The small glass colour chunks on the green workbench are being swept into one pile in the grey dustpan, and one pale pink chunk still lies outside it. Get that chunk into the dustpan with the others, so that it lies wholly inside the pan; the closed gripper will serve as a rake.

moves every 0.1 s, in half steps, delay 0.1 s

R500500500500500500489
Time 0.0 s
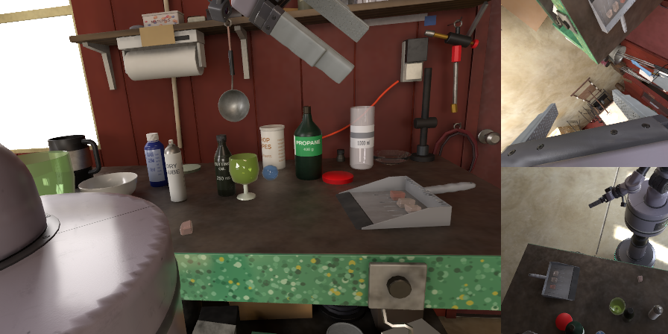C515 R533494356576564494542457580110e435404314

R490506508504500503500
R476516520507502506476
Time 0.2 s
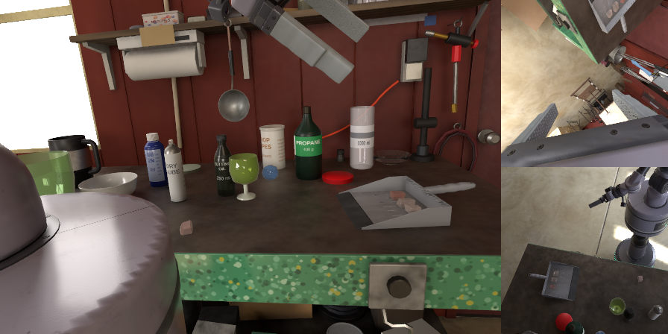C515 R532494357576565495542456579110e435404314

R458528534512506511500
R443540548517508516470
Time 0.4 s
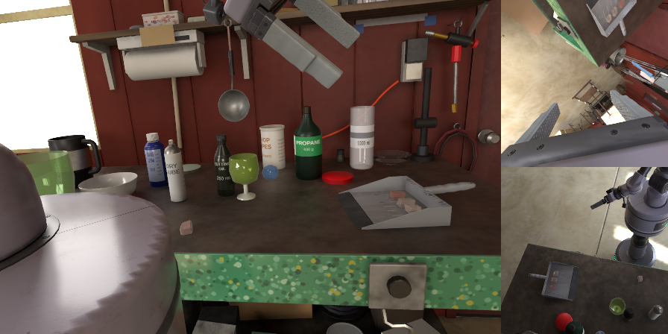C515 R528497360574568496546455577086e436404315

R433546558518508520500
R426548563520510522486
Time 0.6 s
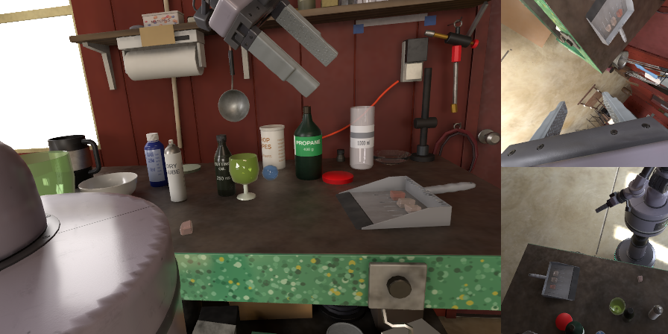C515 R523501365570571498550453573072e436404315

R422548564520510522500
R421548566520510522487
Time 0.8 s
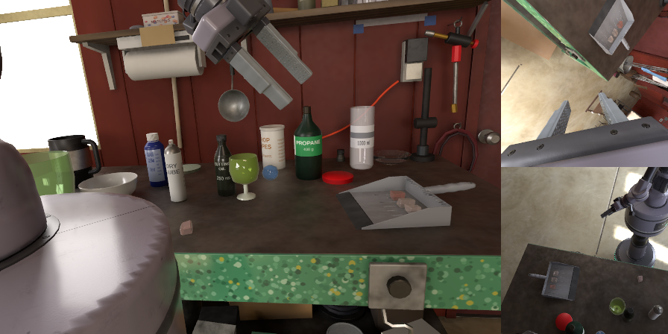C515 R512507373563577501558452566058e438404319

R421548566520512524500
R421548566517512526486
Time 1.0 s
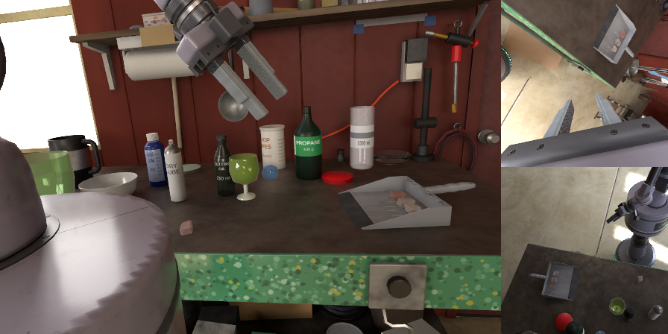C515 R503512381557582504565452559045e439405323

R423548566516514524500
R423548566516514524487
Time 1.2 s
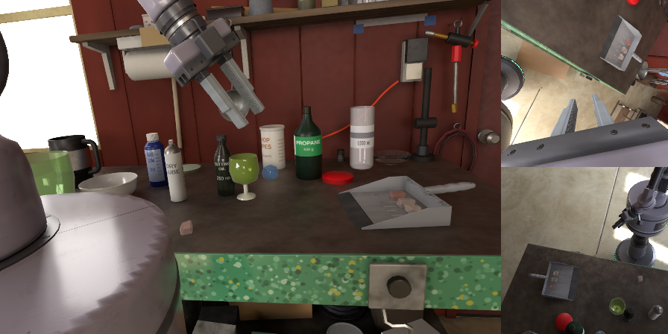C515 R495518388551586505572455553031e440405329

R421548566516514524500
R421548566513516525489
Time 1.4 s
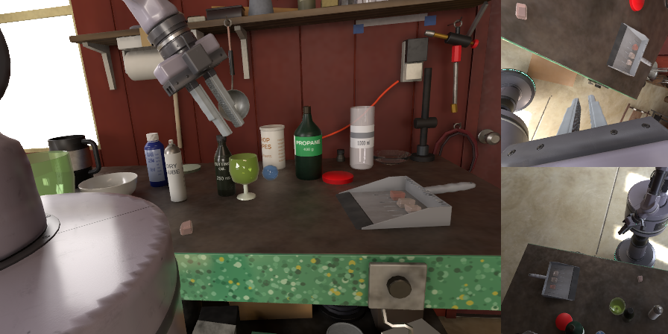C515 R486523395544589507578458546018e440407335

R424548564511516525500
R426550565512516523495
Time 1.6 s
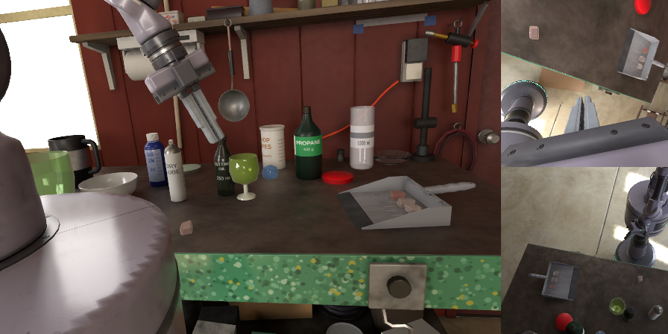C515 R478528402537593508584463539004e440409341

R426552565512516523500
R424554562510518522500
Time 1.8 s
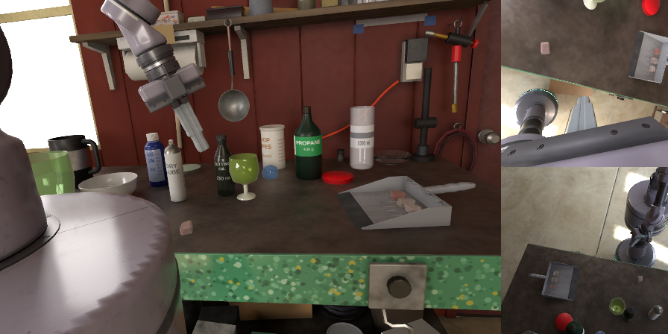C515 R470534409531595509589468532000e440412348

R426556563508518522500
R428558561508518522500
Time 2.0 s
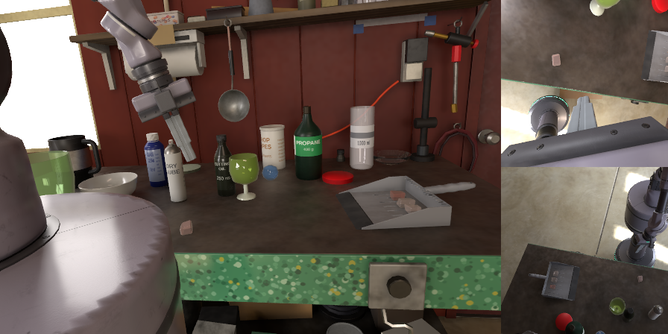C515 R462540416524597509593474525000e439416356

R433562560506520522500
R435566558504520519500
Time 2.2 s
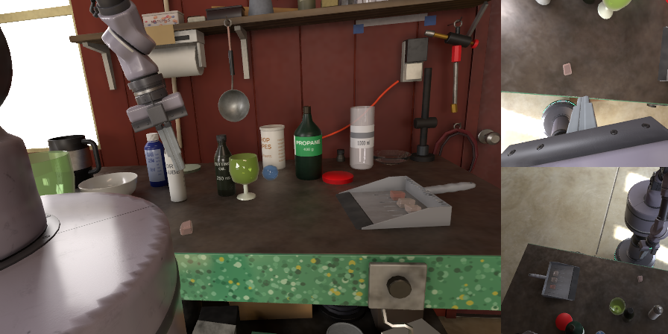C515 R454547422518598509597481517000e438420363

R440572555504520519500
R445576552504522519500
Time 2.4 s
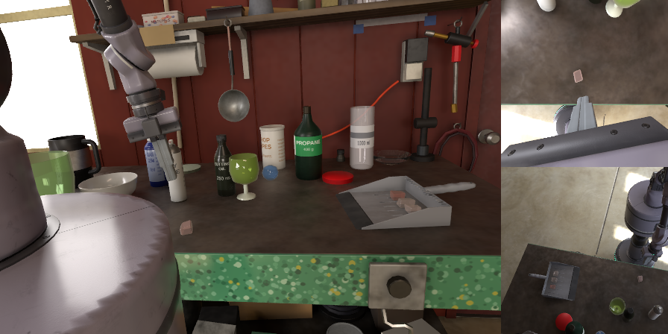C515 R449553427514599509598485511000e437423367

R454580544505520517500
R468582536503516513500
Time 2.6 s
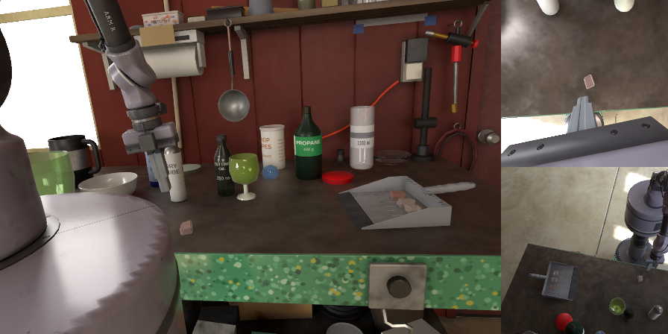C515 R443561432508599508600491503000e436430374

R481570525502510509500
R491552514
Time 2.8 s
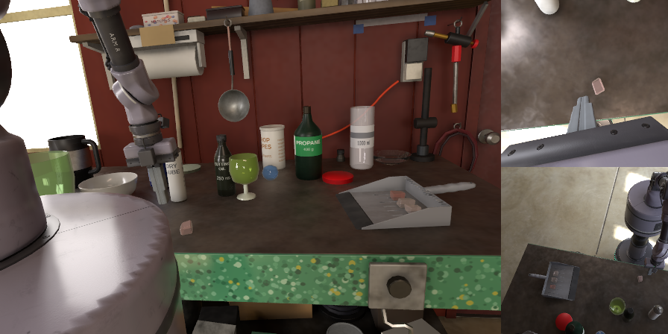C515 R440572436505600508600496497000e435440382

R499530506
R500512502
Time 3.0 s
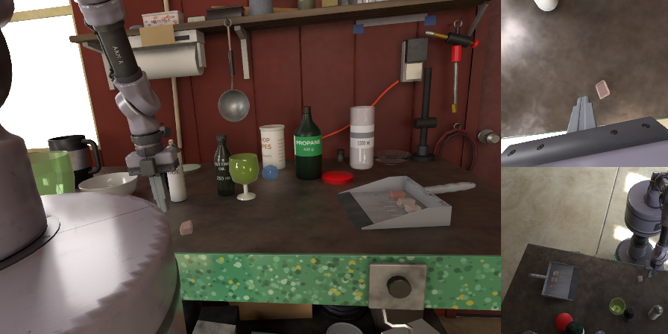C515 R440575437504600509600496497000e435443384

hold
R500500500
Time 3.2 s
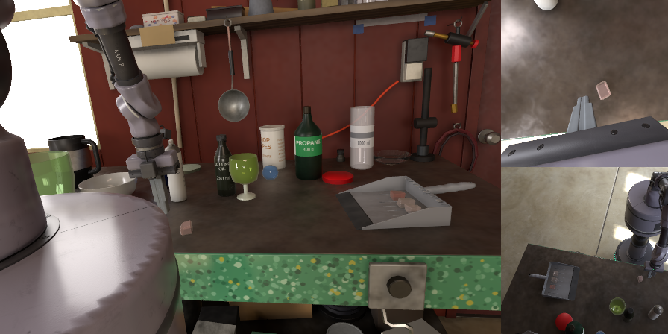C515 R440576437504600509600496497000e435443384

hold
R506510499500496498500
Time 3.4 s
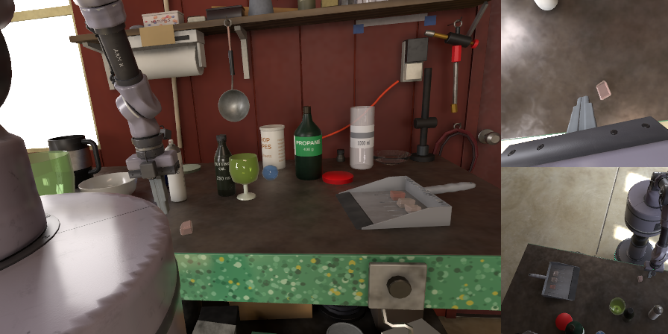C515 R440576437504600509600496497000e435443384

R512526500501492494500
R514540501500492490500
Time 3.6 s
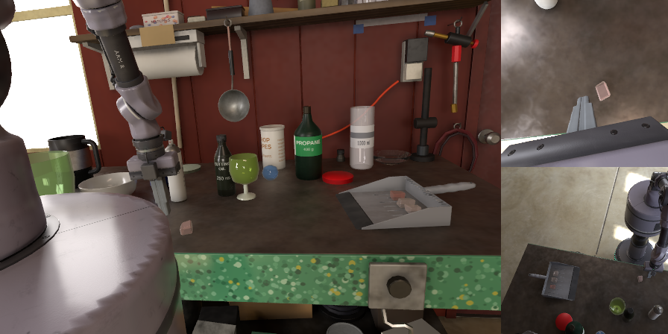C515 R440577436505599509600495499000e436443385

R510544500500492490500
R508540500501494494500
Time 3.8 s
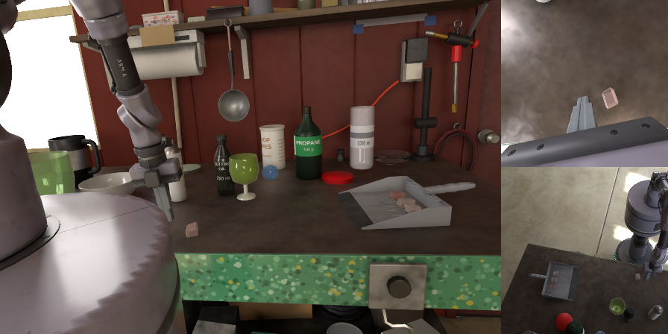C515 R442582437509599509600491502000e435446387

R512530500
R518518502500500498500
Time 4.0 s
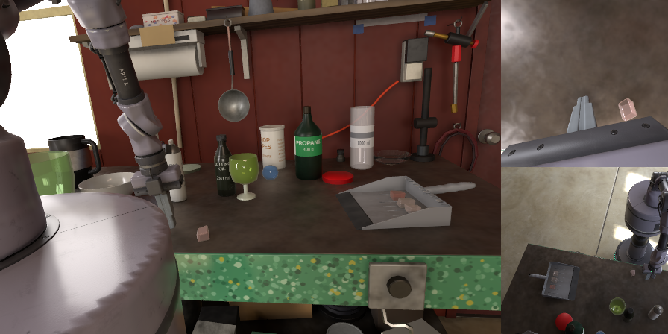C515 R443587437510599510599490504000e436451389

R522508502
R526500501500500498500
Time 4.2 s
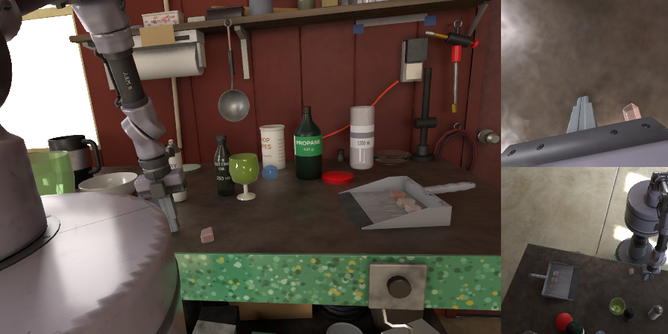C515 R446588437511599510599489504000e437452389

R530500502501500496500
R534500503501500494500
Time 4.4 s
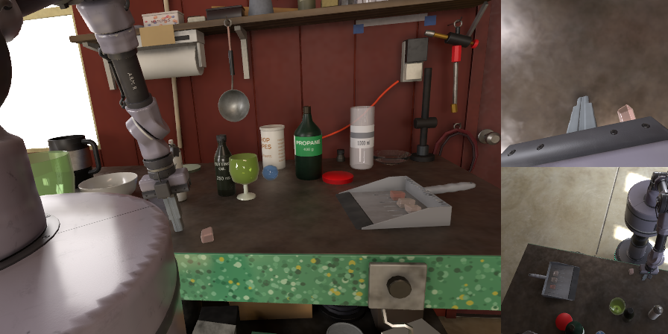C515 R449588437512599510599488504000e438452389

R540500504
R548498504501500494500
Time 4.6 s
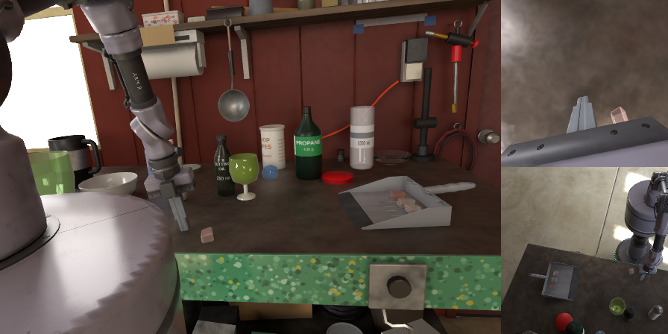C515 R453588437513599510599486504000e441452389

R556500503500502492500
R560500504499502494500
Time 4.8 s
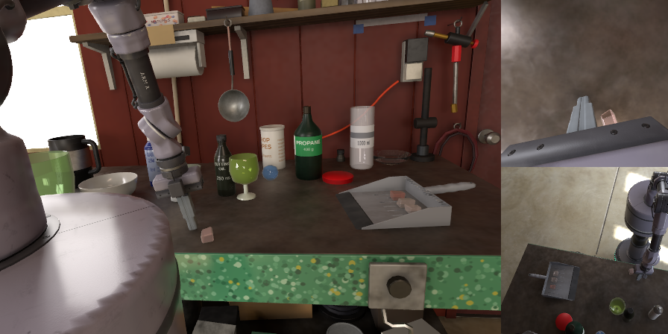C515 R460588438516598510599484503000e443453389

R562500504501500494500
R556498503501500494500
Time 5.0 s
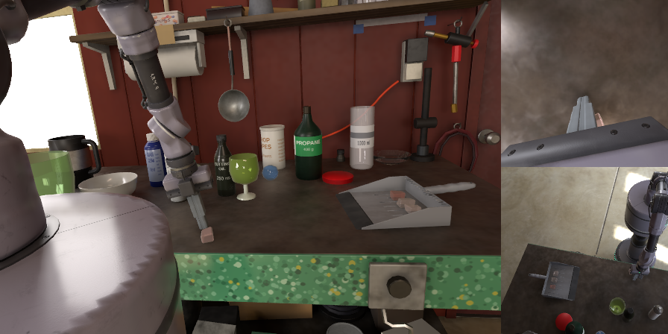C515 R467588438518598510598482503000e447454389

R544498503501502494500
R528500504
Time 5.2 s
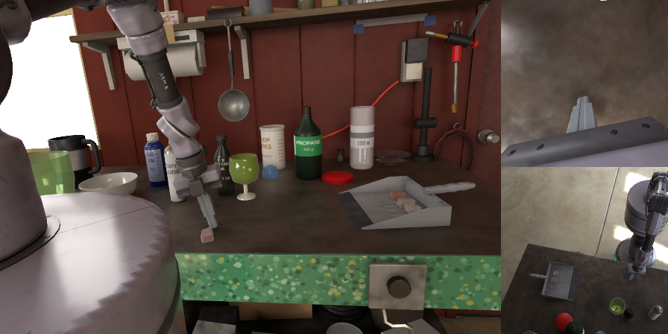C515 R472588438519598511598480503000e450454389

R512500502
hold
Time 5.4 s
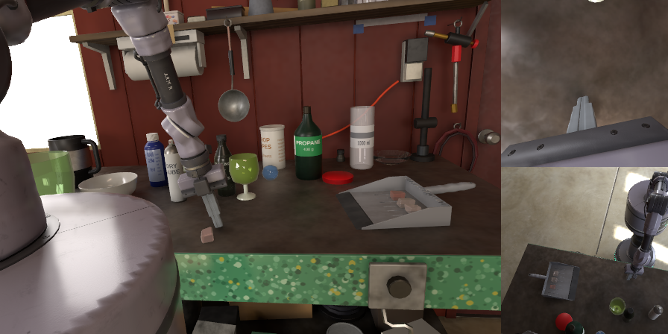C515 R473588439520597511598480502000e450455389

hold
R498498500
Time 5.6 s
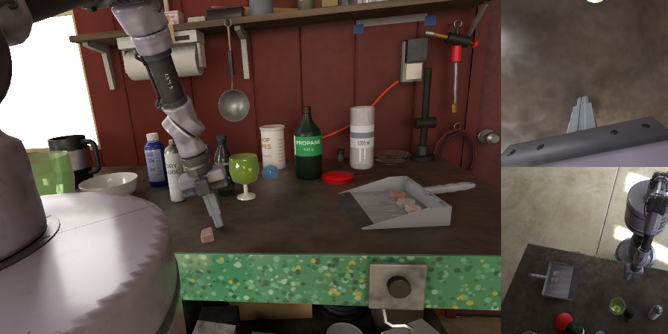C515 R473588439520597511598480502000e450455389

R496486499
R493470496
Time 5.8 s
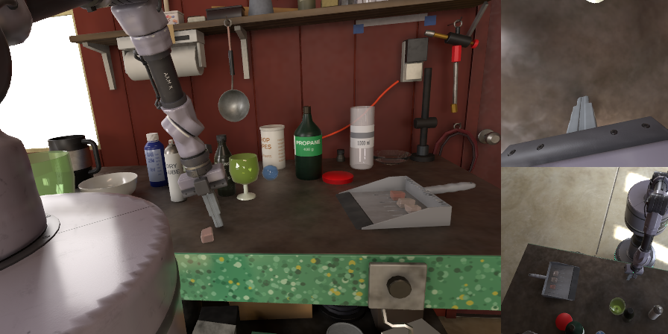C515 R473587439520597511598480502000e450454389

R482454488500500502500
R472448478499500506500
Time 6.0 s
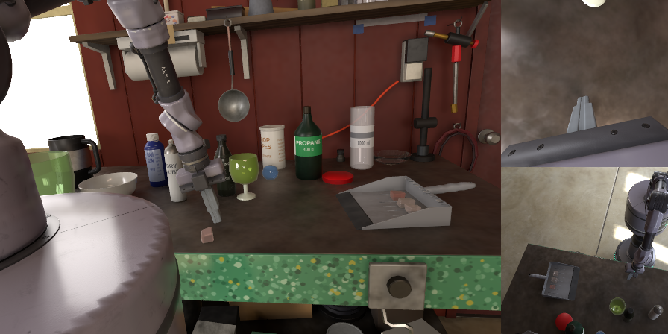C515 R471582438520597511598480502000e449449386

R456454467497502505500
R446464456497502505500
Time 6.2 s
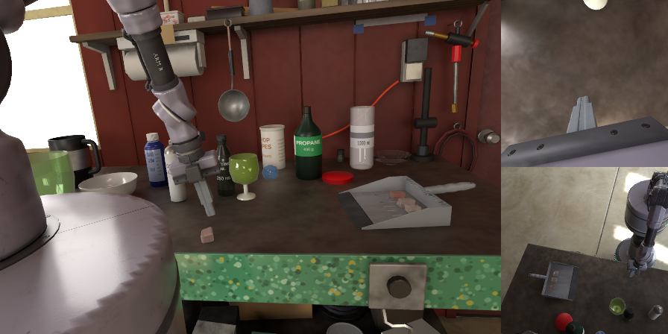C515 R468577435518598511598482502000e448446385

R444480454496500507500
R451494458
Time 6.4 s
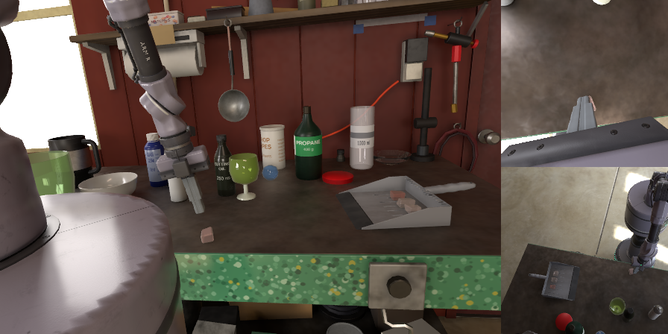C515 R460573429516598510599484502000e444439381

R465508470497502504500
R479514483499502504500
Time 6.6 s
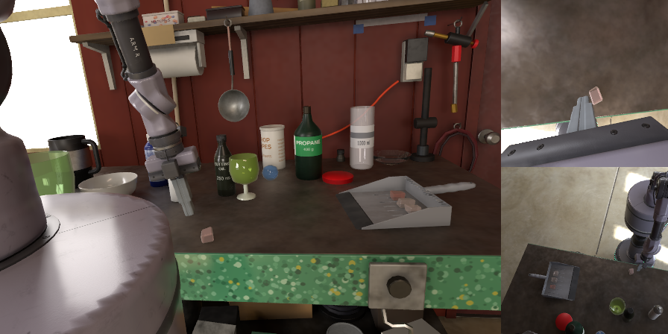C515 R456574426515598509599485502000e442438380

R489512492
hold
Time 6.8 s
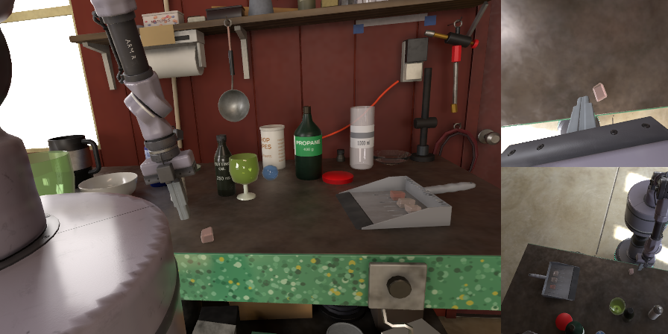C515 R455575425514599509599486501000e441438380

hold
hold
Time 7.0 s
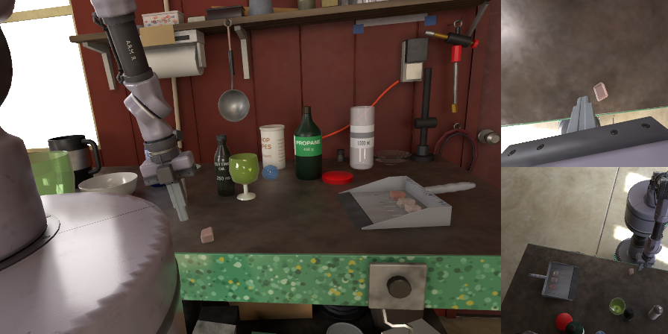C515 R455575425513599509599486501000e441438381

R509516498500496498500
R513534497499494496500
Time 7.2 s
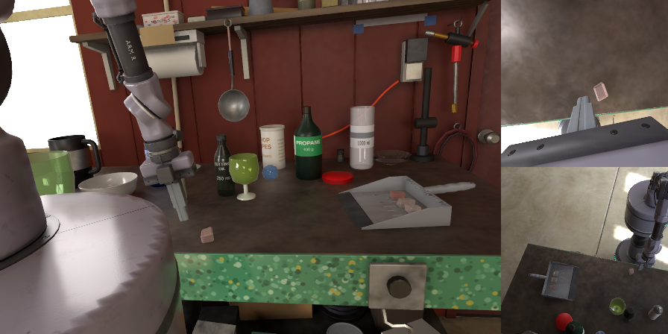C515 R456577424514599509599486503000e442439381

R511544498499494496500
R508544500501494496500
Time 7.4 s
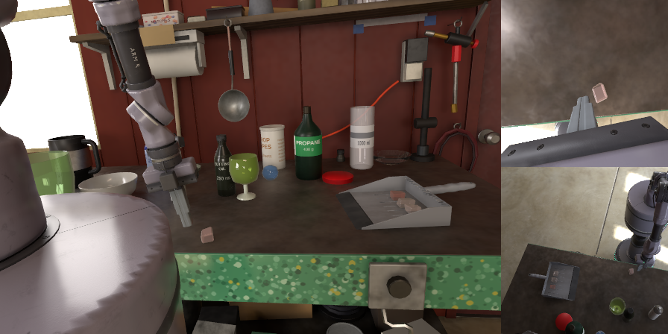C515 R457580424515598509599485504000e442441382

R509536498501496496500
R512524500
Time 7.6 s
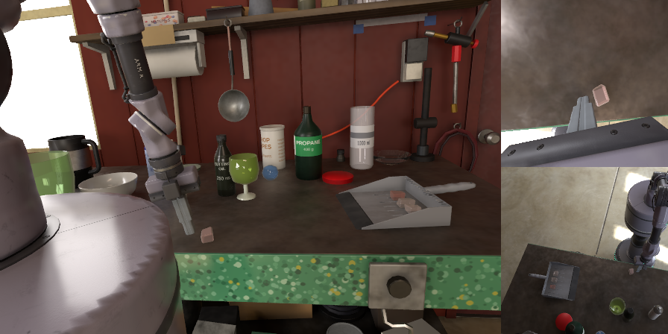C515 R458586424516598509598483507000e443446386

R520514502
R525504505
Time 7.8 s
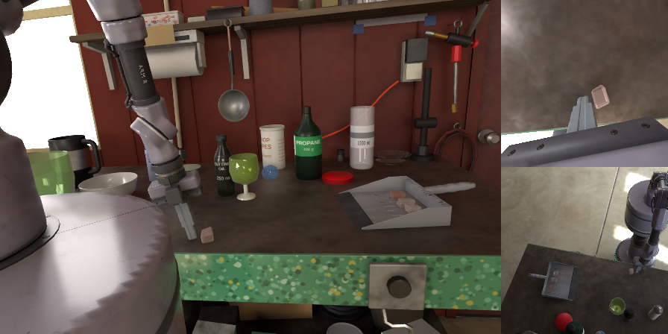C515 R460588424517598509598483507000e444448386

R528500504500498498500
R526500501501496496500
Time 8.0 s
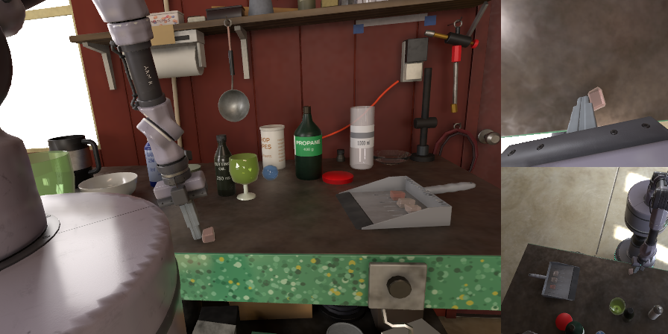C515 R462588425517598510598483507000e445448386

R524500501501488496500
R522498500499482494500
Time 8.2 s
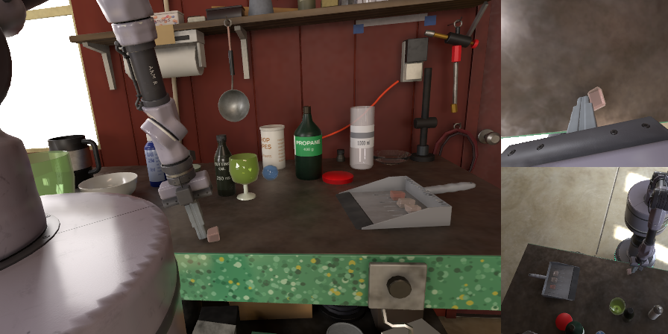C515 R465588425518598510598481509000e447448386

R524498501499480494500
R530500504501480494500
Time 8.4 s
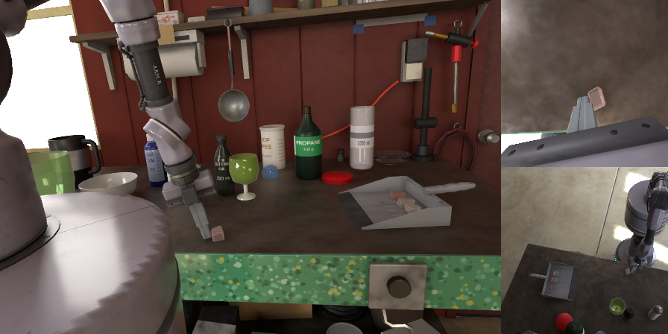C515 R468588425519597512596479519000e449448386

R543500509501488496500
R554498515501496496500
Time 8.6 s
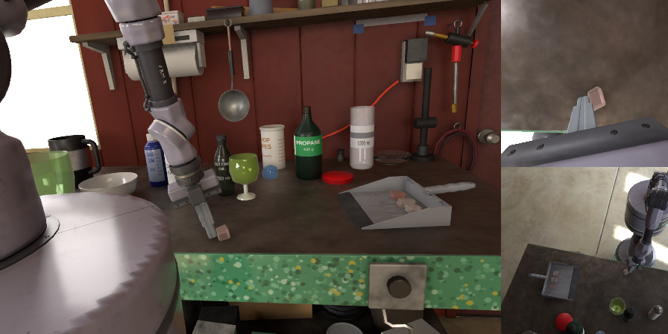C515 R473588425520597513594477524000e452449386

R559498520501500496500
R559498520501502496500
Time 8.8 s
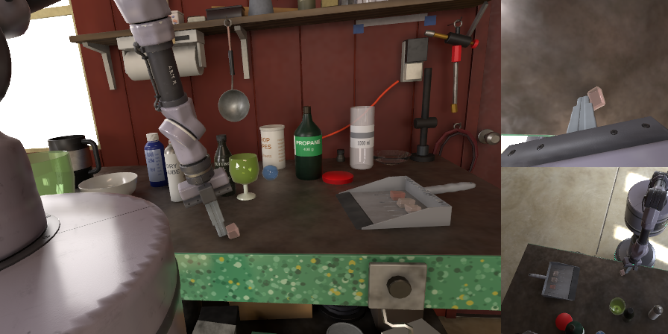C515 R479588427521597513594476524000e455450385

R550500516
R536500511500502498500
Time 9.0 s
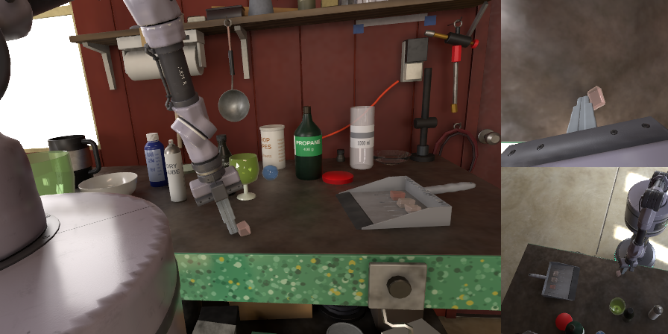C515 R485588429522597513594475524000e458451385

R521498506
hold
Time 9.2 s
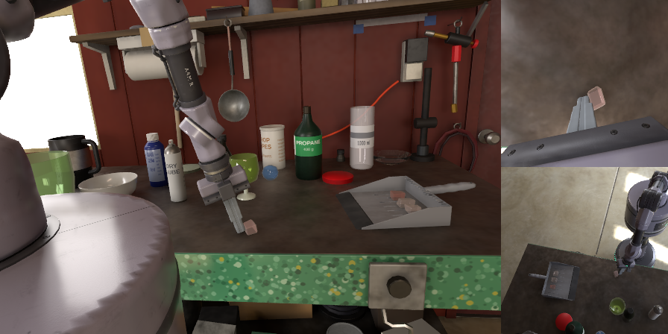C515 R487588430522597513594475523000e459452385

hold
hold
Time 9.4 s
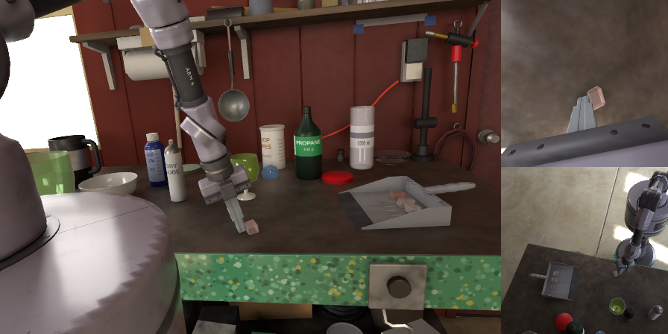C515 R488588430523597513594475523000e459452385

R517500507502502498500
R534500513
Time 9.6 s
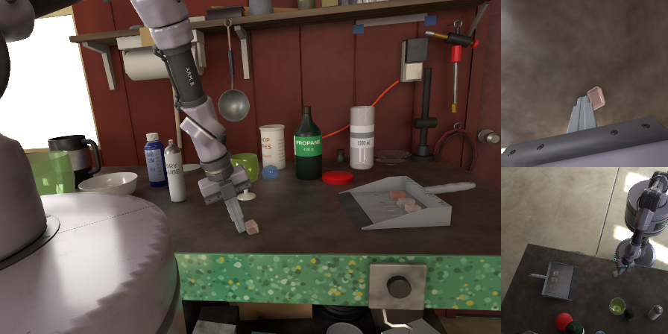C515 R489588430523596514594474522000e460452385

R546500513500504498500
R554498517500506498500
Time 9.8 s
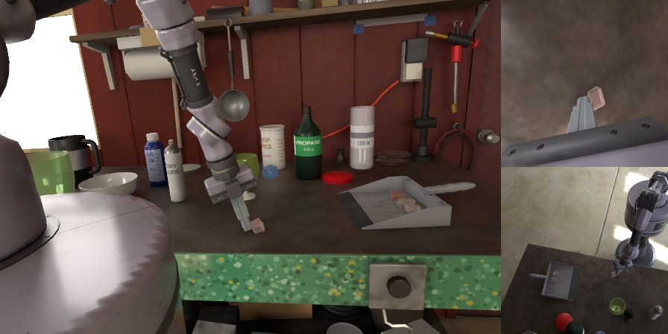C515 R494588432524596514594474521000e463454385

R556498517503506496500
R558500518503506496500
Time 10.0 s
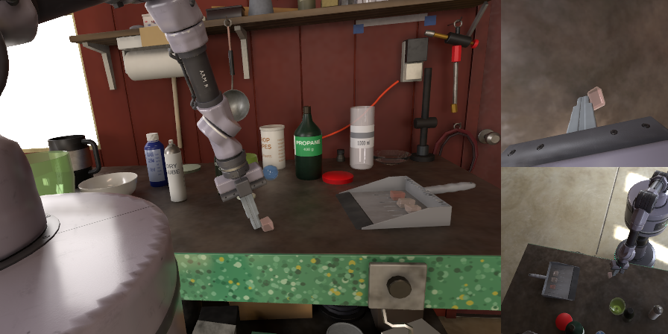C515 R500588434525596514594473519000e465456384

R558500516504506499500
R556498515506506499500
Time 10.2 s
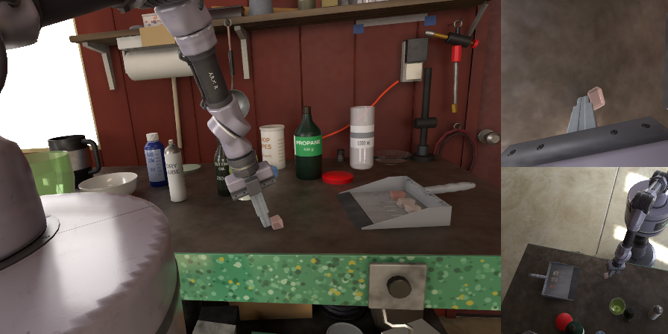C515 R507588436525596514595472516000e469458384

R547498510506506501500
R533498509506506501500
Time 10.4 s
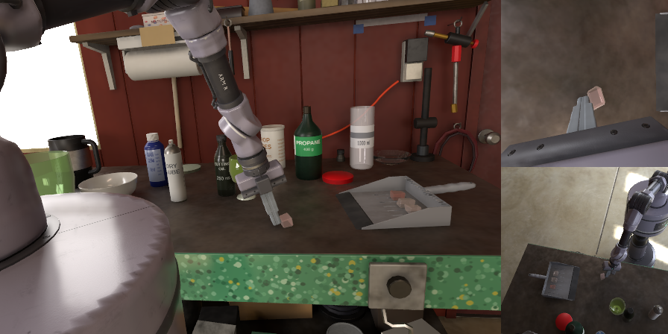C515 R512588437525596515595473513000e472459383

R517500506
R506500501
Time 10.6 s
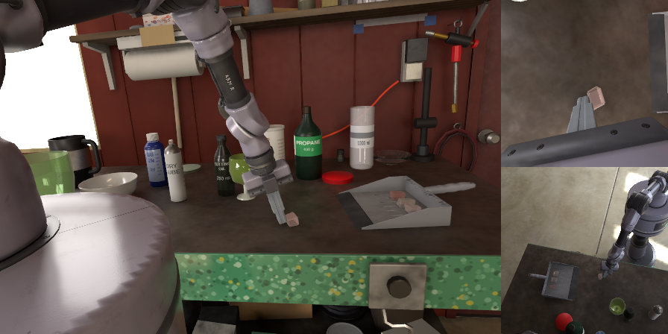C515 R514588437525595517596473511000e473460383

hold
hold
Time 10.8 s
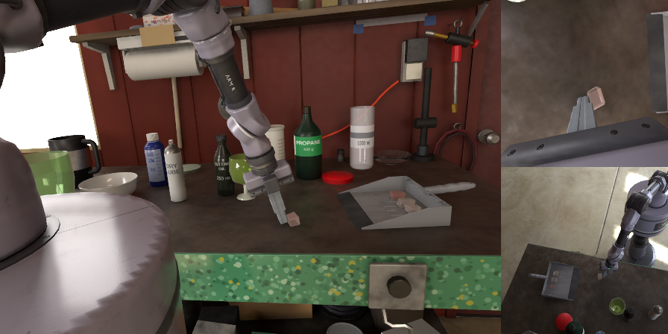C515 R514587437525595517596473511000e473460383

R517500506504502501500
R535500509507506504500
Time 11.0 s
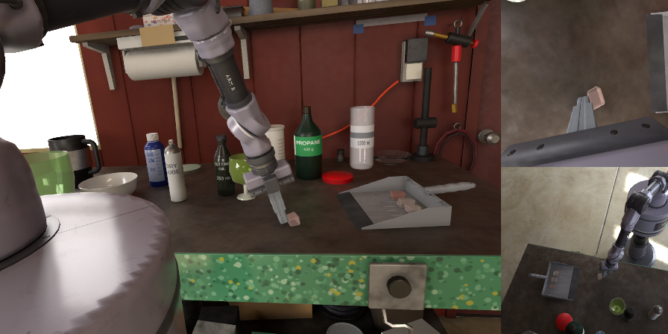C515 R515587438525595517596473511000e473460383

R549500512509510506500
R554500513509512506500
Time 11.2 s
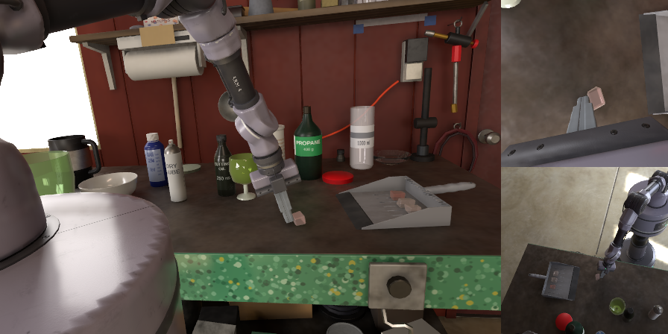C515 R521587439524595520597475506000e477463381

R557500512509512506500
R559498510509512506500
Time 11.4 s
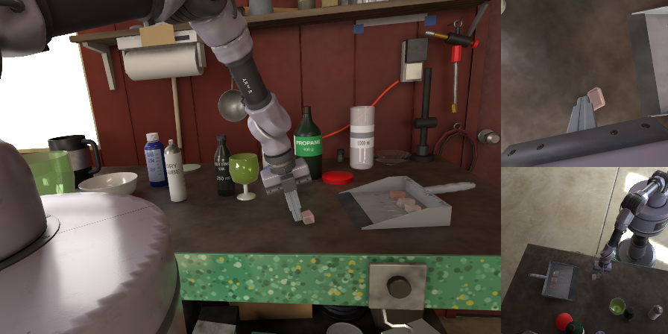C515 R526588440523595521597476502000e479464381

R560500508507514506500
R558500508507514504500
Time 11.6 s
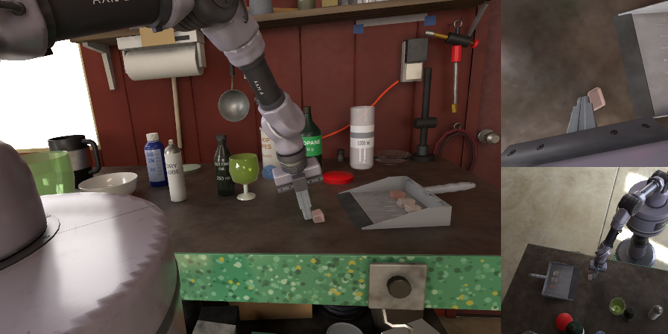C515 R532587441521595523598479496000e482467379

R548500506505512503500
R536500503504508503500
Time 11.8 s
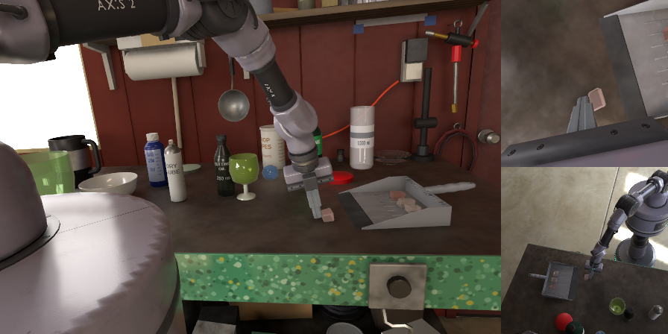C515 R540587442521595524598481490000e486472378

R520498502502504500500
hold
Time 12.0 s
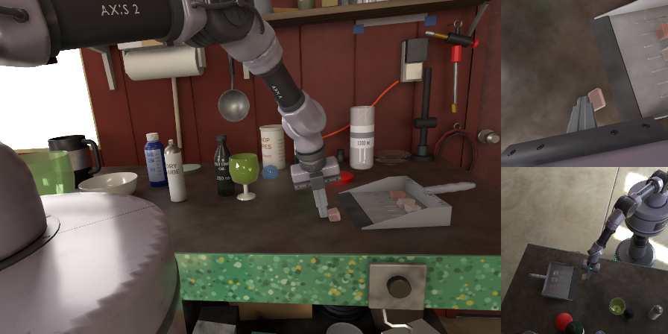C515 R542587442520595524598482488000e488474377

hold
hold
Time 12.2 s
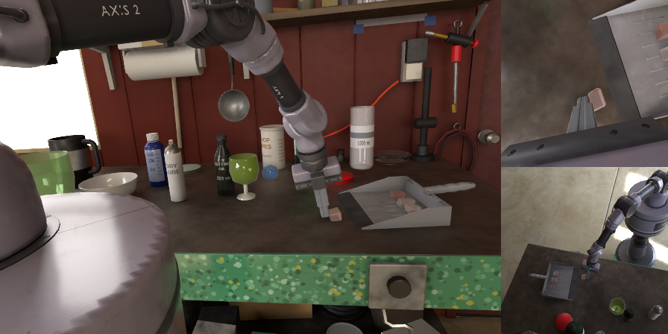C515 R542587442521595524598482488000e488474377

R501500506
R502500511
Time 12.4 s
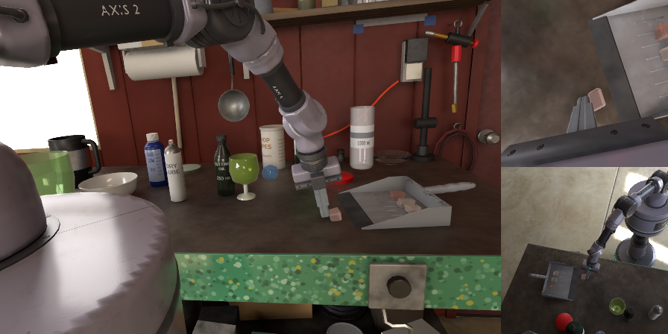C515 R542587443521595524598482488000e487474377

R515502507500502500500
R526502501
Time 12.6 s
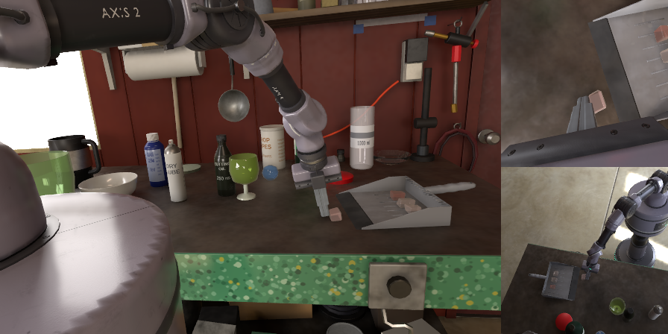C515 R543587444521595524598482488000e487475378

R531502498500504500500
R531500498502504500500
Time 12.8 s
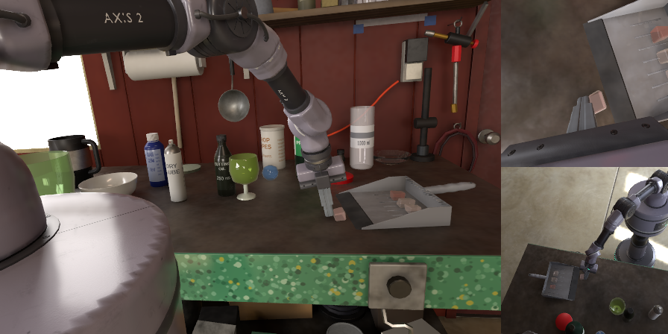C515 R546587443521595524597482487000e488478377

R523494498
R518484500
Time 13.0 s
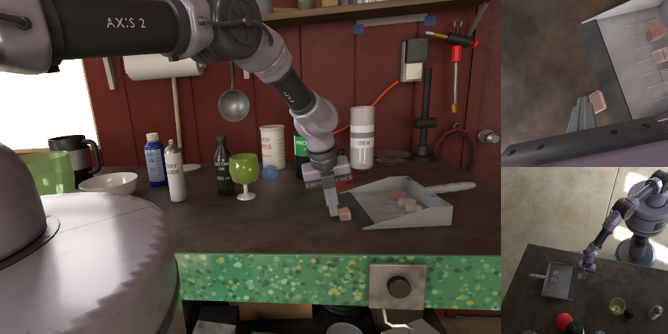C515 R549587443521595524597482485000e490480376

R516484499
R516488499
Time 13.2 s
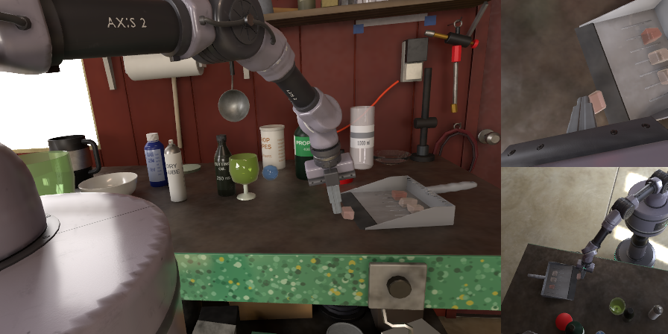C515 R551585443521595524597482485000e491480376

R512492500
hold
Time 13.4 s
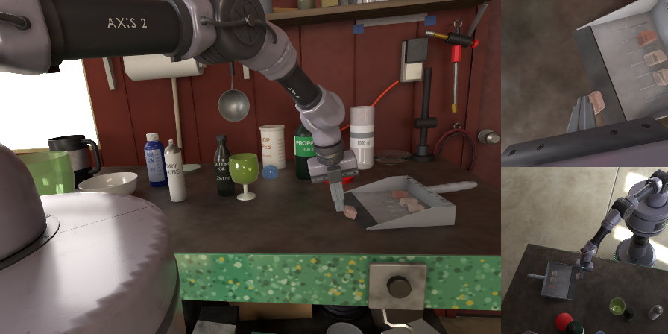C515 R553584443521595524597482485000e491481375

hold
hold
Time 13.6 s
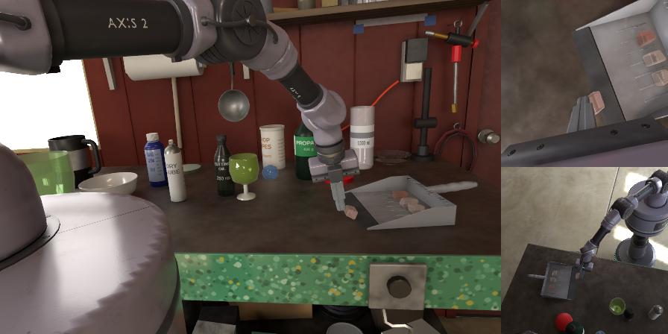C515 R553584443521595524597482485000e491481375

R508496500
R518492500500498498500
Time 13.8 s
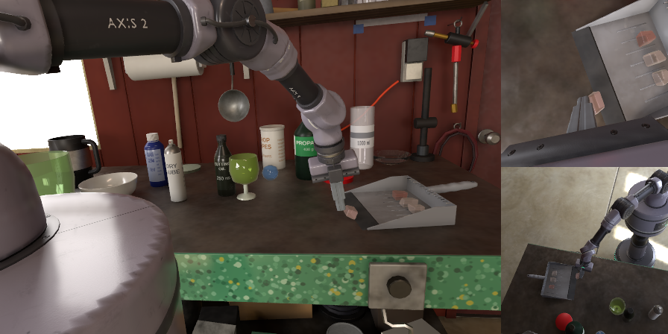C515 R553583443521595524597482485000e491481375

R523494498
R523496498498498498500
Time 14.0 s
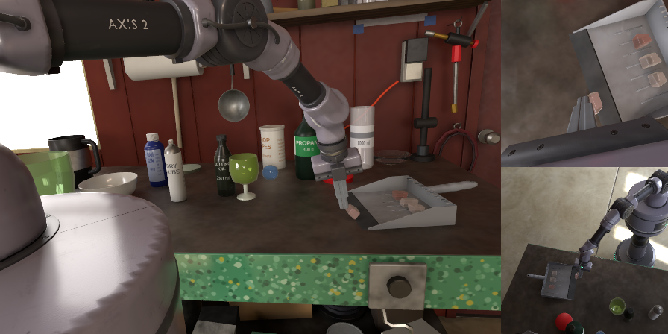C515 R556582443522595524597481486000e492482374

R522496500501498496500
R522494500503500496500
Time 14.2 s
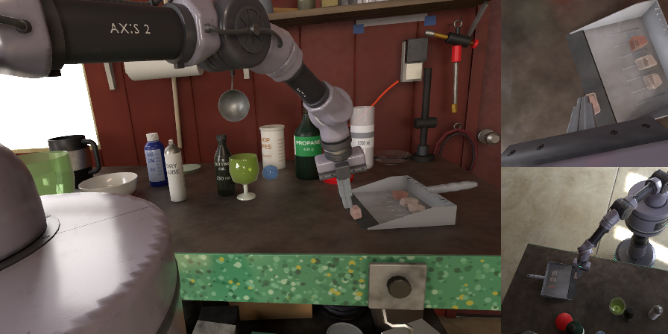C515 R558582443523594525597480487000e493484374

R518490500503502496500
R510484500503502496500
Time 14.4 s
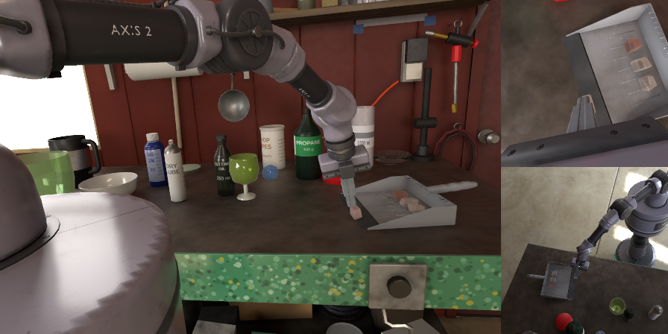C515 R560581443523594525597480486000e493484374

R494482501500500500500
R480482500497498504500
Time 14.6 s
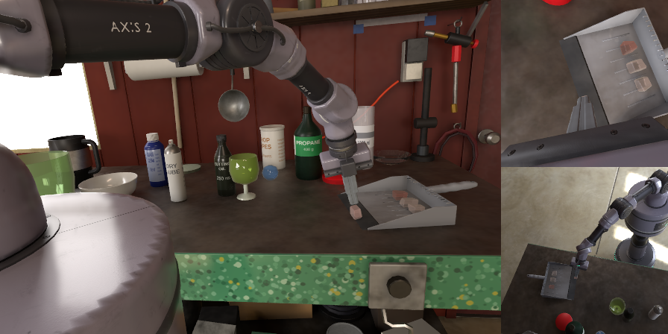C515 R560579443524594526597479486000e493482373

R467484501495498505500
R459490500
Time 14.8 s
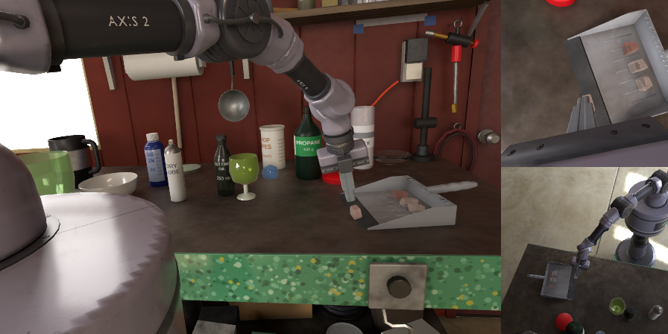C515 R557577443522594524597480487000e492478374

R461494500498498502500
R467496501
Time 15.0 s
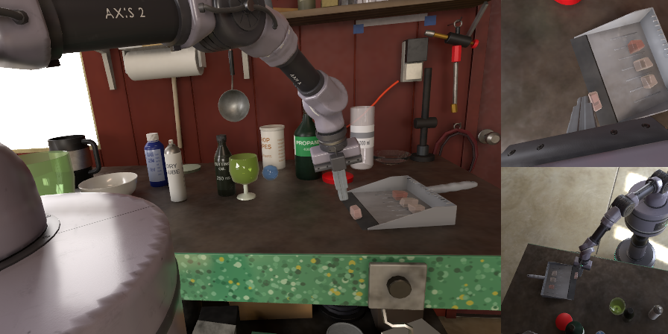C515 R552576443522595524597481488000e490474375

R482498500500500502500
R494500499
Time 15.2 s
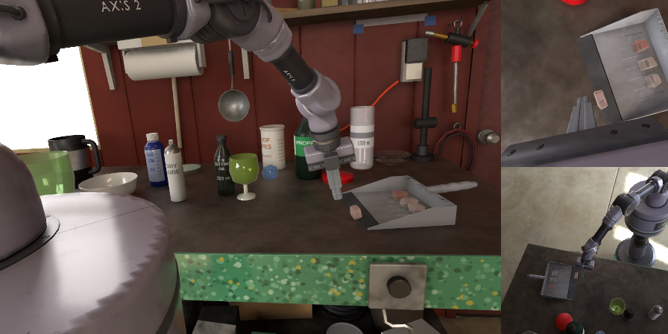C515 R550576443522595524597481488000e489472375

hold
hold
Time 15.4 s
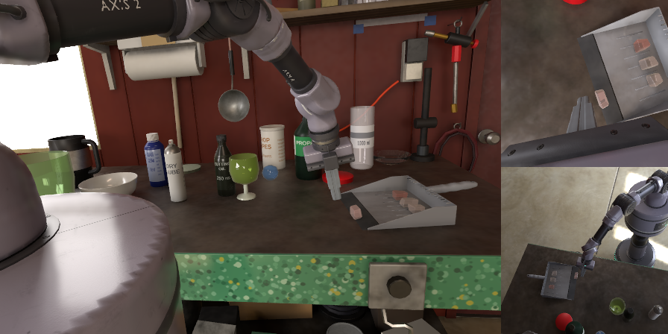C515 R550576443521595524597481488000e489472375

R500514492
R499530484
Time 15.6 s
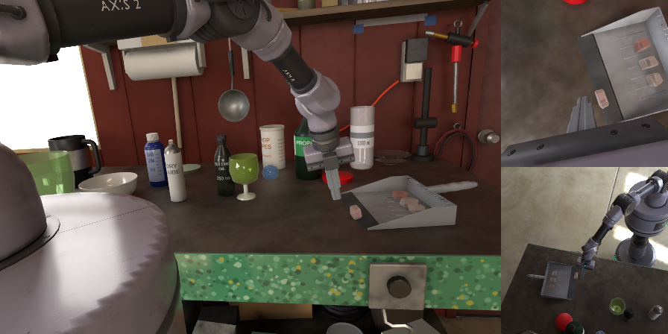C515 R550577442521595524597481488000e490472375

R503540486
R507542493
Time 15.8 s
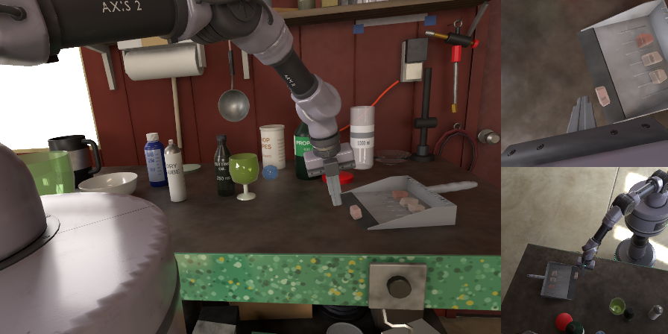C515 R550582441521595524598481488000e490474375

R515536499
R523526498
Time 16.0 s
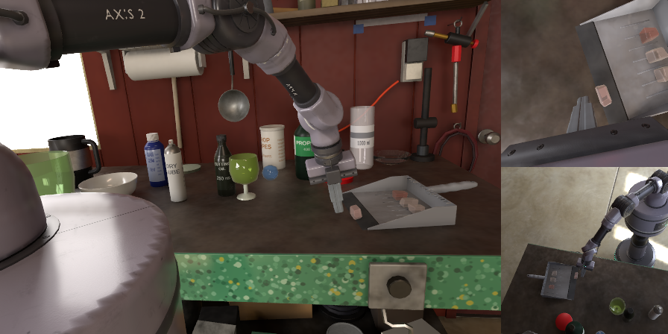C515 R551586441521595523598482488000e491479375

R527514499
R529504500
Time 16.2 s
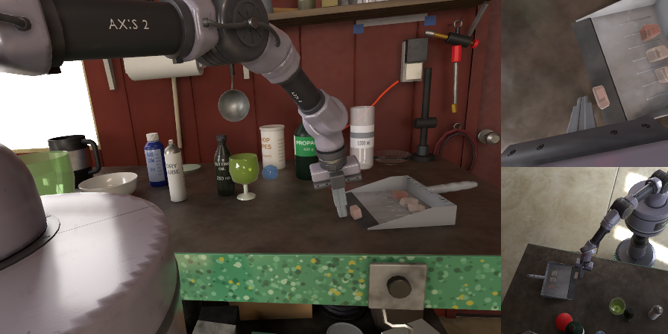C515 R554588440521595523598482488000e493483374

R531498500502500498500
R531498500503500496500
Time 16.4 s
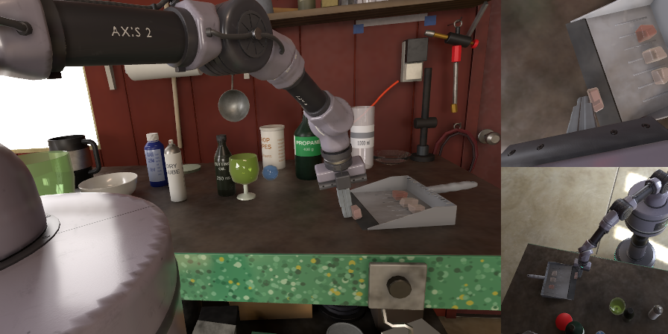C515 R558588440521595524598481488000e494486373

R531496500503502495500
R531496500503502495500
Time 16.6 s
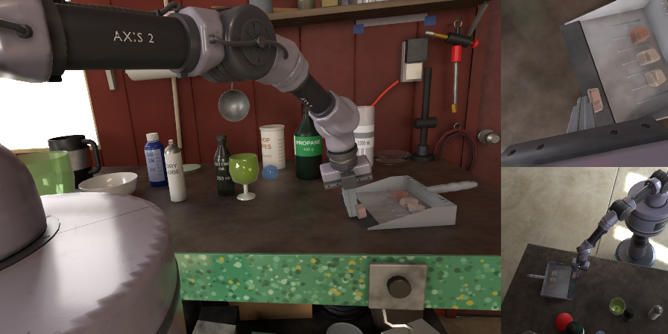C515 R560587440522594525597480488000e494488373

R531494500506502493500
R529496500508504491500
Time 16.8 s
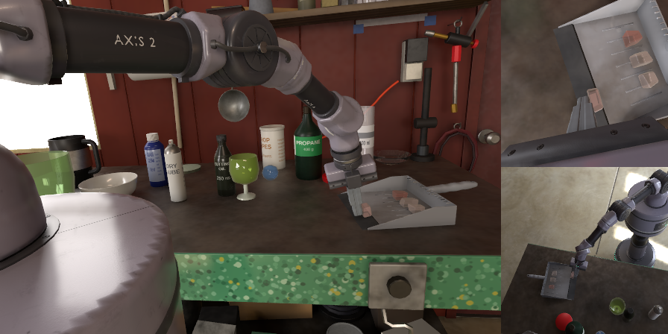C515 R564587440525593526597478486000e495490372

R526494501506504491500
R524496501506504493500
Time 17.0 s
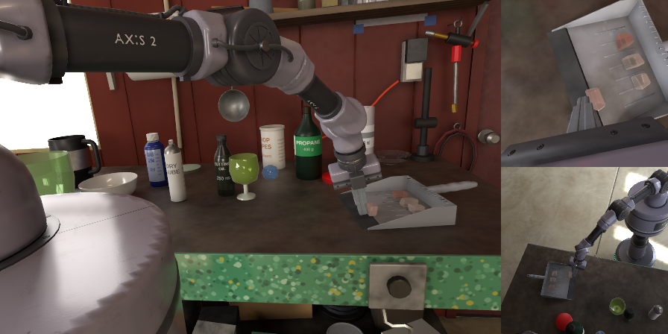C515 R567586440528592528596476484000e496489372

R522498500505502495500
R516496499505502495500
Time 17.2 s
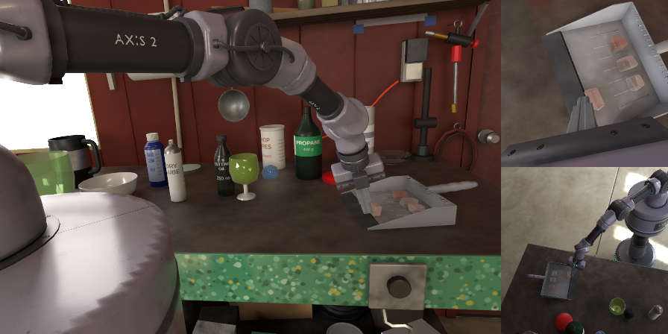C515 R570586440530591530595474483000e496490371

R506482501
R496468499498500500500
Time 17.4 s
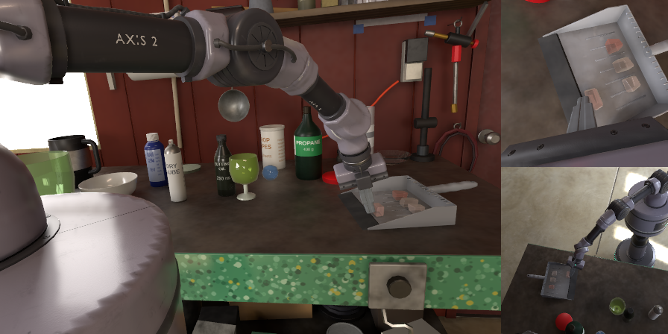C515 R571584440532590531594473482000e496488371

R504458499500502498500
R520456500505504495500
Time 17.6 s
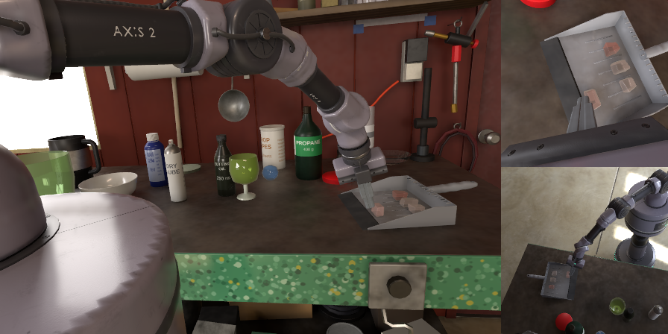C515 R571579440533589530594472481000e496483371

R536466501508506489500
R547482501511508486500
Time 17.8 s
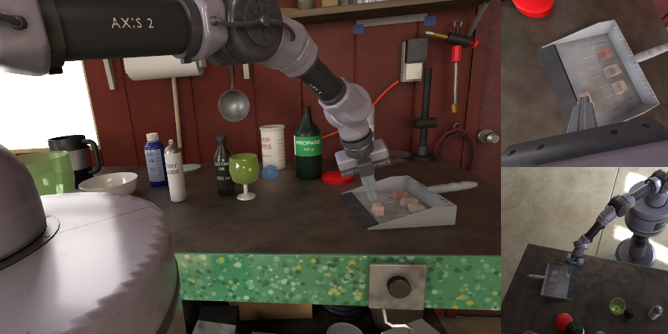C515 R575575440537587532593469478000e497481370

R547494501513508484500
R543500501513508484500
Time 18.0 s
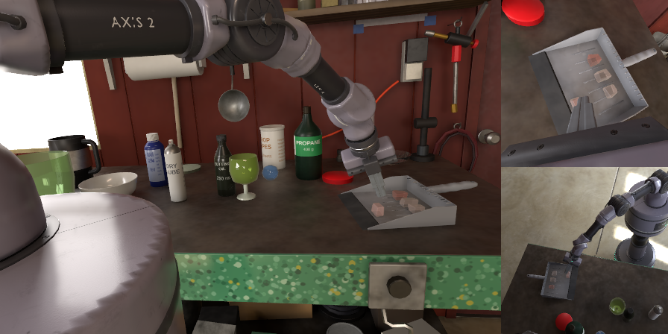C515 R580575440542583535590465474000e498482369

R535502501511508488500
R524502501508506491500
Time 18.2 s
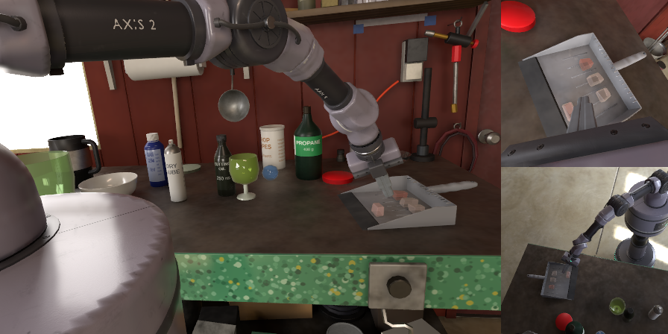C515 R584575440547580537588462470000e498484368

R514504501505504495500
R504502499
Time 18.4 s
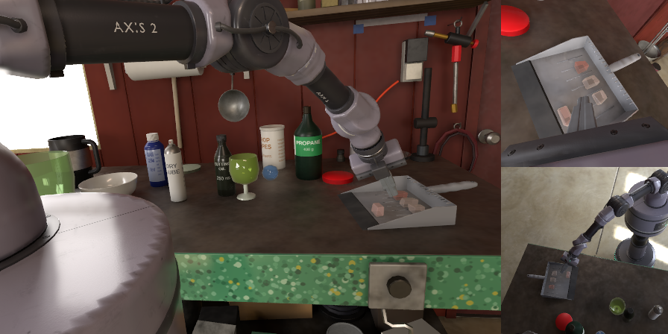C515 R585575440549578538587462468000e498484368

R500500500500500498500
R500500500
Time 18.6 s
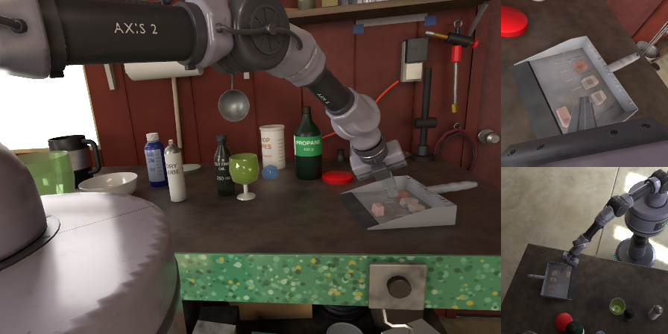C515 R586575440550578538586461467000e498485368

hold
R500502500
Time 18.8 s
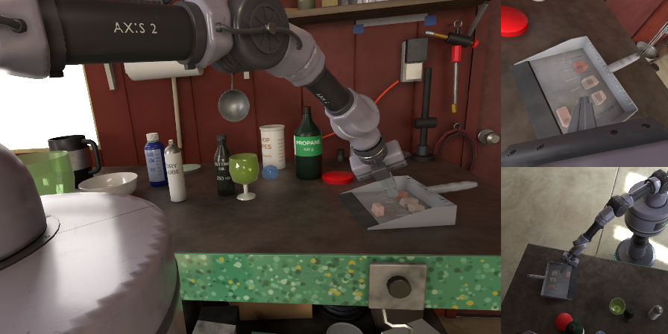C515 R586575440550578538586461467000e498485368

R495516503
R489528506498498502500
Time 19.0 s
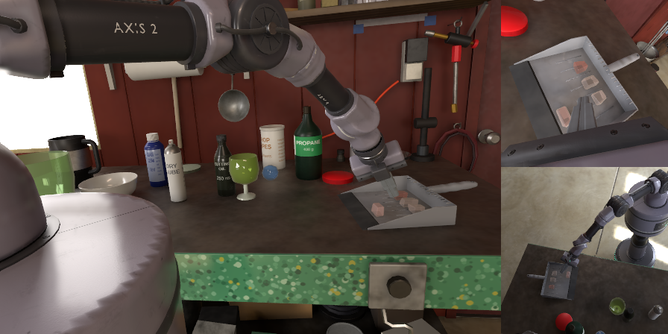C515 R585576441550578538586461467000e498485368

R487530505497496504500
R484526501497496505500
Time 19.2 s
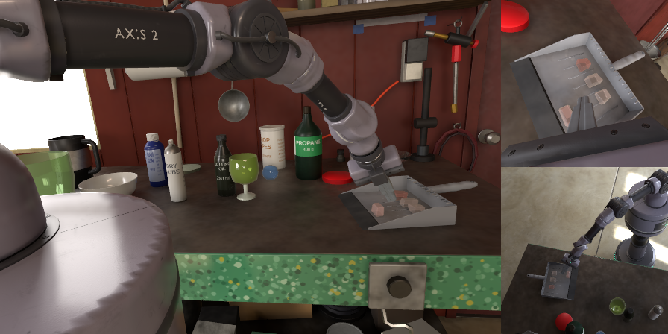C515 R584579441549579538587461469000e498487369

R480514500494496507500
R476504499492494511500
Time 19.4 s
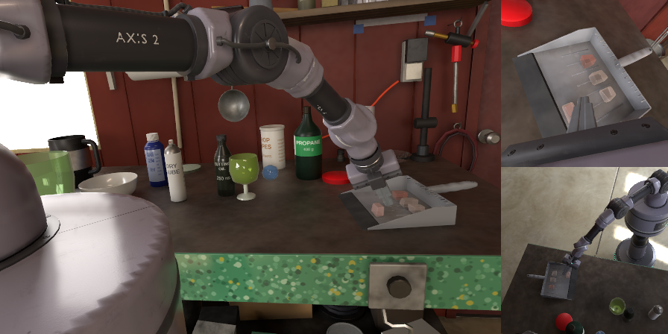C515 R582582441546581537588463471000e498489369

R476494499492494509500
R478488500493496507500
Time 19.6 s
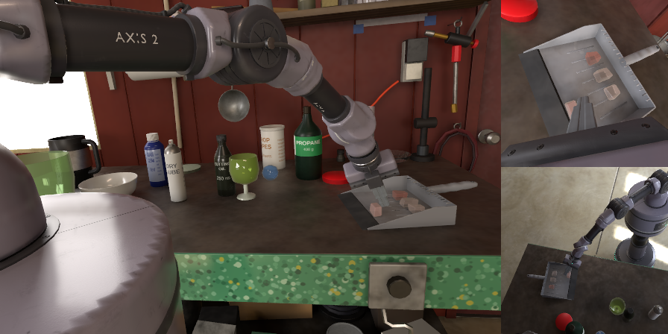C515 R579581441542583536590465474000e498488369

R478488500494496507500
R478492500494496509500
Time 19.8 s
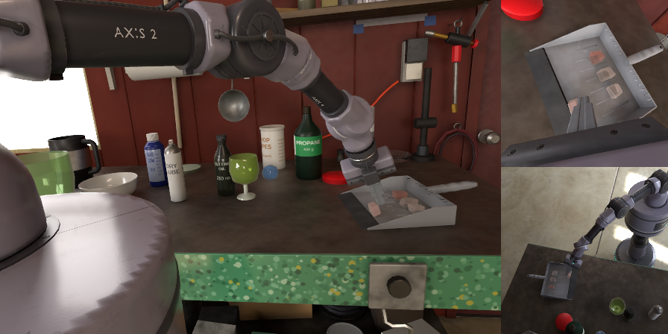C515 R577580441540585534591466476000e497487370

R476496499492496509500
R473496501492496509500
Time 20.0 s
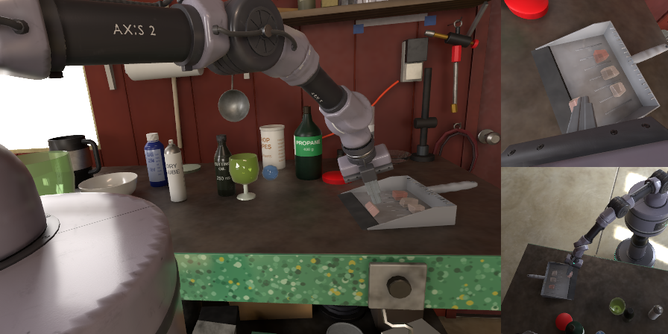C515 R575579441537587533593469478000e497485370

R469494500492496509500
R465488499492494511500
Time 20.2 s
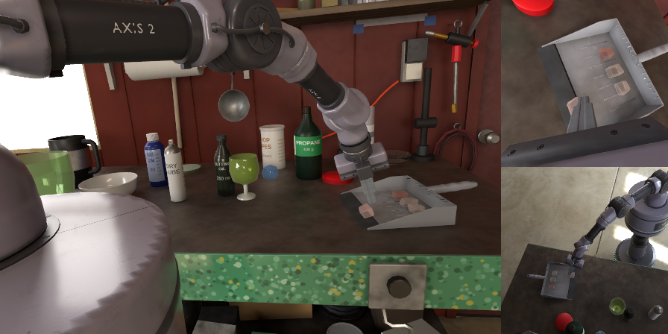C515 R570579441533589530594472481000e496483371

R461486500491494513500
R457486501489494512500
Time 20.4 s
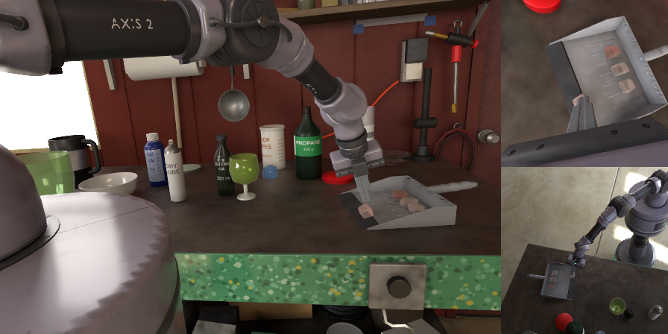C515 R566577441528592528596475484000e495481372

R459488500492494511500
R465488499494496509500
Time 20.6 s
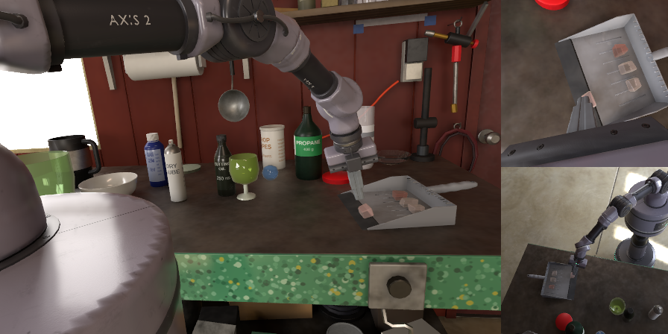C515 R563576441525593526597478487000e494480372

R480494498
R492498500498500502500
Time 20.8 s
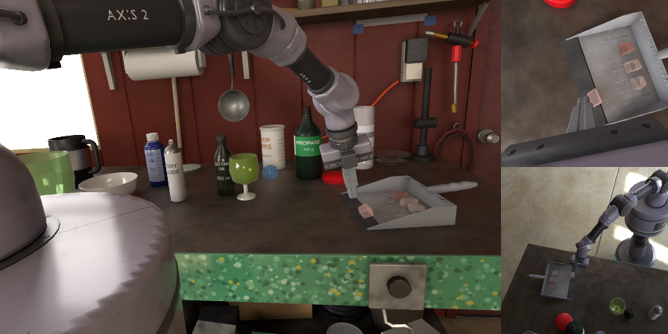C515 R559575441522594525597480488000e493477373

R500500502
hold
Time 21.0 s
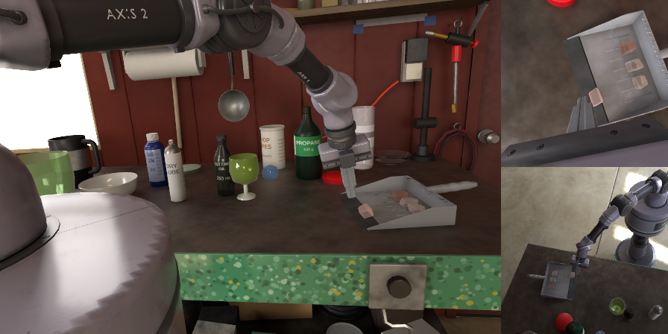C515 R559575441522594524597480488000e493477373

hold
R496514497496500497500
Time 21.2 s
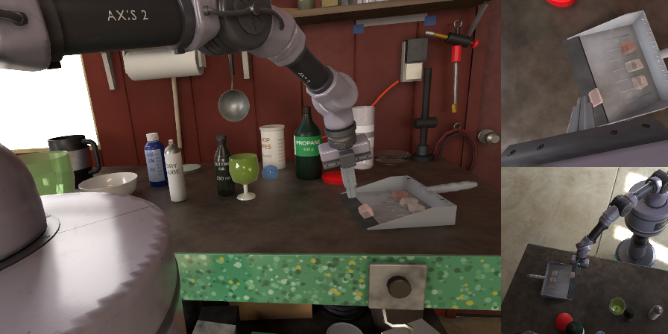C515 R559575441522594524597480488000e493478373

R493528496493500494500
R496538497493500493500
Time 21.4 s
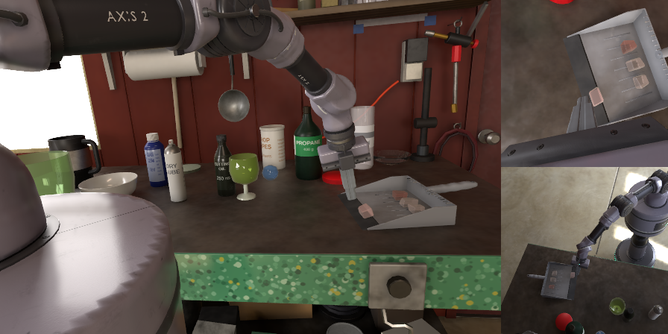C515 R559577441523595522597479488000e493478373

R503540496494502491500
R513534498494502489500
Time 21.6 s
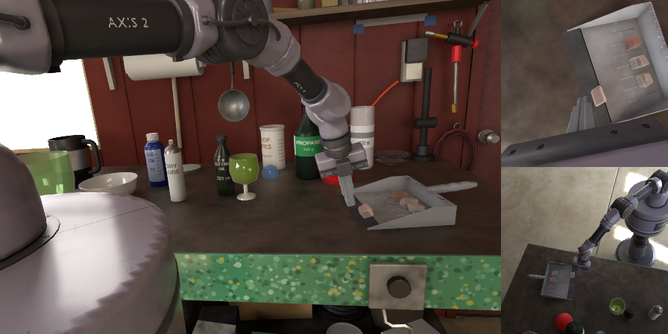C515 R559582440527594519596475489000e492482375

R520528500493502486500
R527516499493502482500
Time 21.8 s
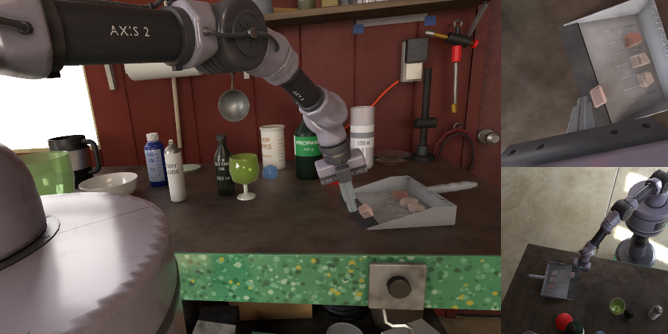C515 R561586440532593517595470489000e491487376

R533504500495504476500
R535496501500504478500
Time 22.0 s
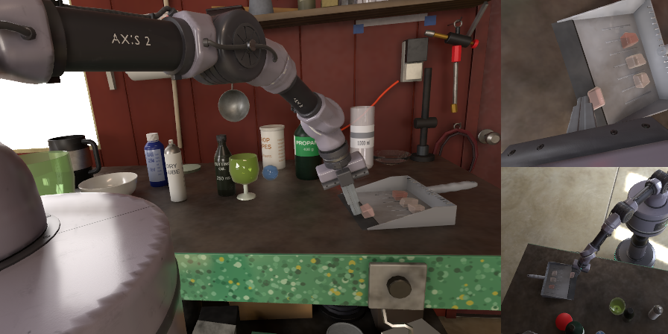C515 R563586440537592515593464489000e491488376

R533494500504504482500
R535494501505504485500
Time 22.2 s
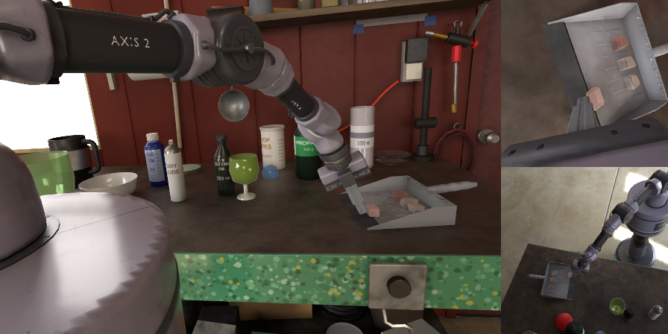C515 R568586440545588515589456487000e490489377

R538496502509504486500
R536498501509504487500
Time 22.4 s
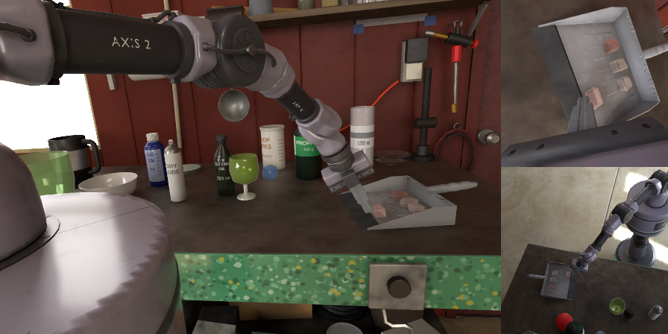C515 R572585441550585517586452484000e491490376

R533498499509504487500
R533498500509504487500
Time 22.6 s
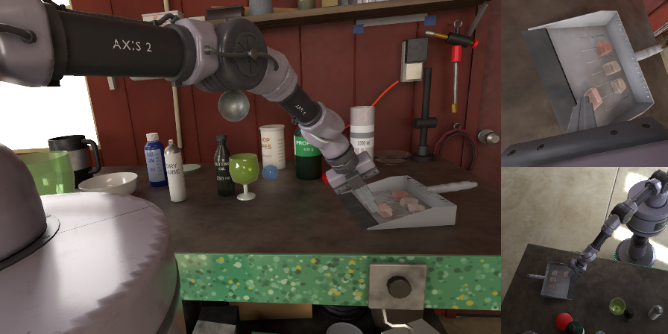C515 R575585440554582519584449481000e491491376

R530500502511504488500
R524504501508504489500
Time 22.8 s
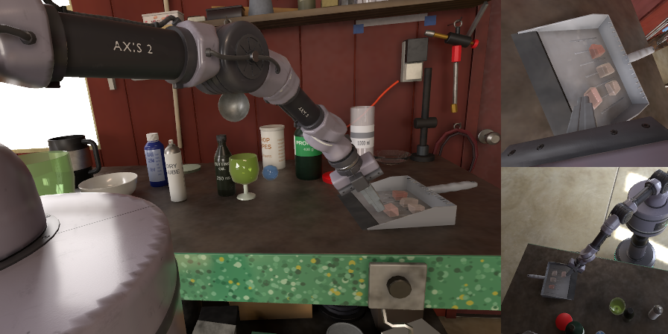C515 R578585440557580520582447479000e492492375

R518504500507504493500
R512502500
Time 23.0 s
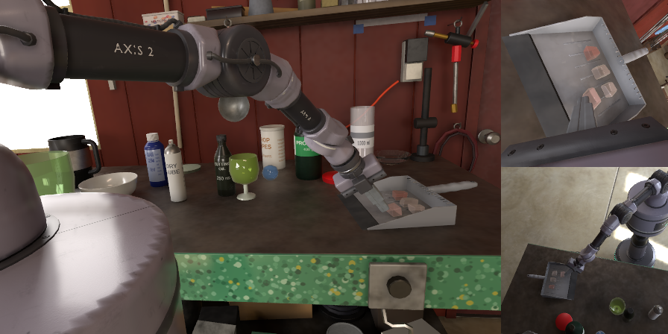C515 R581585440560577522579445475000e492494375

R504500501
R500500500500500498500
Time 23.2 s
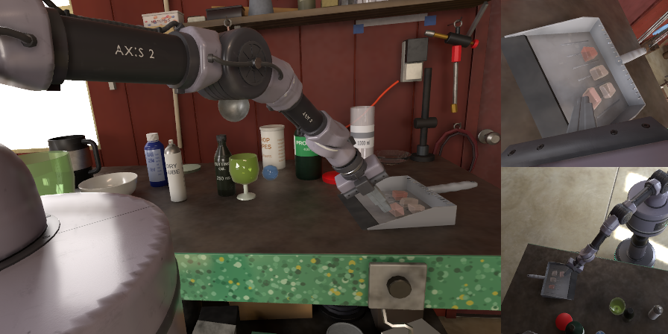C515 R582585440561576522579445474000e492494375

hold
hold
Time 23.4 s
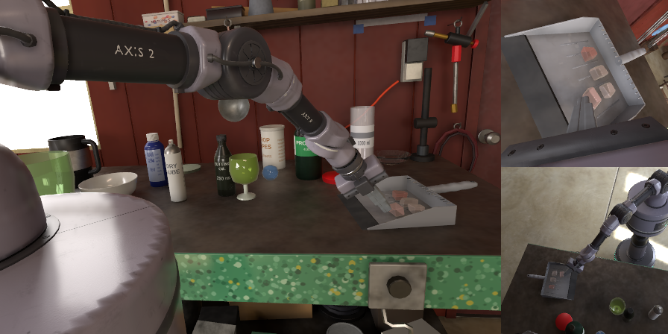C515 R581585441561576522579444474000e492494375

R494484499
R487466495499500504540
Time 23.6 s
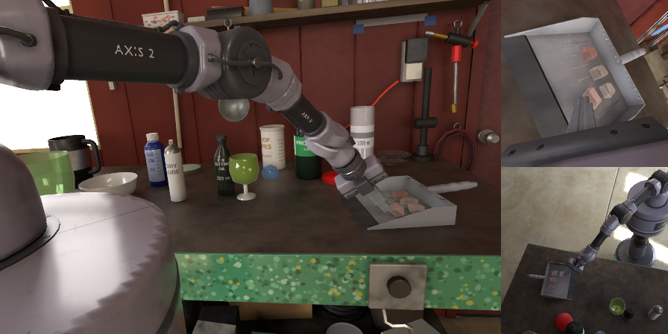C515 R581584440561576522579444474000e492492375

R480448490500498510540
R477436485499496516540
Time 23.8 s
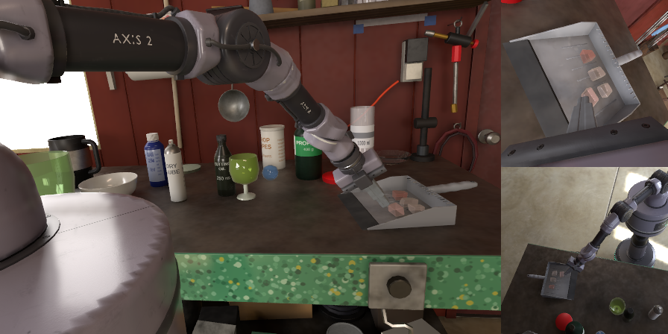C515 R579580440560577522580446474000e492488375

R472428476497496524540
R467426471496494530540
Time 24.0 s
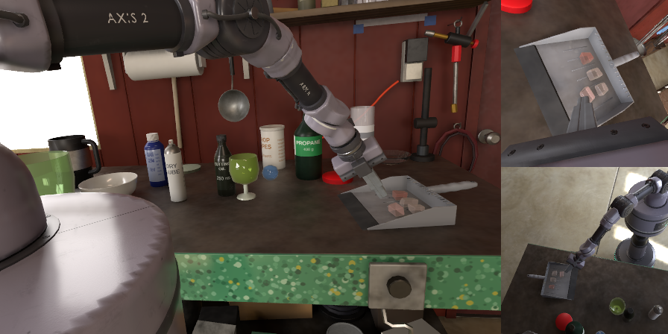C515 R576571437552582523585453476017e493474372

R459426469496492532540
R454430466498492532540
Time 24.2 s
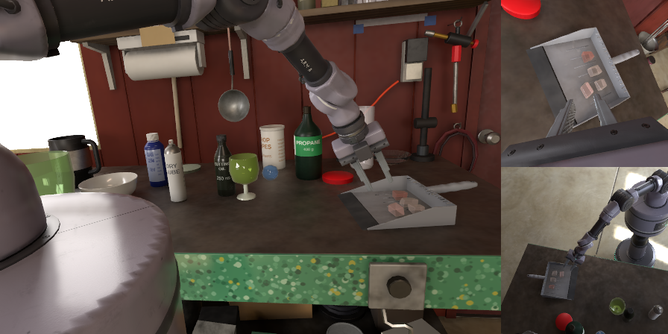C515 R573564435545586523589460479049e493469371

R456438465498494528540
R460446467498496520533
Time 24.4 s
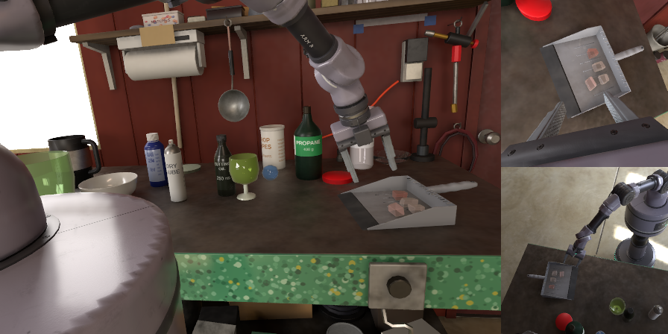C515 R567555430533591524594471482097e492457366

R468462475498498512500
R477476483
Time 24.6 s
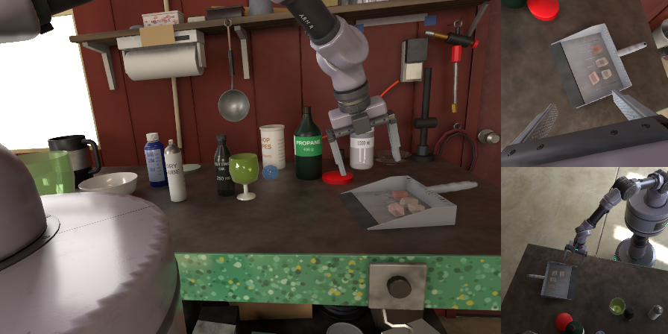C515 R564551427529593524595475482110e491451363

R488488489499500504500
hold
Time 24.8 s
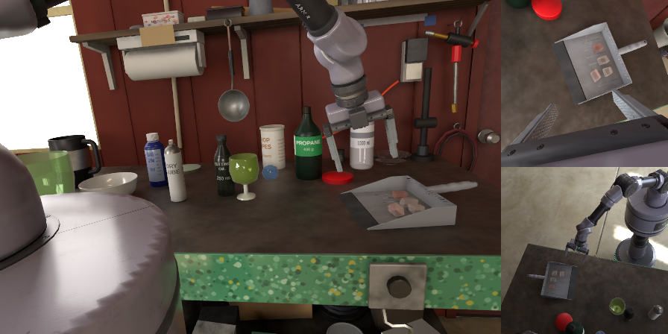C515 R562549426528593524595476483110e490449362

R500500500
hold
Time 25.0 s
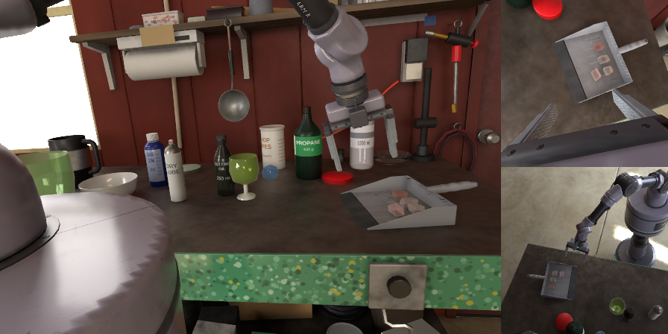C515 R562549426528593524596476483110e490449362

hold
hold
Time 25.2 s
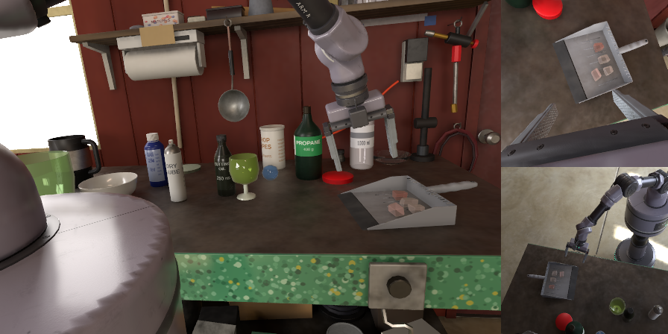C515 R562549426528593524596476483110e490449362

hold
hold
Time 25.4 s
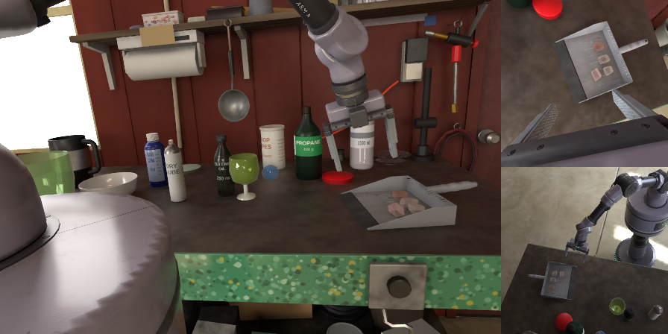C515 R562549426527593524596476483110e490449362

hold
hold
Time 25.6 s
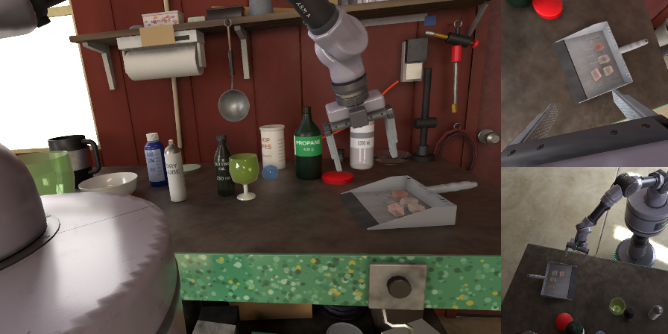C515 R562549426527593524596476483110e490449362

hold
hold
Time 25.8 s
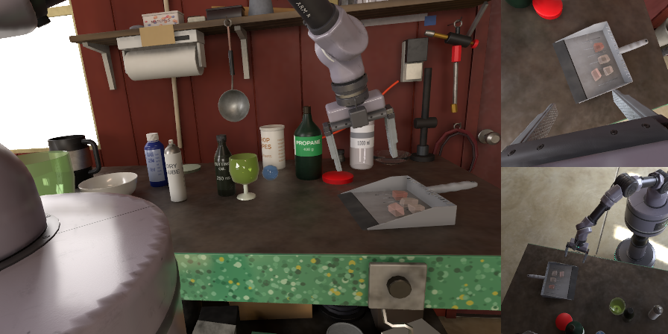C515 R562549426527593524596476483110e490449362

hold
hold
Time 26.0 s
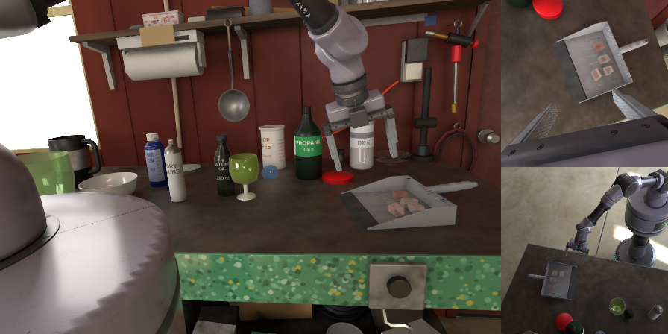C515 R562549426527593524596476483110e490449362

hold
hold
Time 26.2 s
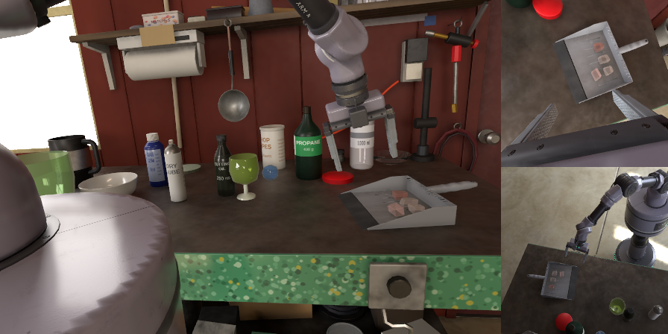C515 R562549426527593524596476483110e490449362

done
